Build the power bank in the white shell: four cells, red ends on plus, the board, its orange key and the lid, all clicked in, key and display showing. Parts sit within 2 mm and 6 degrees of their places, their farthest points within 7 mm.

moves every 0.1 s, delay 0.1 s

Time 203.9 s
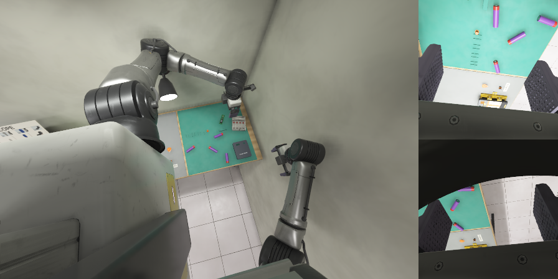C571 R578659280500600500523500403094e553625204 L527663350500600500523500403094e448607372

hold
B500500496
B498500486
B496500472
B494500458
B493500446
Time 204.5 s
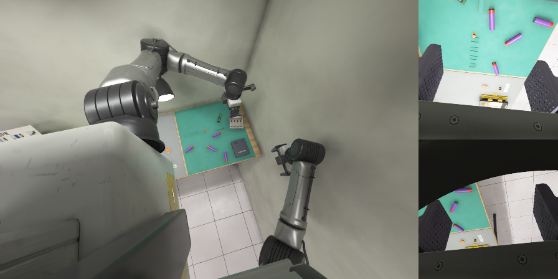C571 R575662271500600500517500401094e545627198 L528666344500600500517500401094e449610371

B492499436
B491499428
B490499423
B489498421
B490497421
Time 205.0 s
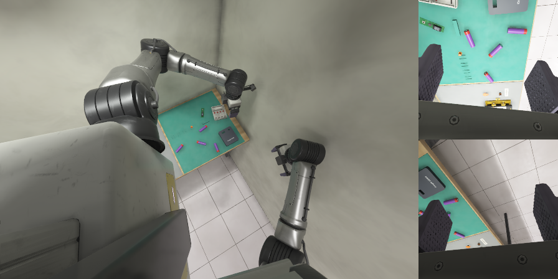C572 R578663269500600500516500401094e547629194 L532667342500600500516500401094e455612369

B491496425
B492496431
B492497440
B494497450
B496497463
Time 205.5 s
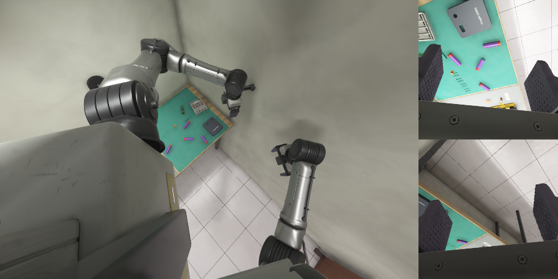C572 R579658269500600500517500402094e550623196 L532662342500600500517500402094e454606369

B498499476
hold
hold
hold
hold
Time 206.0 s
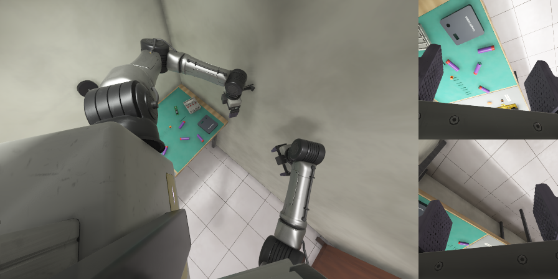C571 R577658278500600500522500402094e550624202 L527662349500600500522500402094e449607372

hold
R500502500 L500502500
R500508500e500508500 L500508500e500508500
R500516500e500517500 L500516500e500516500
R499523500e500523500 L500523500e500523500
R500527500e499524500 L500527500e500525499
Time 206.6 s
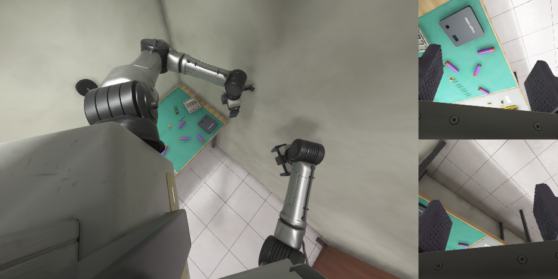C572 R577662274500600500522500402094e551629198 L527666345500600500522500402094e449612367

R500527500e499524500 L500527500e500525499
R500525499e499523500 L500525500e500524499
R500522500e500522500 L500522500e500522500
R500521500e500522500 L500521500e500521500
R500521500e500521500 L500520500e500521501
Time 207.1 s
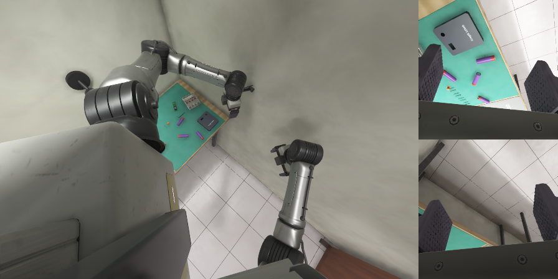C571 R577665278500600500522500403094e551630201 L527669348500600500522500403094e448613370

R500521500e500521500 L500520500e500521500
R500520500e501521500 L500520500e500520500
R500516500e502520500 L500517500e500519501
R500509500e502514500 L500510500e500513502
hold
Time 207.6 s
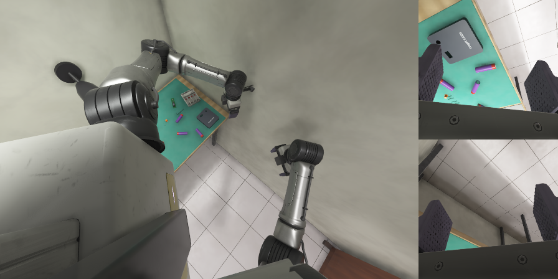C571 R575666282500600500522500402094e549632205 L525670352500600500522500403094e447614375

hold
hold
hold
L499501500500501500485
L496503499500508500500
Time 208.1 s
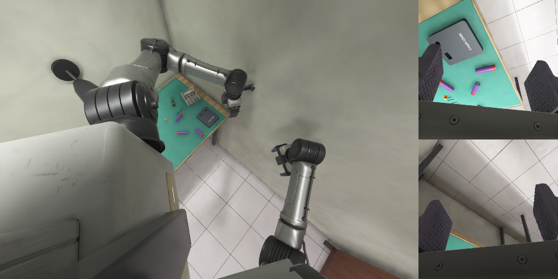C572 R577659276500600500522500403094e551625200 L526663346500600500522500402094e448607369

L491506497500517500500
L484511494500530500500
L478515491500540500500
L475518490500546500500
L474518490500548500500
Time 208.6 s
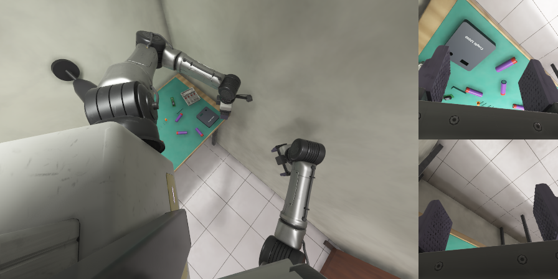C572 R577659276500600500522500403094e551625200 L517670343500600500459500409079e444601371

L474518490500549501500
L474517490500549501500
L474518490499549500500
L474518490499549500500
L475518490500549500500
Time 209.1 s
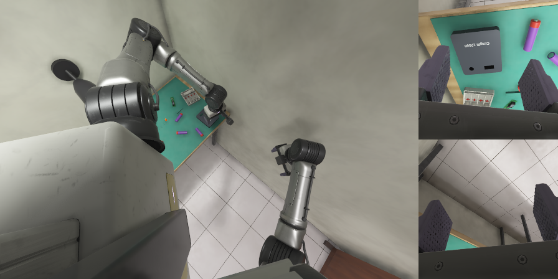C572 R577659276500600500522500403094e551625200 L503679337500600500404500473079e441594373

L475518490500549500500
L475518490500549500500
L474518490500549500500
L475521490500547500500
L477524491500544500500
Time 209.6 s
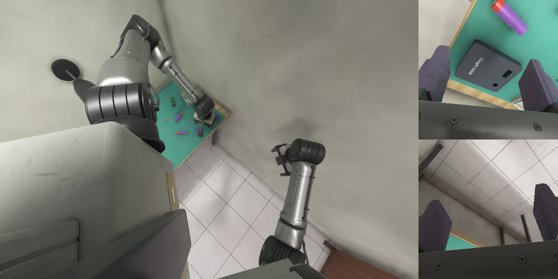C572 R577659276500600500522500403094e551625200 L490689332500600500416500555079e439594373

L482528493500534500500
L488529495500523500500
L494527497500512500500
L498521499
L500512500
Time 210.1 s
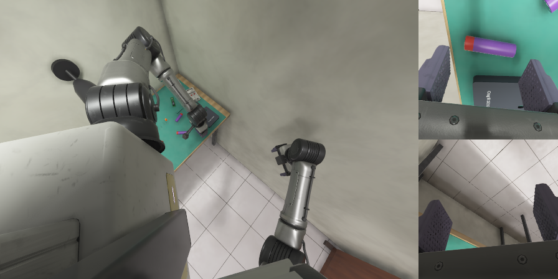C572 R577659276500600500522500403094e551625200 L486701330500600500436500577079e438602370

L500504500500500500500
hold
hold
L502505503
L503509505
L503511504500501500500
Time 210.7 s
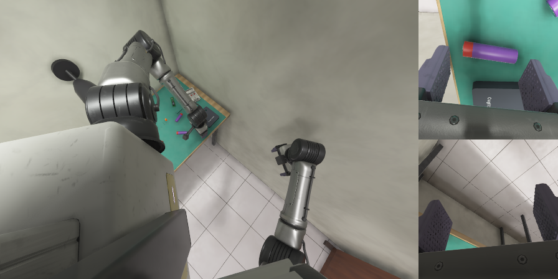C572 R577659276500600500522500403094e551625200 L486704331500600500436500577079e438604369

L501510501
L500507500
hold
hold
L500500501500500500460
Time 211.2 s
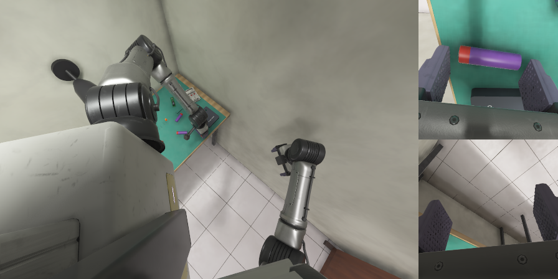C572 R577659276500600500522500403094e551625200 L487707332500600500437500578079e439606368

L500500500500500500460
L500500500500500500460
L500500500500500500460
L500500500500500500460
L500500500500500500490
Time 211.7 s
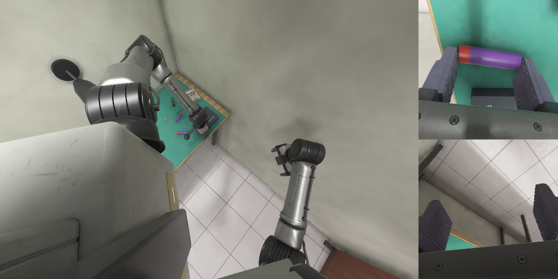C572 R577659276500600500522500403094e551625200 L487707332500600500437500578064e439606368

L500500500500500500490
L500500500500500500490
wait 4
L500492501500499500500
L500484503500495500500
L498478513500484500500
L496479522500471500500
L495485530500461500500
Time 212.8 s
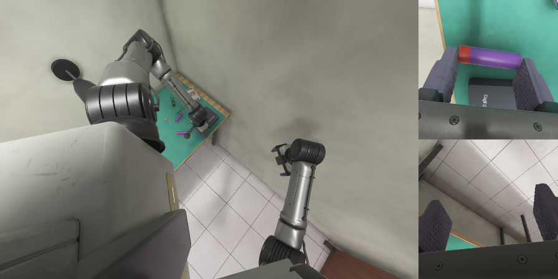C572 R577659276500600500522500403094e551625200 L486700336500600500422500562064e438597372

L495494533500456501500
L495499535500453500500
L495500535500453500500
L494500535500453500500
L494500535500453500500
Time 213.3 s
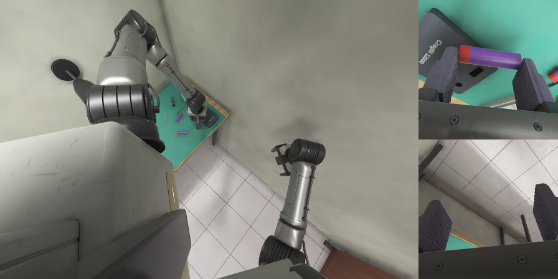C572 R577659276500600500522500403094e551625200 L483698354500600500401500485064e437588374

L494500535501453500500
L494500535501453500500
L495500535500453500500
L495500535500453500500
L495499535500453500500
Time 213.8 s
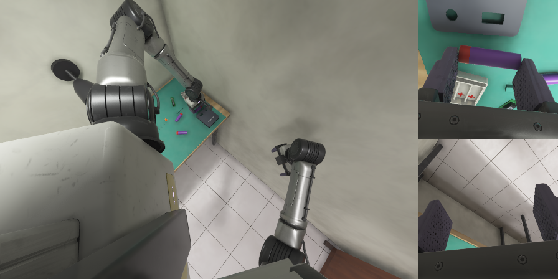C572 R577659276500600500522500403094e551625200 L481698372500600500446500416062e437582376

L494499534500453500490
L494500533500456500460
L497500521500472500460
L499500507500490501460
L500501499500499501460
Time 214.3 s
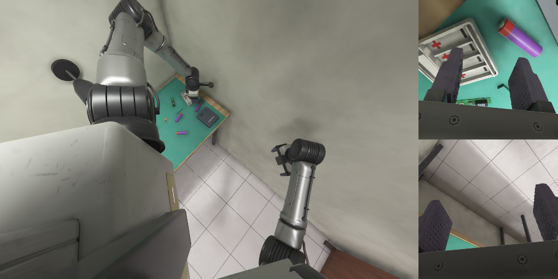C572 R577659276500600500522500403094e551625200 L479698385500600499501499400045e438581376

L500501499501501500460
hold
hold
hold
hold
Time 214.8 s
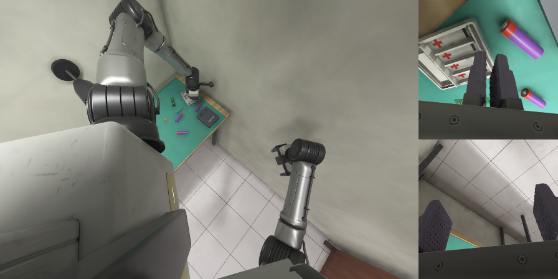C572 R577659276500600500522500403094e551625200 L479698384500600500501500400000e438582376

L501500495500507500540
L503500489500516500540
L505503481500527500540
L506506477500533500540
L505510481500527500540
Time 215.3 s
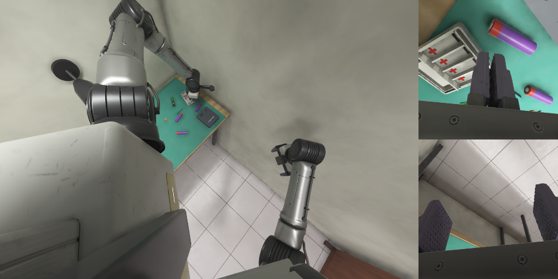C572 R577659276500600500522500403094e551625200 L480699379500600500474500403013e437583375

L504513489500516500540
L501509496500507500540
L500504499500502500540
L500500501500500500535
hold
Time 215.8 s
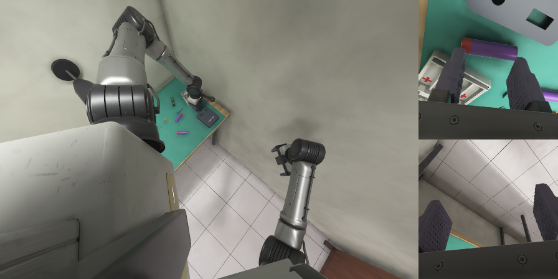C572 R577659276500600500522500403094e551625200 L481703375500600500454500411062e437588374

hold
hold
hold
hold
L500504500
L499509500
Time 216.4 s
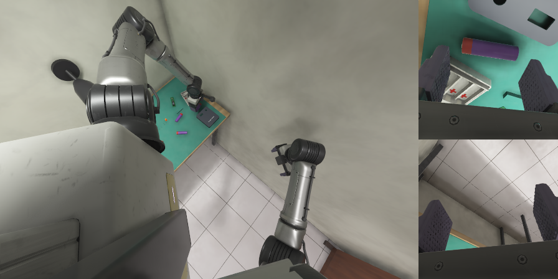C572 R577659276500600500522500403094e551625200 L481703375500600500454500411079e437588374

L499511499
L499510499
hold
hold
hold
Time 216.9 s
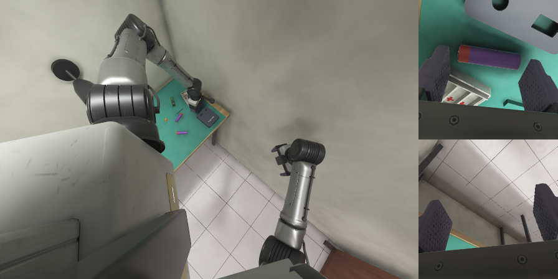C572 R577659276500600500522500403094e551625200 L481707375500600500454500411079e436592373

L500500500500500500460
L500500500500500500460
L500500500500500500460
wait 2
L500500500500500500460
L500500500500500500490
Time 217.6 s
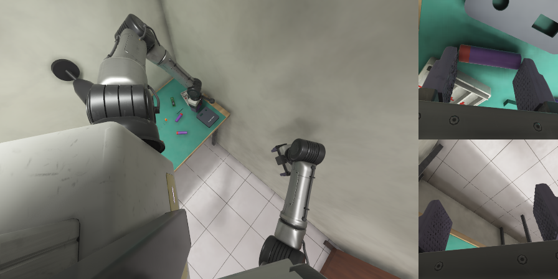C572 R577659276500600500522500403094e551625200 L481707375500600500454500411064e436592373

L500500500500500500490
L500500500500500500490
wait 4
L500492501500499500500
L499484504500496500500
L498478513500483500500
L496479522500469500500
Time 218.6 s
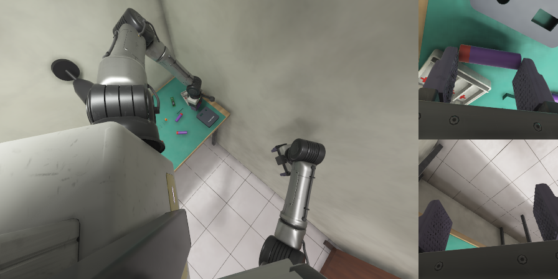C572 R577659276500600500522500403094e551625200 L480702377500600500463500407064e437586375

L494486529500459500500
L494494533500455500500
L493500533500454500500
L494503530500457500500
L495507522500469500500
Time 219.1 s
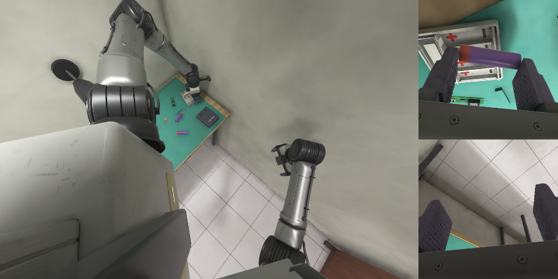C572 R577659276500600500522500403094e551625200 L477699393500600500538500407064e437583375

L498510513500482500500
L499508505500492500500
hold
hold
L500499501
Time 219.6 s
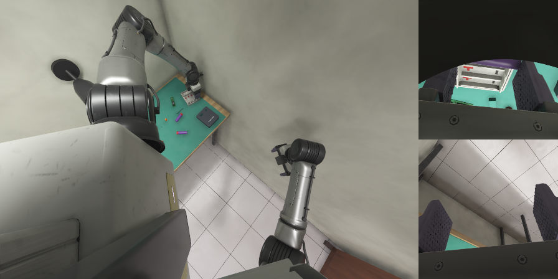C572 R577659276500600500522500403094e551625200 L477701396500600500553500415064e437587374

hold
L499503500
L499507501
L499510500
L500510500
L500508500
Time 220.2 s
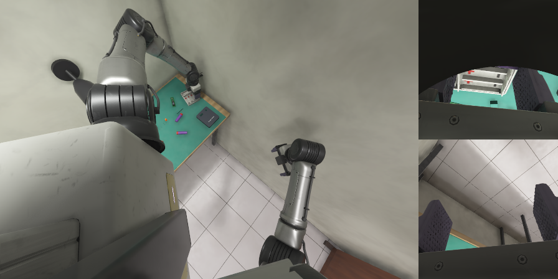C572 R577659276500600500522500403094e551625200 L476705396500600500553500415064e436591373

L500506500
L500507500
L500509500
L500509500
L500508500
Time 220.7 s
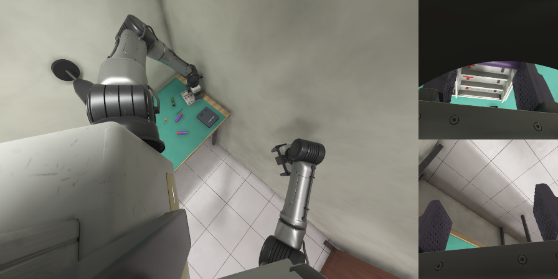C572 R577659276500600500522500403094e551625200 L476706396500600500553500415064e436593372

hold
hold
L500504500500499500510
L500500500500500500508
hold
L500498500
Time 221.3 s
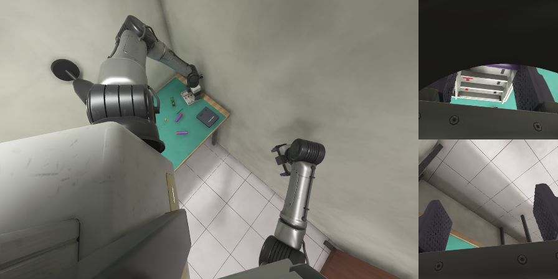C572 R577659276500600500522500403094e551625200 L476706396500600500553500415066e436593373

L500493500
L499486498500501500500
L493483490500508500500
L486484479500516500507
L479491468500525500500
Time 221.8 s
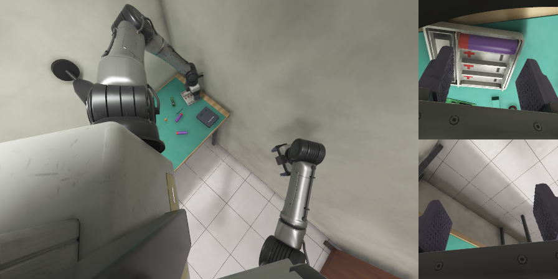C571 R577659276500600500522500403094e551625200 L473700391500600500539500408072e437583375

L474496461500532500500
L472500456500535500500
L472500456500535500500
L472500456499535500500
L472500457499534501500
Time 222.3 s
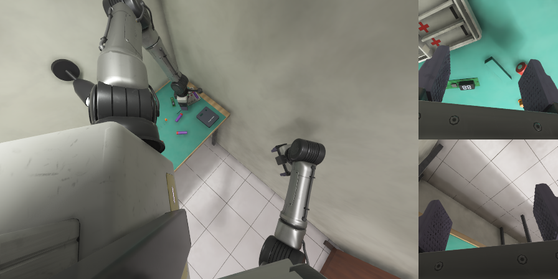C572 R577659276500600500522500403094e551625200 L458699369500600500479500402079e438575377

L475502462500531501500
L480505469500526500500
L486508479500517500500
L492510488500509500500
L497507496500504500500
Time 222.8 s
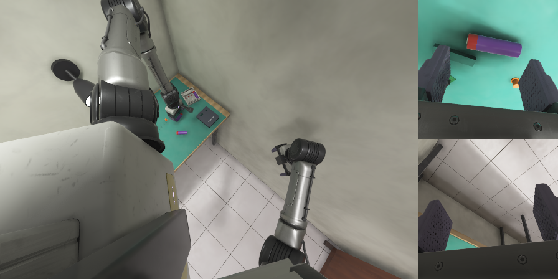C572 R577659276500600500522500403094e551625200 L451703357500600500448500414079e435578376

hold
hold
hold
L501504500
L501509500
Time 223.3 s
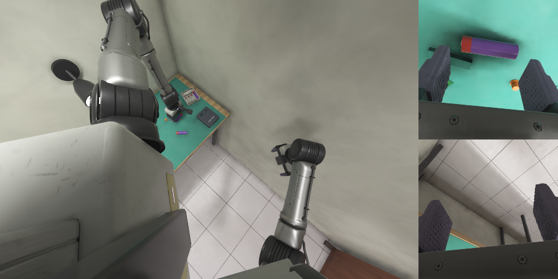C572 R577659276500600500522500403094e551625200 L451703357500600500448500415079e434579375

L500511500
L499510500
L500506500
hold
hold
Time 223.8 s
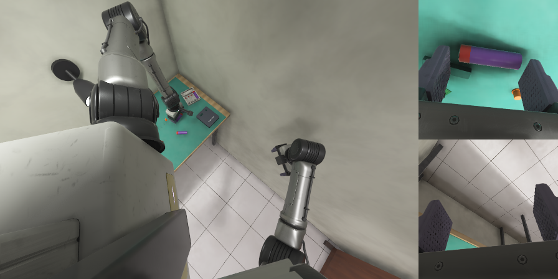C572 R577659276500600500522500403094e551625200 L451707357500600500448500415079e432583374

L500500500500500500460
L500500500500500500460
L500500500500500500460
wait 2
L500500500500500500460
L500500500500500500460
L500500500500500500490
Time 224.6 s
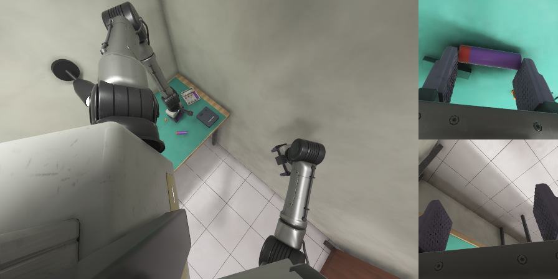C572 R577659276500600500522500403094e551625200 L451707357500600500448500415064e432583374

L500500500500500500490
L500500500500500500490
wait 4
L500492501500499500500
L502483504500497500500
L508478515500488500500
L516478526500478500500
L522486537500468500500
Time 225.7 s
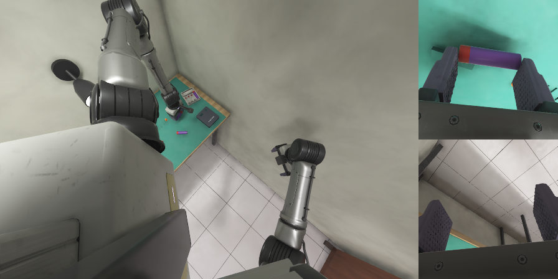C572 R577659276500600500522500403094e551625200 L454700362500600500463500407064e437575377

L525494544500462500500
L527499547500459499500
L527500547501459499500
L525502544500461500500
L522504538500465500500
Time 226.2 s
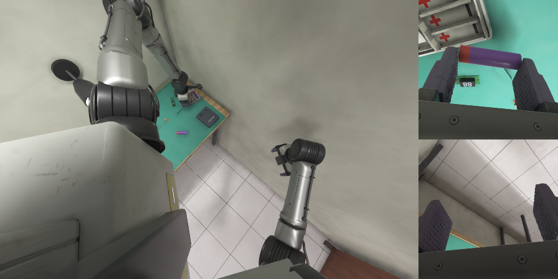C572 R577659276500600500522500403094e551625200 L466698383500600500524500403064e438576377

L516508527500475500500
L510511516500485500500
L504509506
hold
hold
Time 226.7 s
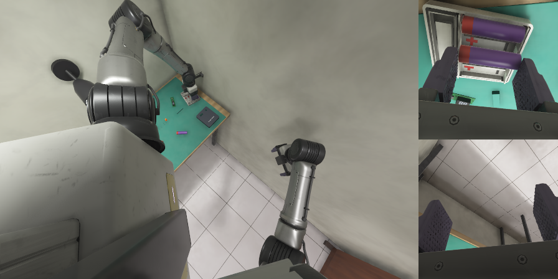C572 R577659276500600500522500403094e551625200 L472702393500600500553500415064e436584375

L500503501
L499507501
L500509500500499500500
L500508500
L500507500
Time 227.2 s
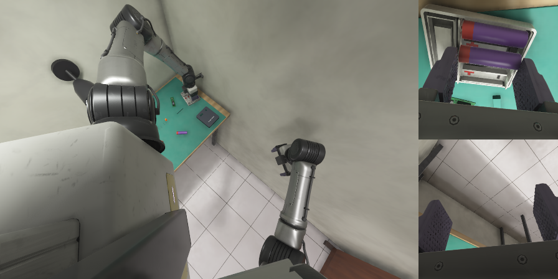C572 R577659276500600500522500403094e551625200 L472705393500600500554500416064e435588374

L500507500
L500508500
L500508500
L500507500
L500508500
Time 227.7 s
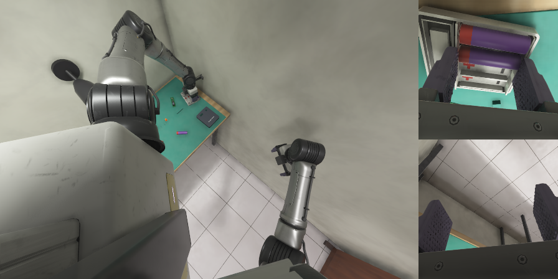C572 R577659276500600500522500403094e551625200 L472707393500600500554500416064e435590373

hold
L500508500
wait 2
L500504500500500500510
L500500500500500500508
hold
L500498500
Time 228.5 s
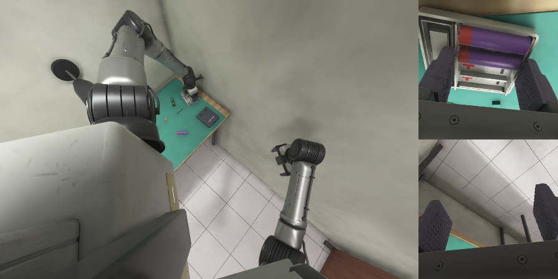C572 R577659276500600500522500403094e551625200 L472706393500600500554500416074e435590373

L500491500
L499484497500499500505
L496483484501493500500
L493486468500485500500
L491492455500480500500
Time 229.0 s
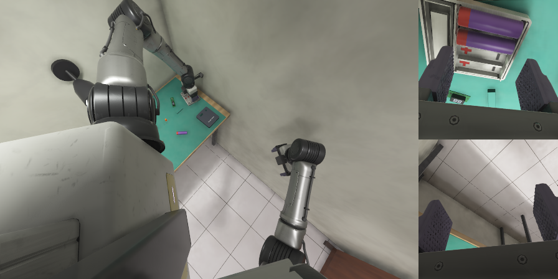C571 R577659276500600500522500403094e551625199 L470700387500600501562500422075e437580376

L490497451500478500500
L490500448500476500500
L489500447499475500500
L489500446500474500500
L489500446500474500500
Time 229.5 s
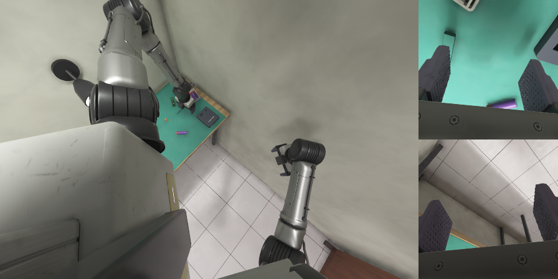C572 R577659276500600500522500403094e551625200 L465699361500600500588500453079e436578376

L489501445500474500500
L489501445500474500500
L490502448500475499500e475525487
L491503453500478499500e472527484
L492506466500484500500
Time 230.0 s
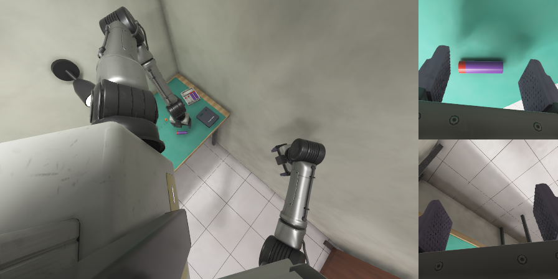C572 R577659276500600500522500403094e551625200 L460700334500600501600500495079e426589371

L495510479500490500500
L498509491
hold
L500500500499500500500
hold
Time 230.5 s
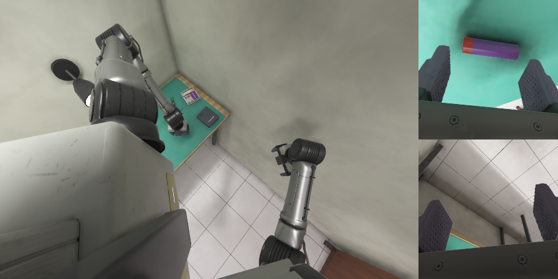C572 R577659276500600500522500403094e551625200 L458703328500600500600500504079e421595367

L501500500
hold
L500504500
L500508500500499500500
L501510500
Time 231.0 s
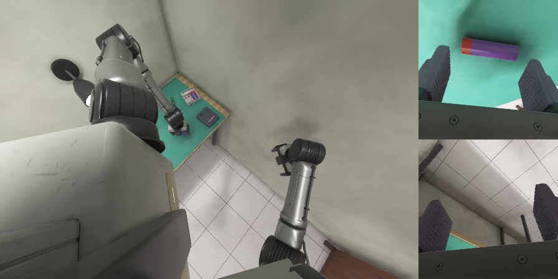C572 R577659276500600500522500403094e551625200 L459705328500600500600500505079e420596366

L501510500
L500507500
hold
hold
L500500500500500500460
L500500500500500500460
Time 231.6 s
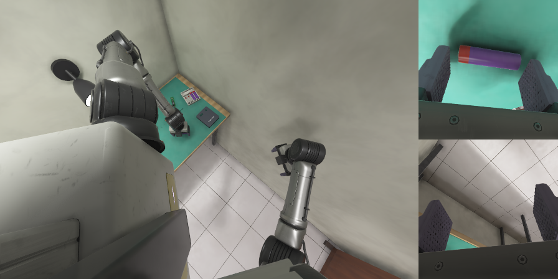C572 R577659276500600500522500403094e551625200 L459707328500600500600500505078e420599365

L500500500500500500460
L500500500500500500460
L500500500500500500460
L500500500500500500490
L500500500500500500490
L500500500500500500490
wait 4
L500493501
L501485504501502500500
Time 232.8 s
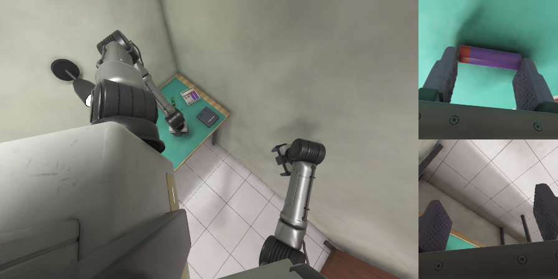C572 R577659276500600500522500403094e551625200 L459706328500600500600500505064e420598365

L502479516501507500500
L504478529500514500500
L506484543500520500500
L507493550500524501500
L507499553500526501500
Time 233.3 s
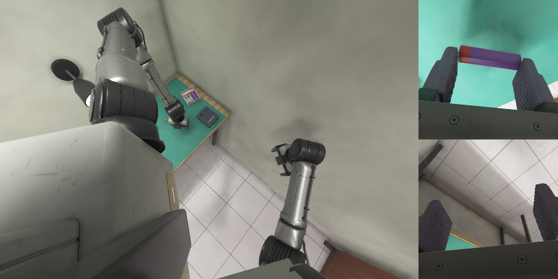C572 R577659276500600500522500403094e551625200 L460698341500600501599500483064e432582374

L508500554500527500500
L508499555500526500500
L507499555500526500500
L507500551500525500500
L506500547500524500500
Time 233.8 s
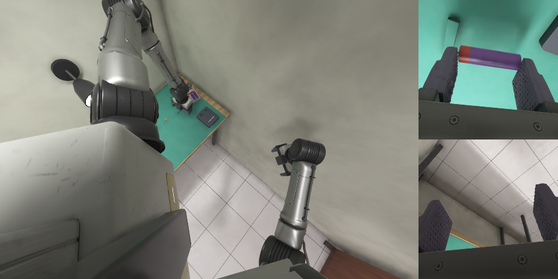C572 R577659276500600500522500403094e551625200 L464698369500600500580500441064e438574377

L506502543500522500500
L505504541500521500500
L504507532500516500500
L502510520500510500500
L501509509500505500500
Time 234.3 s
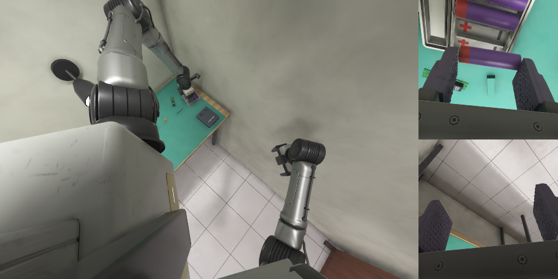C572 R577659276500600500522500403094e551625200 L467700389500600500556500417064e436580376

hold
hold
L500500500
L500504500500501500500
L500507500
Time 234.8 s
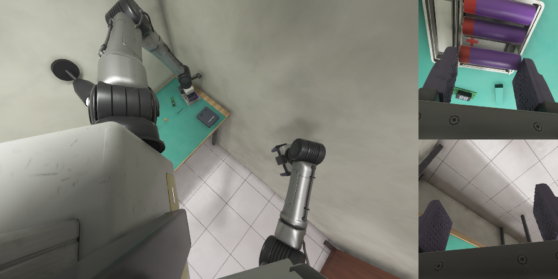C572 R577659276500600500522500403094e551625200 L467702390500600500554500416064e435582375

L500509500
L500508500
L501507500
L500507500
L500508500
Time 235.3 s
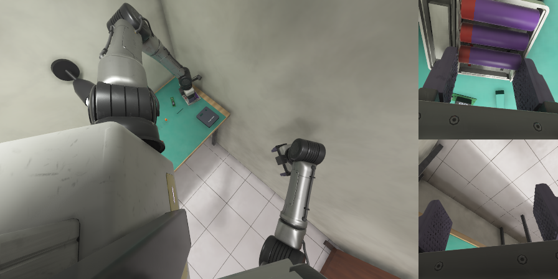C572 R577659276500600500522500403094e551625200 L467705391500600500553500415064e434586374

L500508500501500500500
L500507500
L500508500
hold
hold
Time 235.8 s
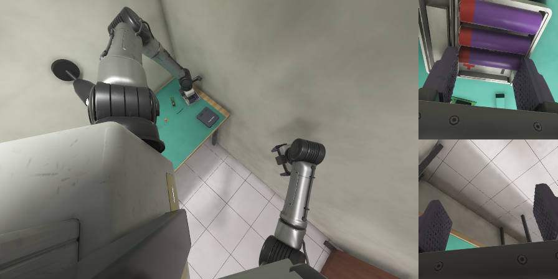C571 R576660278500600500522500402094e550626201 L467708393500600500553500415064e433589376

L500504500500500500510
L500500500500500500508
hold
L500498500
L500491500
L498484497500501500507
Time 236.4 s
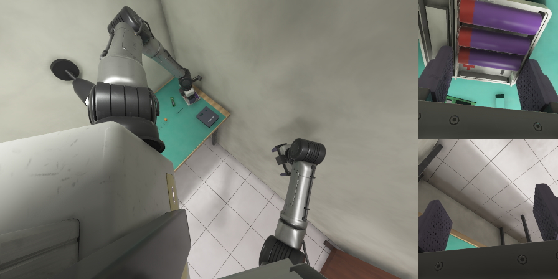C572 R577658276500600500522500403094e551625200 L467705390500600500553500415072e434586374

L492482485500505500500
L484485470500510500500
L478492458500513500500
L476498454500514500500
L476500453500514500500
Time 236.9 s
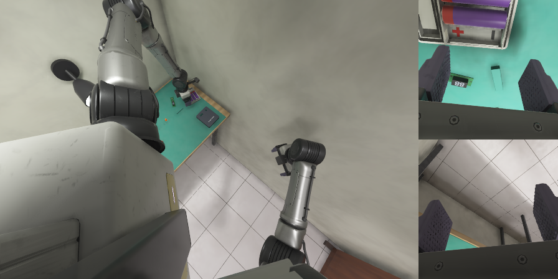C571 R577659276500600500522500403094e551625200 L460699378500600501541500409079e438574377

L476500454500514500500
L476500453500515500500
L475500451499515500500
L474500450500516500500
L474500450500516500500
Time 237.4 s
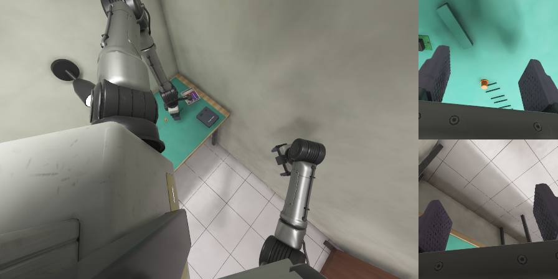C572 R577659276500600500522500403094e551625200 L448699353500600500516500401079e435576376

L474501449500516500500
L474501450500516500500
L474500450500516501500
L473500450500516501500
L475501452500515500500
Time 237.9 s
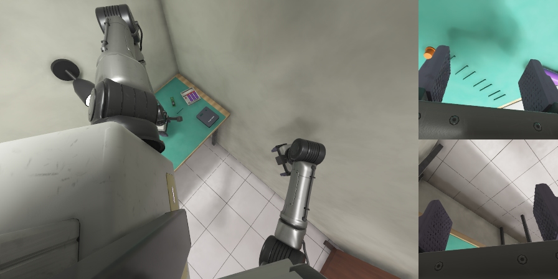C572 R577659276500600500522500403094e551625200 L433699325500600501484501401079e424586371

L477503456499513500500
L483506466499510500500
L489510479500507500500
L495509491
L498505497
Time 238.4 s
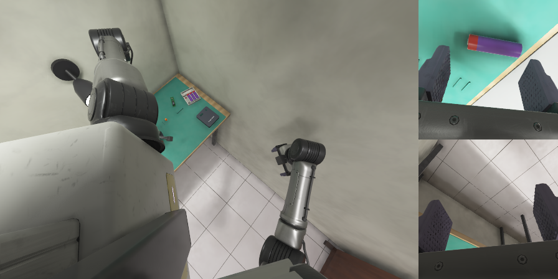C572 R577659276500600500522500403094e551625200 L425702310500600500469501405079e414595363

L500501500
hold
hold
L500503501
L501507501
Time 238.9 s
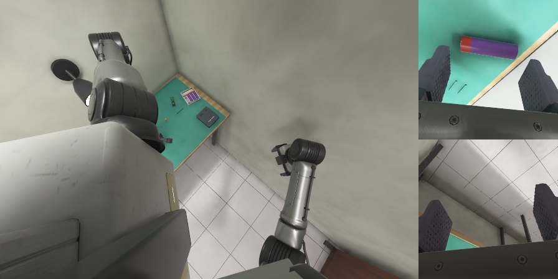C572 R577659276500600500522500403094e551625200 L425703310500600500469500405079e414596363

L501510500
L501510499
L500507500
hold
hold
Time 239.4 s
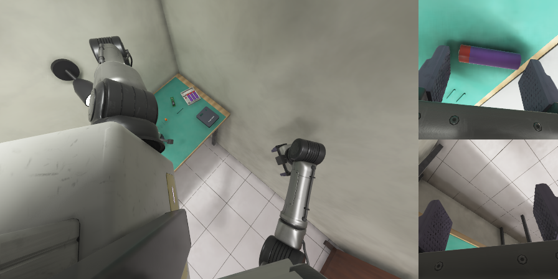C572 R577659276500600500522500403094e551625200 L425707310500600500469500405079e413598361

L500500500500500500460
L500500500500500500460
L500500500500500500460
hold
L500500500500500500460
L500500500500500500460
L500500500500500500490
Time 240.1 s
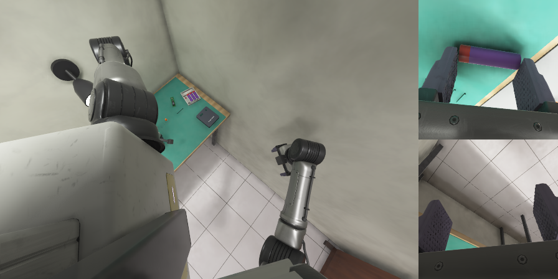C572 R577659276500600500522500403094e551625200 L425707310500600500469500405064e413598361

L500500500500500500490
L500500500500500500490
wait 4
L500493501
L501485504500499500500
L507479515500495500500
L513479527500491500500
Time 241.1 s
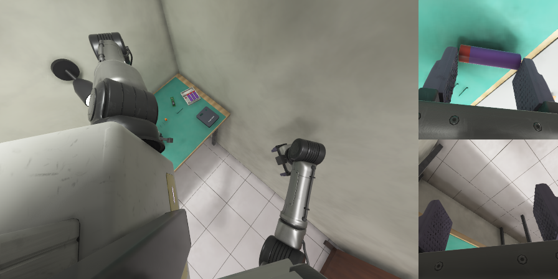C572 R577659276500600500522500403094e551625200 L426702312500600500471500404064e416594365

L519485539500488500500
L522493546500485500500
L524499550500484500500
L524500550500484500500
L524500550500484500500
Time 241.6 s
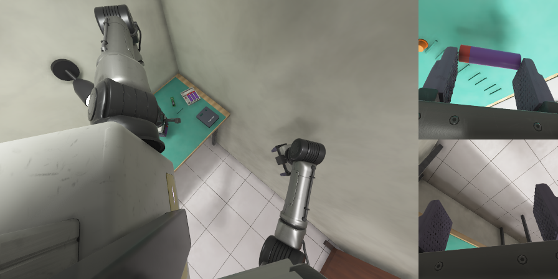C572 R577659276500600500522500403094e551625200 L438698337500600500499500400064e430580374

L524500549500484500500
L524500549500484500500
L524500549501484500500
L523499550501484499500
L523499549501485499500
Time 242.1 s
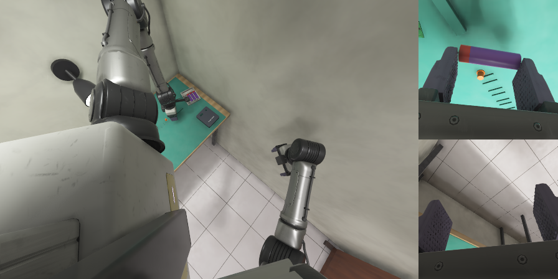C572 R577659276500600500522500403094e551625200 L449698360500600500525500403064e438572377

L521500545500486500500
L520500541500487500500
L518502538500487500500
L517504537500488500500
L515506531500489500500
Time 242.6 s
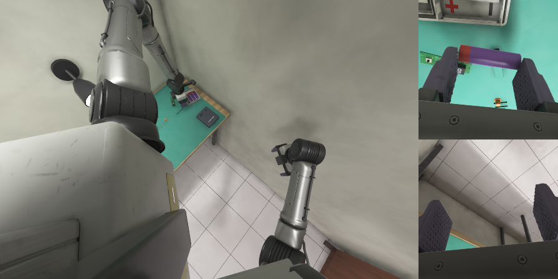C572 R577659276500600500522500403094e551625200 L459698382500600501547500412064e439573377

L510509521500493500500
L505509510500496500500
L501506503
hold
L500500501
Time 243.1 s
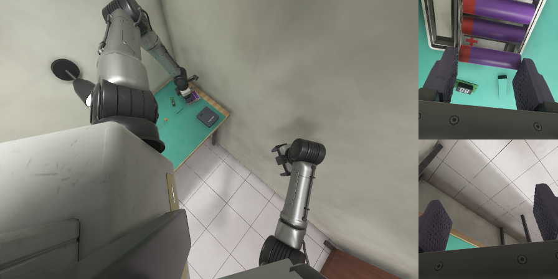C572 R577659276500600500522500403094e551625200 L462701388500600500553500415064e435579376

hold
hold
L500503499
L500507500
L500509500
L500508500
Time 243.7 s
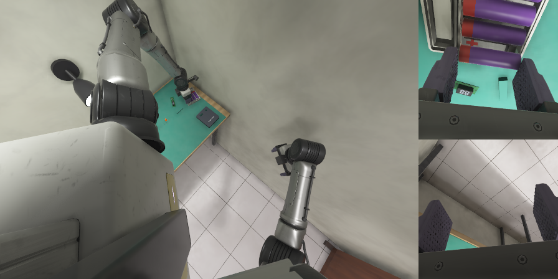C572 R577659276500600500522500403094e551625200 L462704388500600500553500415064e433582374

L500507500
L500506500
L500507500
L500508500
L500508500
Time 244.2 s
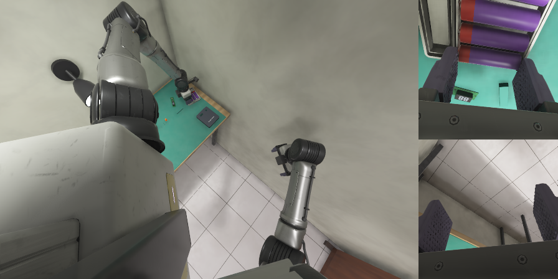C571 R577659276500600500522500403094e551625200 L462706388500600500553500415064e432585373

L500507500
L500508500
hold
hold
L500503500500500501510
L500500499500500501508
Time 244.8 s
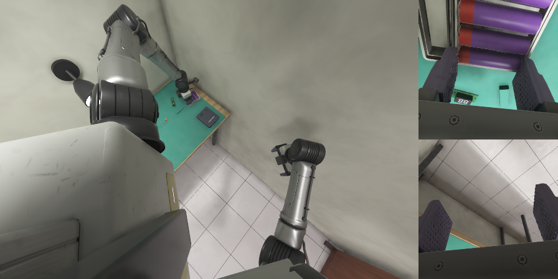C571 R576660278500600500522500402094e550626201 L462708390500600500553500415064e432587375

hold
L500499499
L500493501
L498486501
L488483498500504500500
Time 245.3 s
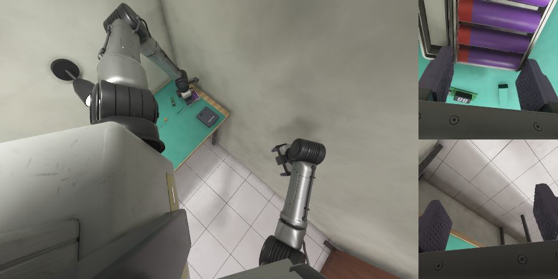C572 R577658276500600500522500403094e551625200 L463705388500600500553500415072e433582375

L476484494500508500467
L464490490500511500500
L459497489500513500500
L461505489499513500500
L468509491499511500500
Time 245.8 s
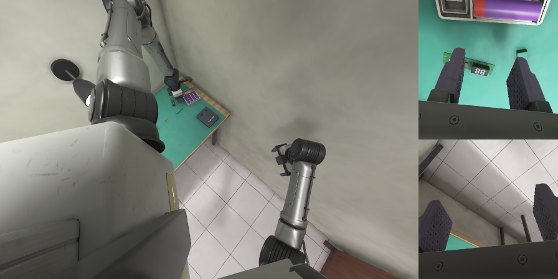C571 R577659276500600500522500403094e551625200 L446700383500600500536500407039e438573377

L481512495500506500500
L491513497500503500500
L498509499
hold
hold
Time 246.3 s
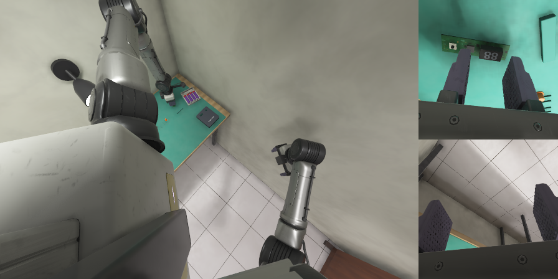C572 R577659276500600500522500403094e551625200 L440705382500600500530500405039e434577375

hold
L500504499
L500509498
L500511498
L500510499
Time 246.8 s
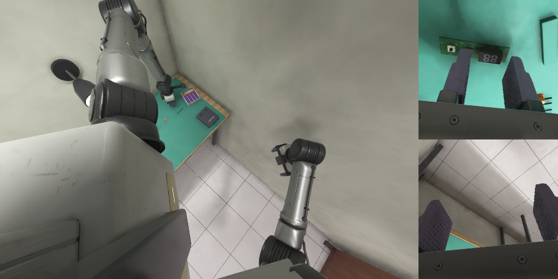C572 R577659276500600500522500403094e551625200 L440707381500600500530500405039e432580374

hold
L500502501
hold
L500500500500499500461
hold
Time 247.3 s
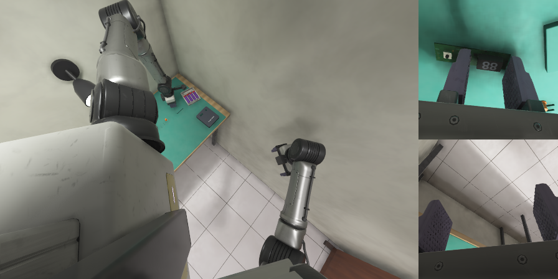C572 R577659276500600500522500403094e551625200 L440709381500600500530500405039e431582374

L500500500500500500500
L500500500
hold
hold
hold
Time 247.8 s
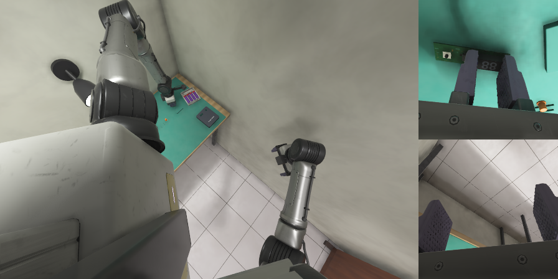C572 R577659276500600500522500403094e551625200 L440709381500600500531500405025e431582374

hold
L500492501500501500500
L502483503501504500500
L508476510501515499500
L514476514501526498500
L514484513501525498500
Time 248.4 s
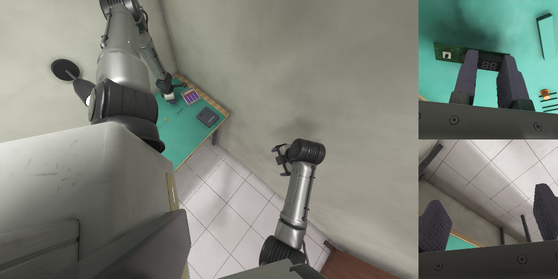C572 R577659276500600500522500403094e551625200 L444700385502600501506501400025e438573377

L509494510500519499500
Re500499500 L506500508499514499500e498502500
L507501508499513499500e493503498
L507499508499513499500
L508502508498515499500
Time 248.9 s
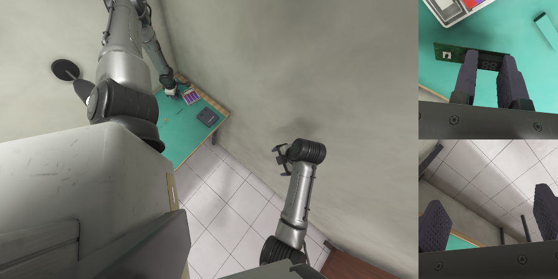C572 R577659276500600500522500402094e551625200 L447699389504600502485502401025e438573377

L508500509499516498500
L510499512499520498500
L513499515499526498500
L515500516499531497500
L517502519499535497500e494512496
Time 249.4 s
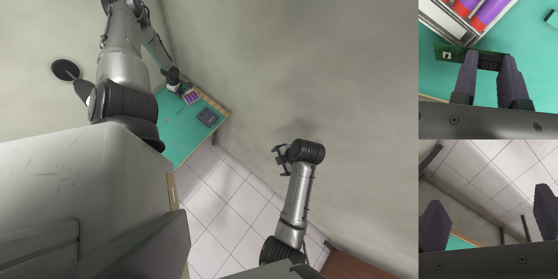C572 R577659276500600500522500403094e551625199 L454699396507600497442502418025e437575376

L519504521499538497500
L517508517499531497500
L508511510500520499500
L503510504500509499500
hold
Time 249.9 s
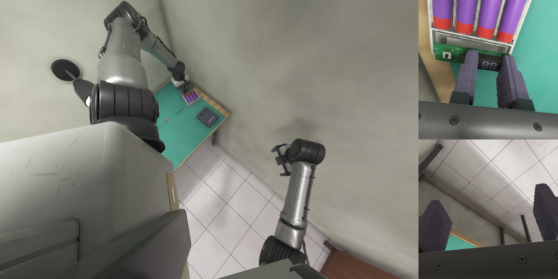C572 R577659276500600500522500403094e551625199 L459704402509599493416503446025e433586374

hold
hold
L501503500500501500500
L502506500
L502507500
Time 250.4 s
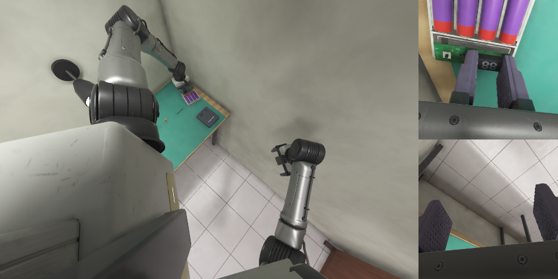C572 R577659276500600500522500403094e551625200 L460705403509599493415503447025e432588373

L500506500501500500500
L497504501
L496501501
L496501500502500502500
L497502500504500505500
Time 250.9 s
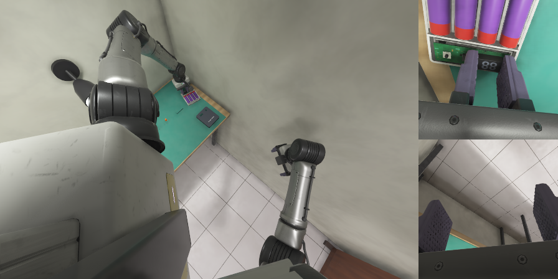C572 R577659276500600500522500403094e551625200 L459706403508600495415504447025e432589373

L499502500505500506500
L499501500504500506500
L499501500
hold
hold
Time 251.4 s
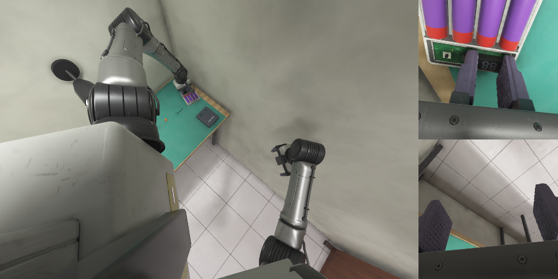C572 R577659276500600500522500403094e551625200 L459707403501600500415501447025e434588373

L499500500500500500512
L500500500
hold
L500501500
L501504500
L501508500
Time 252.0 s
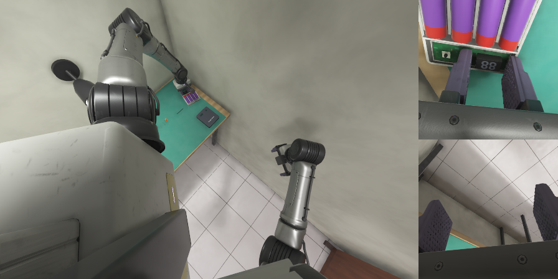C572 R577659276500600500522500403094e551625200 L459708403501600500415501447036e434589373

L500511500
L499513499
L499513499
hold
hold
L499505499
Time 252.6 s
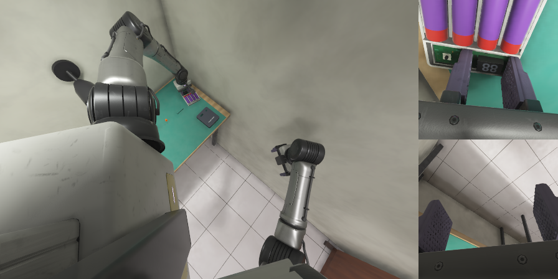C571 R576661278500600500522500402094e550626201 L459709405502600500415502448035e433592375

L499496498
L499490498500499501500
L498484497500497501487
L493481489500489501500
L488482479500480500500
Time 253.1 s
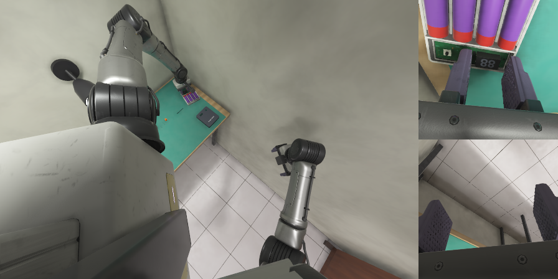C572 R577659276500600500522500403094e551625200 L459703402501600500417501445037e435582375

L485489473500477500500
L485496473500477500500
L486500474500477500500
L488500476499478500500
L489500479499480500500
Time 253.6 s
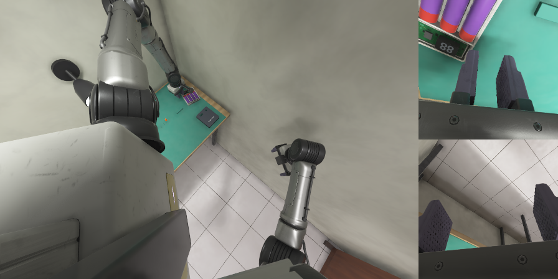C572 R577659276500600500522500403094e551625200 L451699389501600501445501417024e438573377

L490500481500483500500
L491500482500484500500
L491500482500484501500
L491500483500483501500
L490500482500482500500
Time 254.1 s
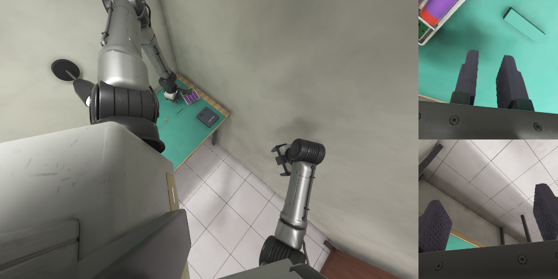C572 R577659276500600500522500403094e551625200 L447699379500600500472500404024e438572377

L488500480500482500500
L489500479500482500500
L489500479500481500500
L486500476500477500500
L483500469500471500500
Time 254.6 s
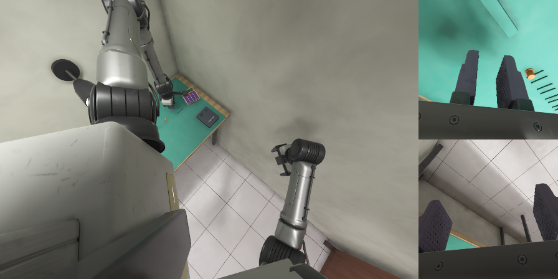C572 R577659276500600500522500403094e551625200 L441699369500600500504500400024e437572377

L481502465500468500500
L482505467500470500500
L485509473500475500500
L491512484500484500500
L495512492500492500500
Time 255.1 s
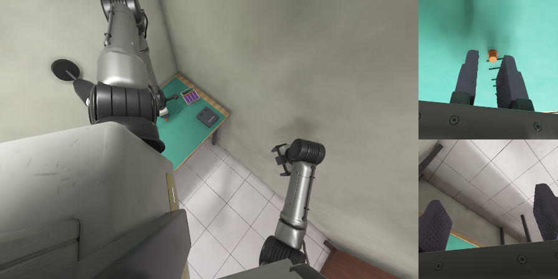C572 R577659276500600500522500403094e551625200 L432703353500600500552500414024e434578375

L499508498
hold
hold
hold
L500504500
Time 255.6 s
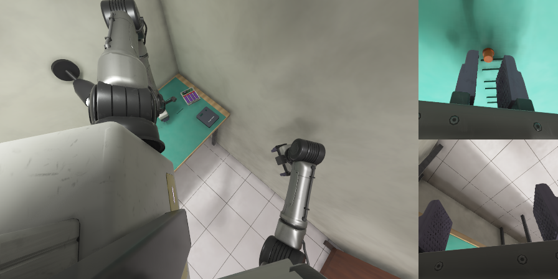C572 R577659276500600500522500403094e551625200 L432705353500600500554501416024e433580375

L499508499
L499511499
L499509500
L500505501
L500502500
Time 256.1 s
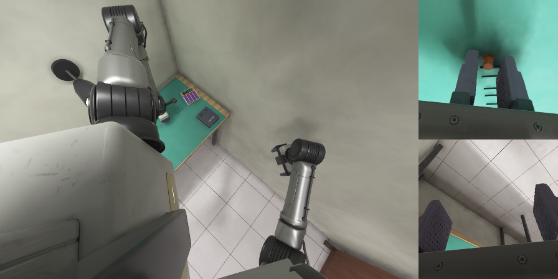C572 R577659276500600500522500403094e551625200 L431709352500600500554500416024e431583374

hold
L500500500500500500476
hold
hold
hold
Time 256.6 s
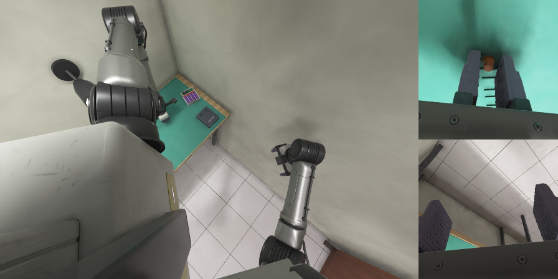C572 R577659276500600500522500403094e551625200 L431709352500600500553501416010e431584374

hold
hold
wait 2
L501492501
L503484503
L510478515
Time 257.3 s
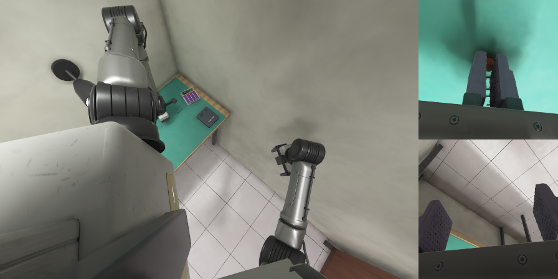C572 R577659276500600500522500403094e551625200 L432706353500600500554501416009e433581375

L517478526
L523485534
L525494537
L524499535
L521500530
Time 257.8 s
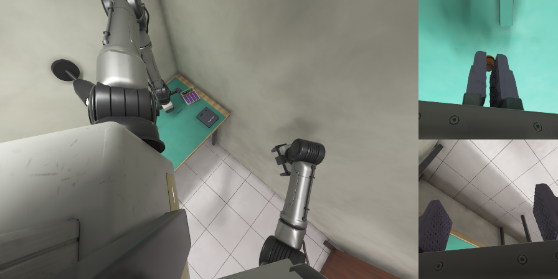C571 R577659276500600500522500403094e551625199 L441699367500600500554500416009e438572377

L518500526
L516500524
L517500525
L517500526
L517501526
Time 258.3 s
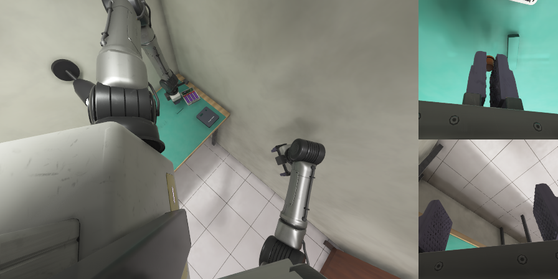C572 R577659276500600500522500403094e551625200 L451699381500600500554501416009e438573377

L519501528
L524500535
L528500541
L529501542
L525504536
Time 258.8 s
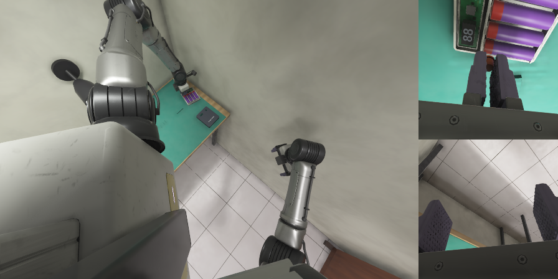C572 R577659276500600500522500403094e551625200 L463699398500600500554500416009e438580376

L517507525500500500500
L510509514
L504507506
hold
hold
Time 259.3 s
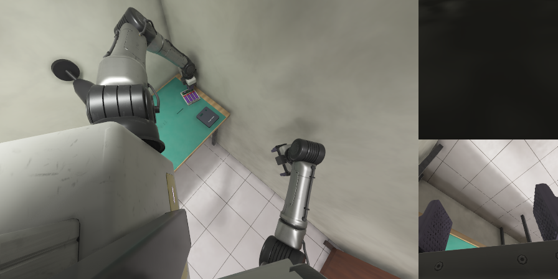C572 R577659276500600500522500403094e551625200 L469703408500600500554500416009e438589374

hold
L499503500500501500500
L499506500
L500507500
L501505500
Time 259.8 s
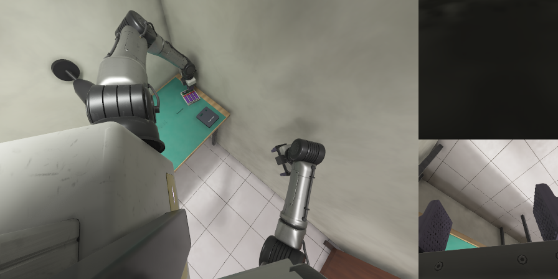C572 R577659276500600500522500403094e551625199 L469705408500600500553500415009e437591373

L500505500
L500506500
L500507500
L500508500
hold
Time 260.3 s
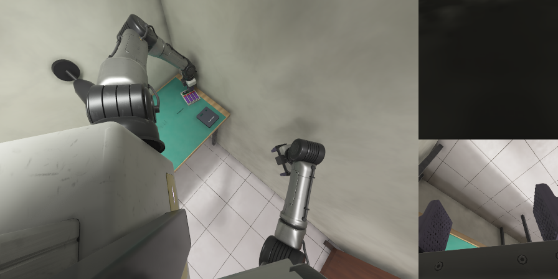C572 R577659276500600500522500403094e551625199 L469706408499600499553500415009e438593373

hold
L499504500500500500510
L499500500500500500507
L500500500
L500498500
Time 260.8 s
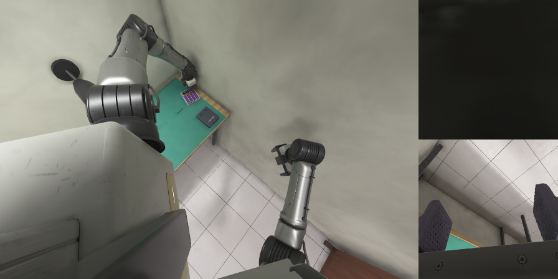C572 R577659276500600500522500403094e551625200 L469705408500600499553500415013e437592373

L500492500
L501486497500500500540
L507485485499498502540
L513488471498496504540
L519494458496494506540
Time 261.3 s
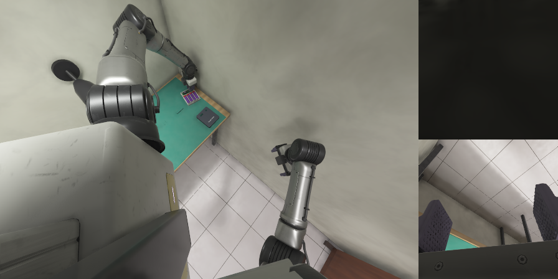C571 R576660278500600500522500402094e550626201 L472701404497600498555500416016e438586377

L522498452495493507540
L523500450495493507540
L524500450495493507540
L523500450494493506540
L523500450494492506540
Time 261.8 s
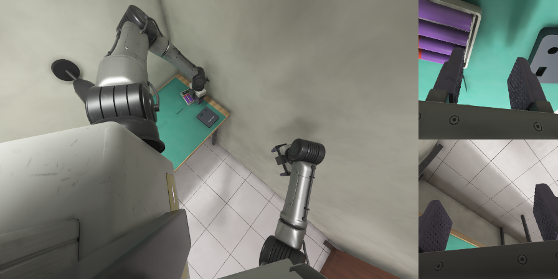C572 R577659276500600500522500403094e551625200 L484699374485598487566500425064e440589375

L523500450494492506534
L523501450494493506500e511522495
L521502455494494506500e511523494
L518504462495495505500
L512507474496496503500
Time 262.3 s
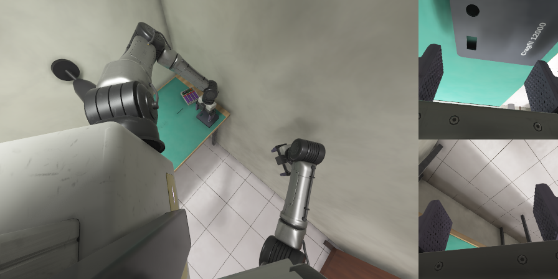C572 R577659276500600500522500403094e551625200 L494700353478595477573501432094e444601371

L507510485
L502507494499499501500
hold
hold
hold
L500505501500500499500
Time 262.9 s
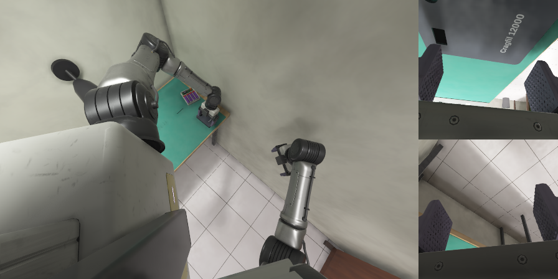C572 R577659276500600500522500403094e551625200 L496702349477594475575501434094e446605370

L500510501
L499512500
L499509500
hold
L500502500
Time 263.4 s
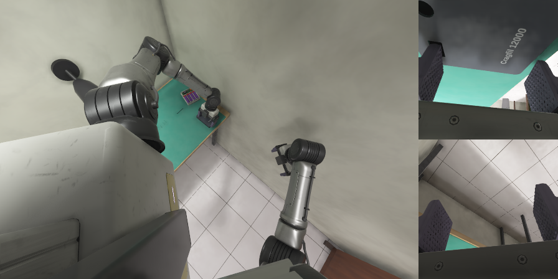C572 R577659276500600500522500403094e551625200 L496707349478594475575500434094e446608368

hold
hold
L500499500500500500460
L500499501500500500460
L500500501500500500460
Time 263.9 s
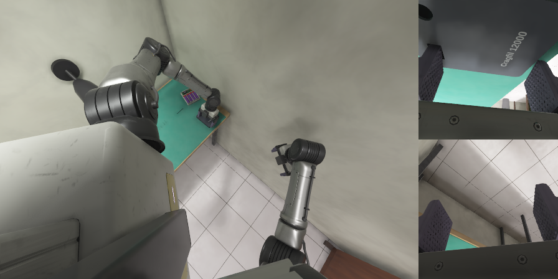C572 R577659276500600500522500403094e551625200 L496707350478594475575500434094e446608368

hold
hold
L500500499500500500490
L500500499500500500490
L500500500500500500490
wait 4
L500492500
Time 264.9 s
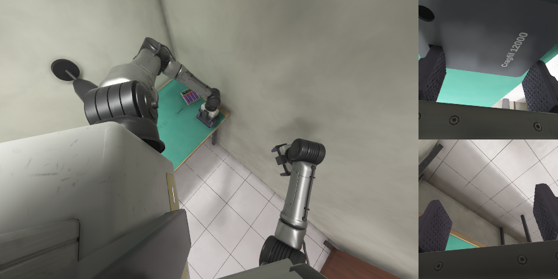C572 R577659276500600500522500403094e551625200 L496707349478594475575500434088e446608368

L498484503500501500500
L491476513500503500500
L482475524500506500500
L474482536500508500500
L469491542500509500500
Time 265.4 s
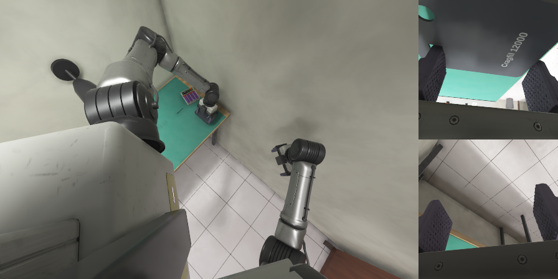C572 R577659276500600500522500403094e551625200 L489697358476594477570500428088e443595373

L466498545500510501500
L466500545500511501500
L469501543500510500500
L472501538500509500500
L480504528500507500500
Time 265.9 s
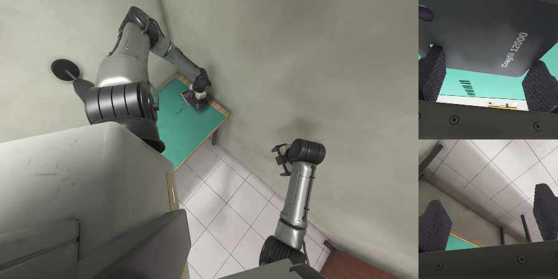C572 R577659276500600500522500403094e551625200 L473697380472594481556500417088e440587375

L488506517
L495505507500502500500
hold
hold
hold
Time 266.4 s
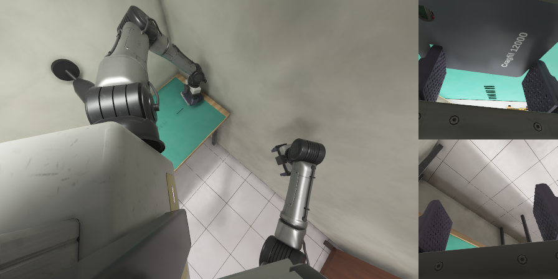C572 R577659276500600500522500403094e551625200 L470698385471594482553500415088e440588375

L495501504502500500500
L489502509503500499500
L485507512503500499500
L487511511502500499500
L492512505
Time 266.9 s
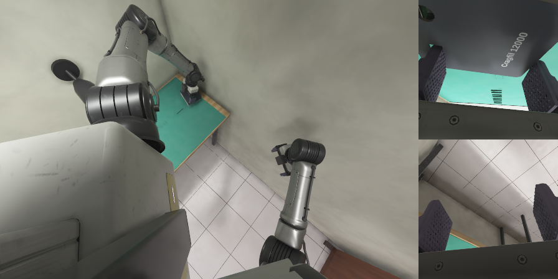C572 R577659276500600500522500403094e551625200 L465701389472595485553502415088e439588375

L497510502501500500500
L500506503
L502502504
L502500504499500500500
L501501503498500500500
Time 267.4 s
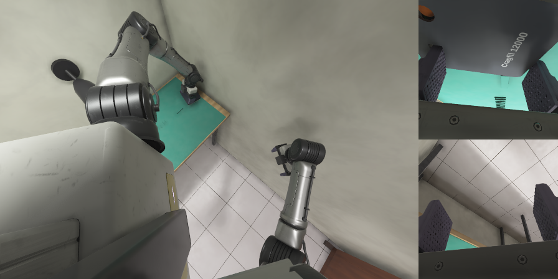C572 R577659276500600500522500403094e551625200 L464704390472595484553502415088e439592374

L501501502498500501500
L501501502498500501500
hold
hold
hold
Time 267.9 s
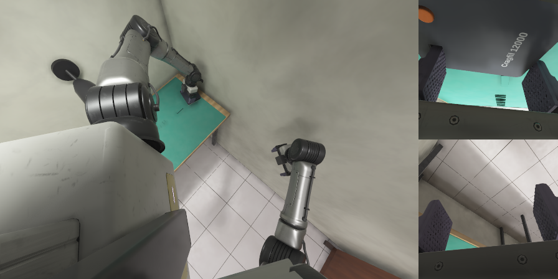C572 R577659276500600500522500403094e551625200 L465704390471594482552500415088e440593373

L501500501500500500510
L501500501500500500504
hold
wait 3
L499497501
L499492501
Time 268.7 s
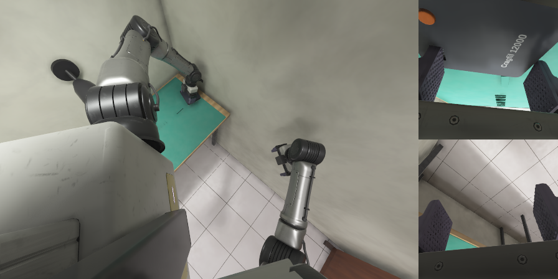C572 R577659276500600500522500403094e551625200 L465704391471594482552500415092e440593373

L499492504
L498497510
L498504510
L499508506
L500511501
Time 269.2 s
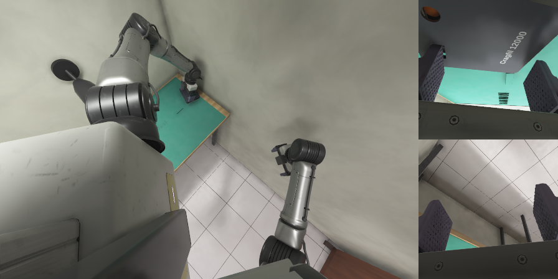C572 R577659276500600500522500403094e551625200 L464703394471594481552499415092e440594373

L500511501
L500510500
L500510500
hold
hold
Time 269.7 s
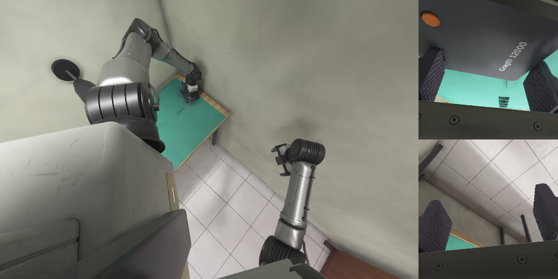C572 R577659276500600500522500403094e551625200 L464705394469594484553503415091e440595373

L500503499
L500496499
L500489499
L500484500
L500489502501501497500
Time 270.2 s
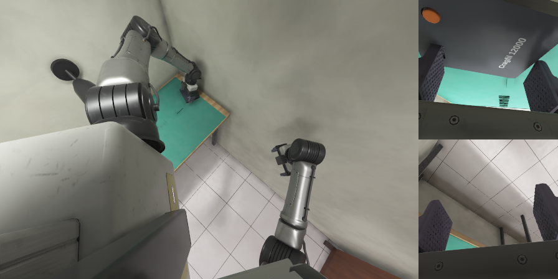C572 R577659276500600500522500403094e551625200 L464701394471594482552500415092e440591374

L502497503503501494500
L504502505505502490500
L505503507507503487500
L505503510509504485500
L505503510509504485500
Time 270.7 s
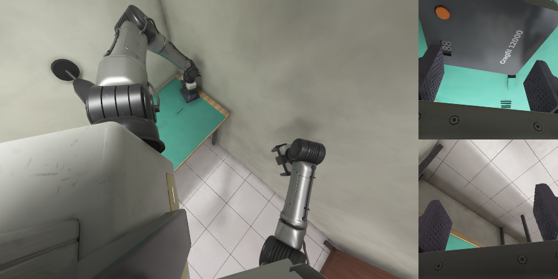C572 R577659276500600500522500403094e551625200 L466701397485598491549500413092e438585375

L504503507506503489500
L503502504504501492500
L502501502
hold
hold
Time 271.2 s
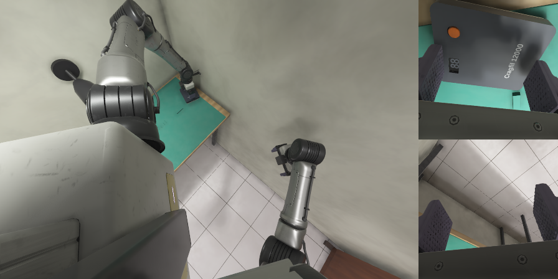C572 R577659276500600500522500403094e551625200 L467702399500600500547500412092e437584375

hold
L500505500
L500510500500501500500
L500512500
L500511500
L499511500
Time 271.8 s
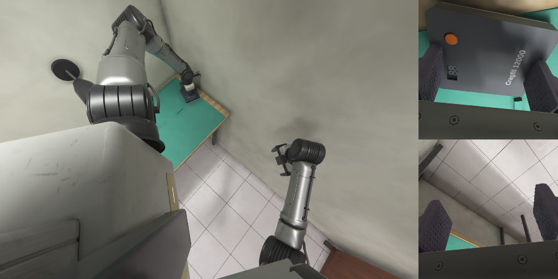C572 R577659276500600500522500403094e551625200 L468705399500600500546500411092e437587374

L499515500
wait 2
L499514500
hold
L499513500
L499506500
L498496499
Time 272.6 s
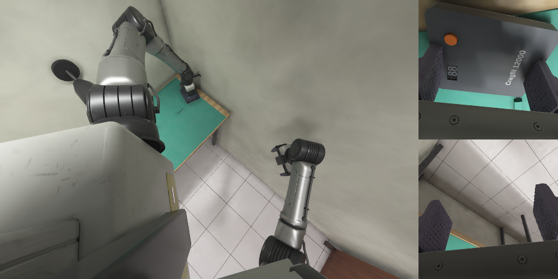C571 R576660278500600500522500402094e550626201 L468707401500600500545500411092e437589376

L493479496
L487464492
L477461486
L469470479
L471481479
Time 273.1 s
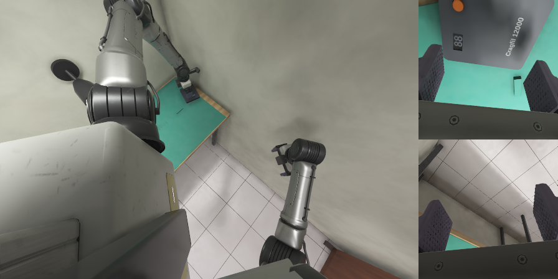C571 R577658276500600500522500403094e551625200 L459691394500600500546500411092e441567378

L481488486
L491494493
L497498497
hold
hold
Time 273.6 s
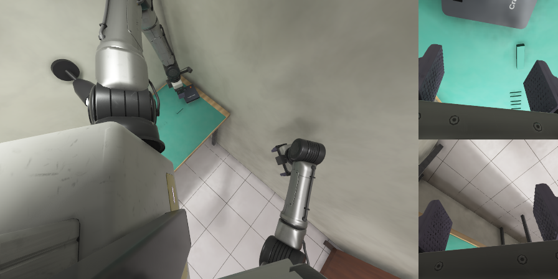C572 R577659276500600500522500403094e551625199 L453688390500600500546500411092e444561378

hold
hold
hold
hold
hold
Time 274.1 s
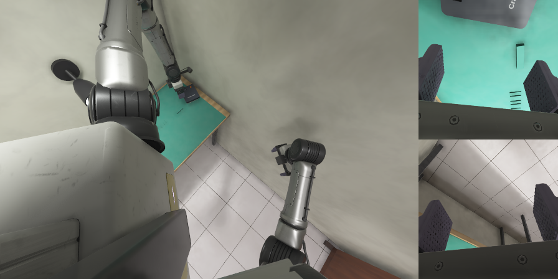C572 R577659276500600500522500403094e551625200 L454688390500600500546500411092e444561378

hold
hold
hold
hold
hold
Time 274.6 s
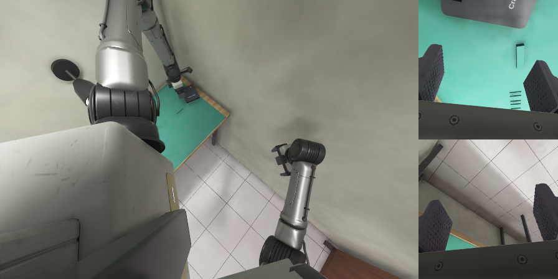C572 R577659276500600500522500403094e551625200 L454688390500600500546500411092e444561378

done
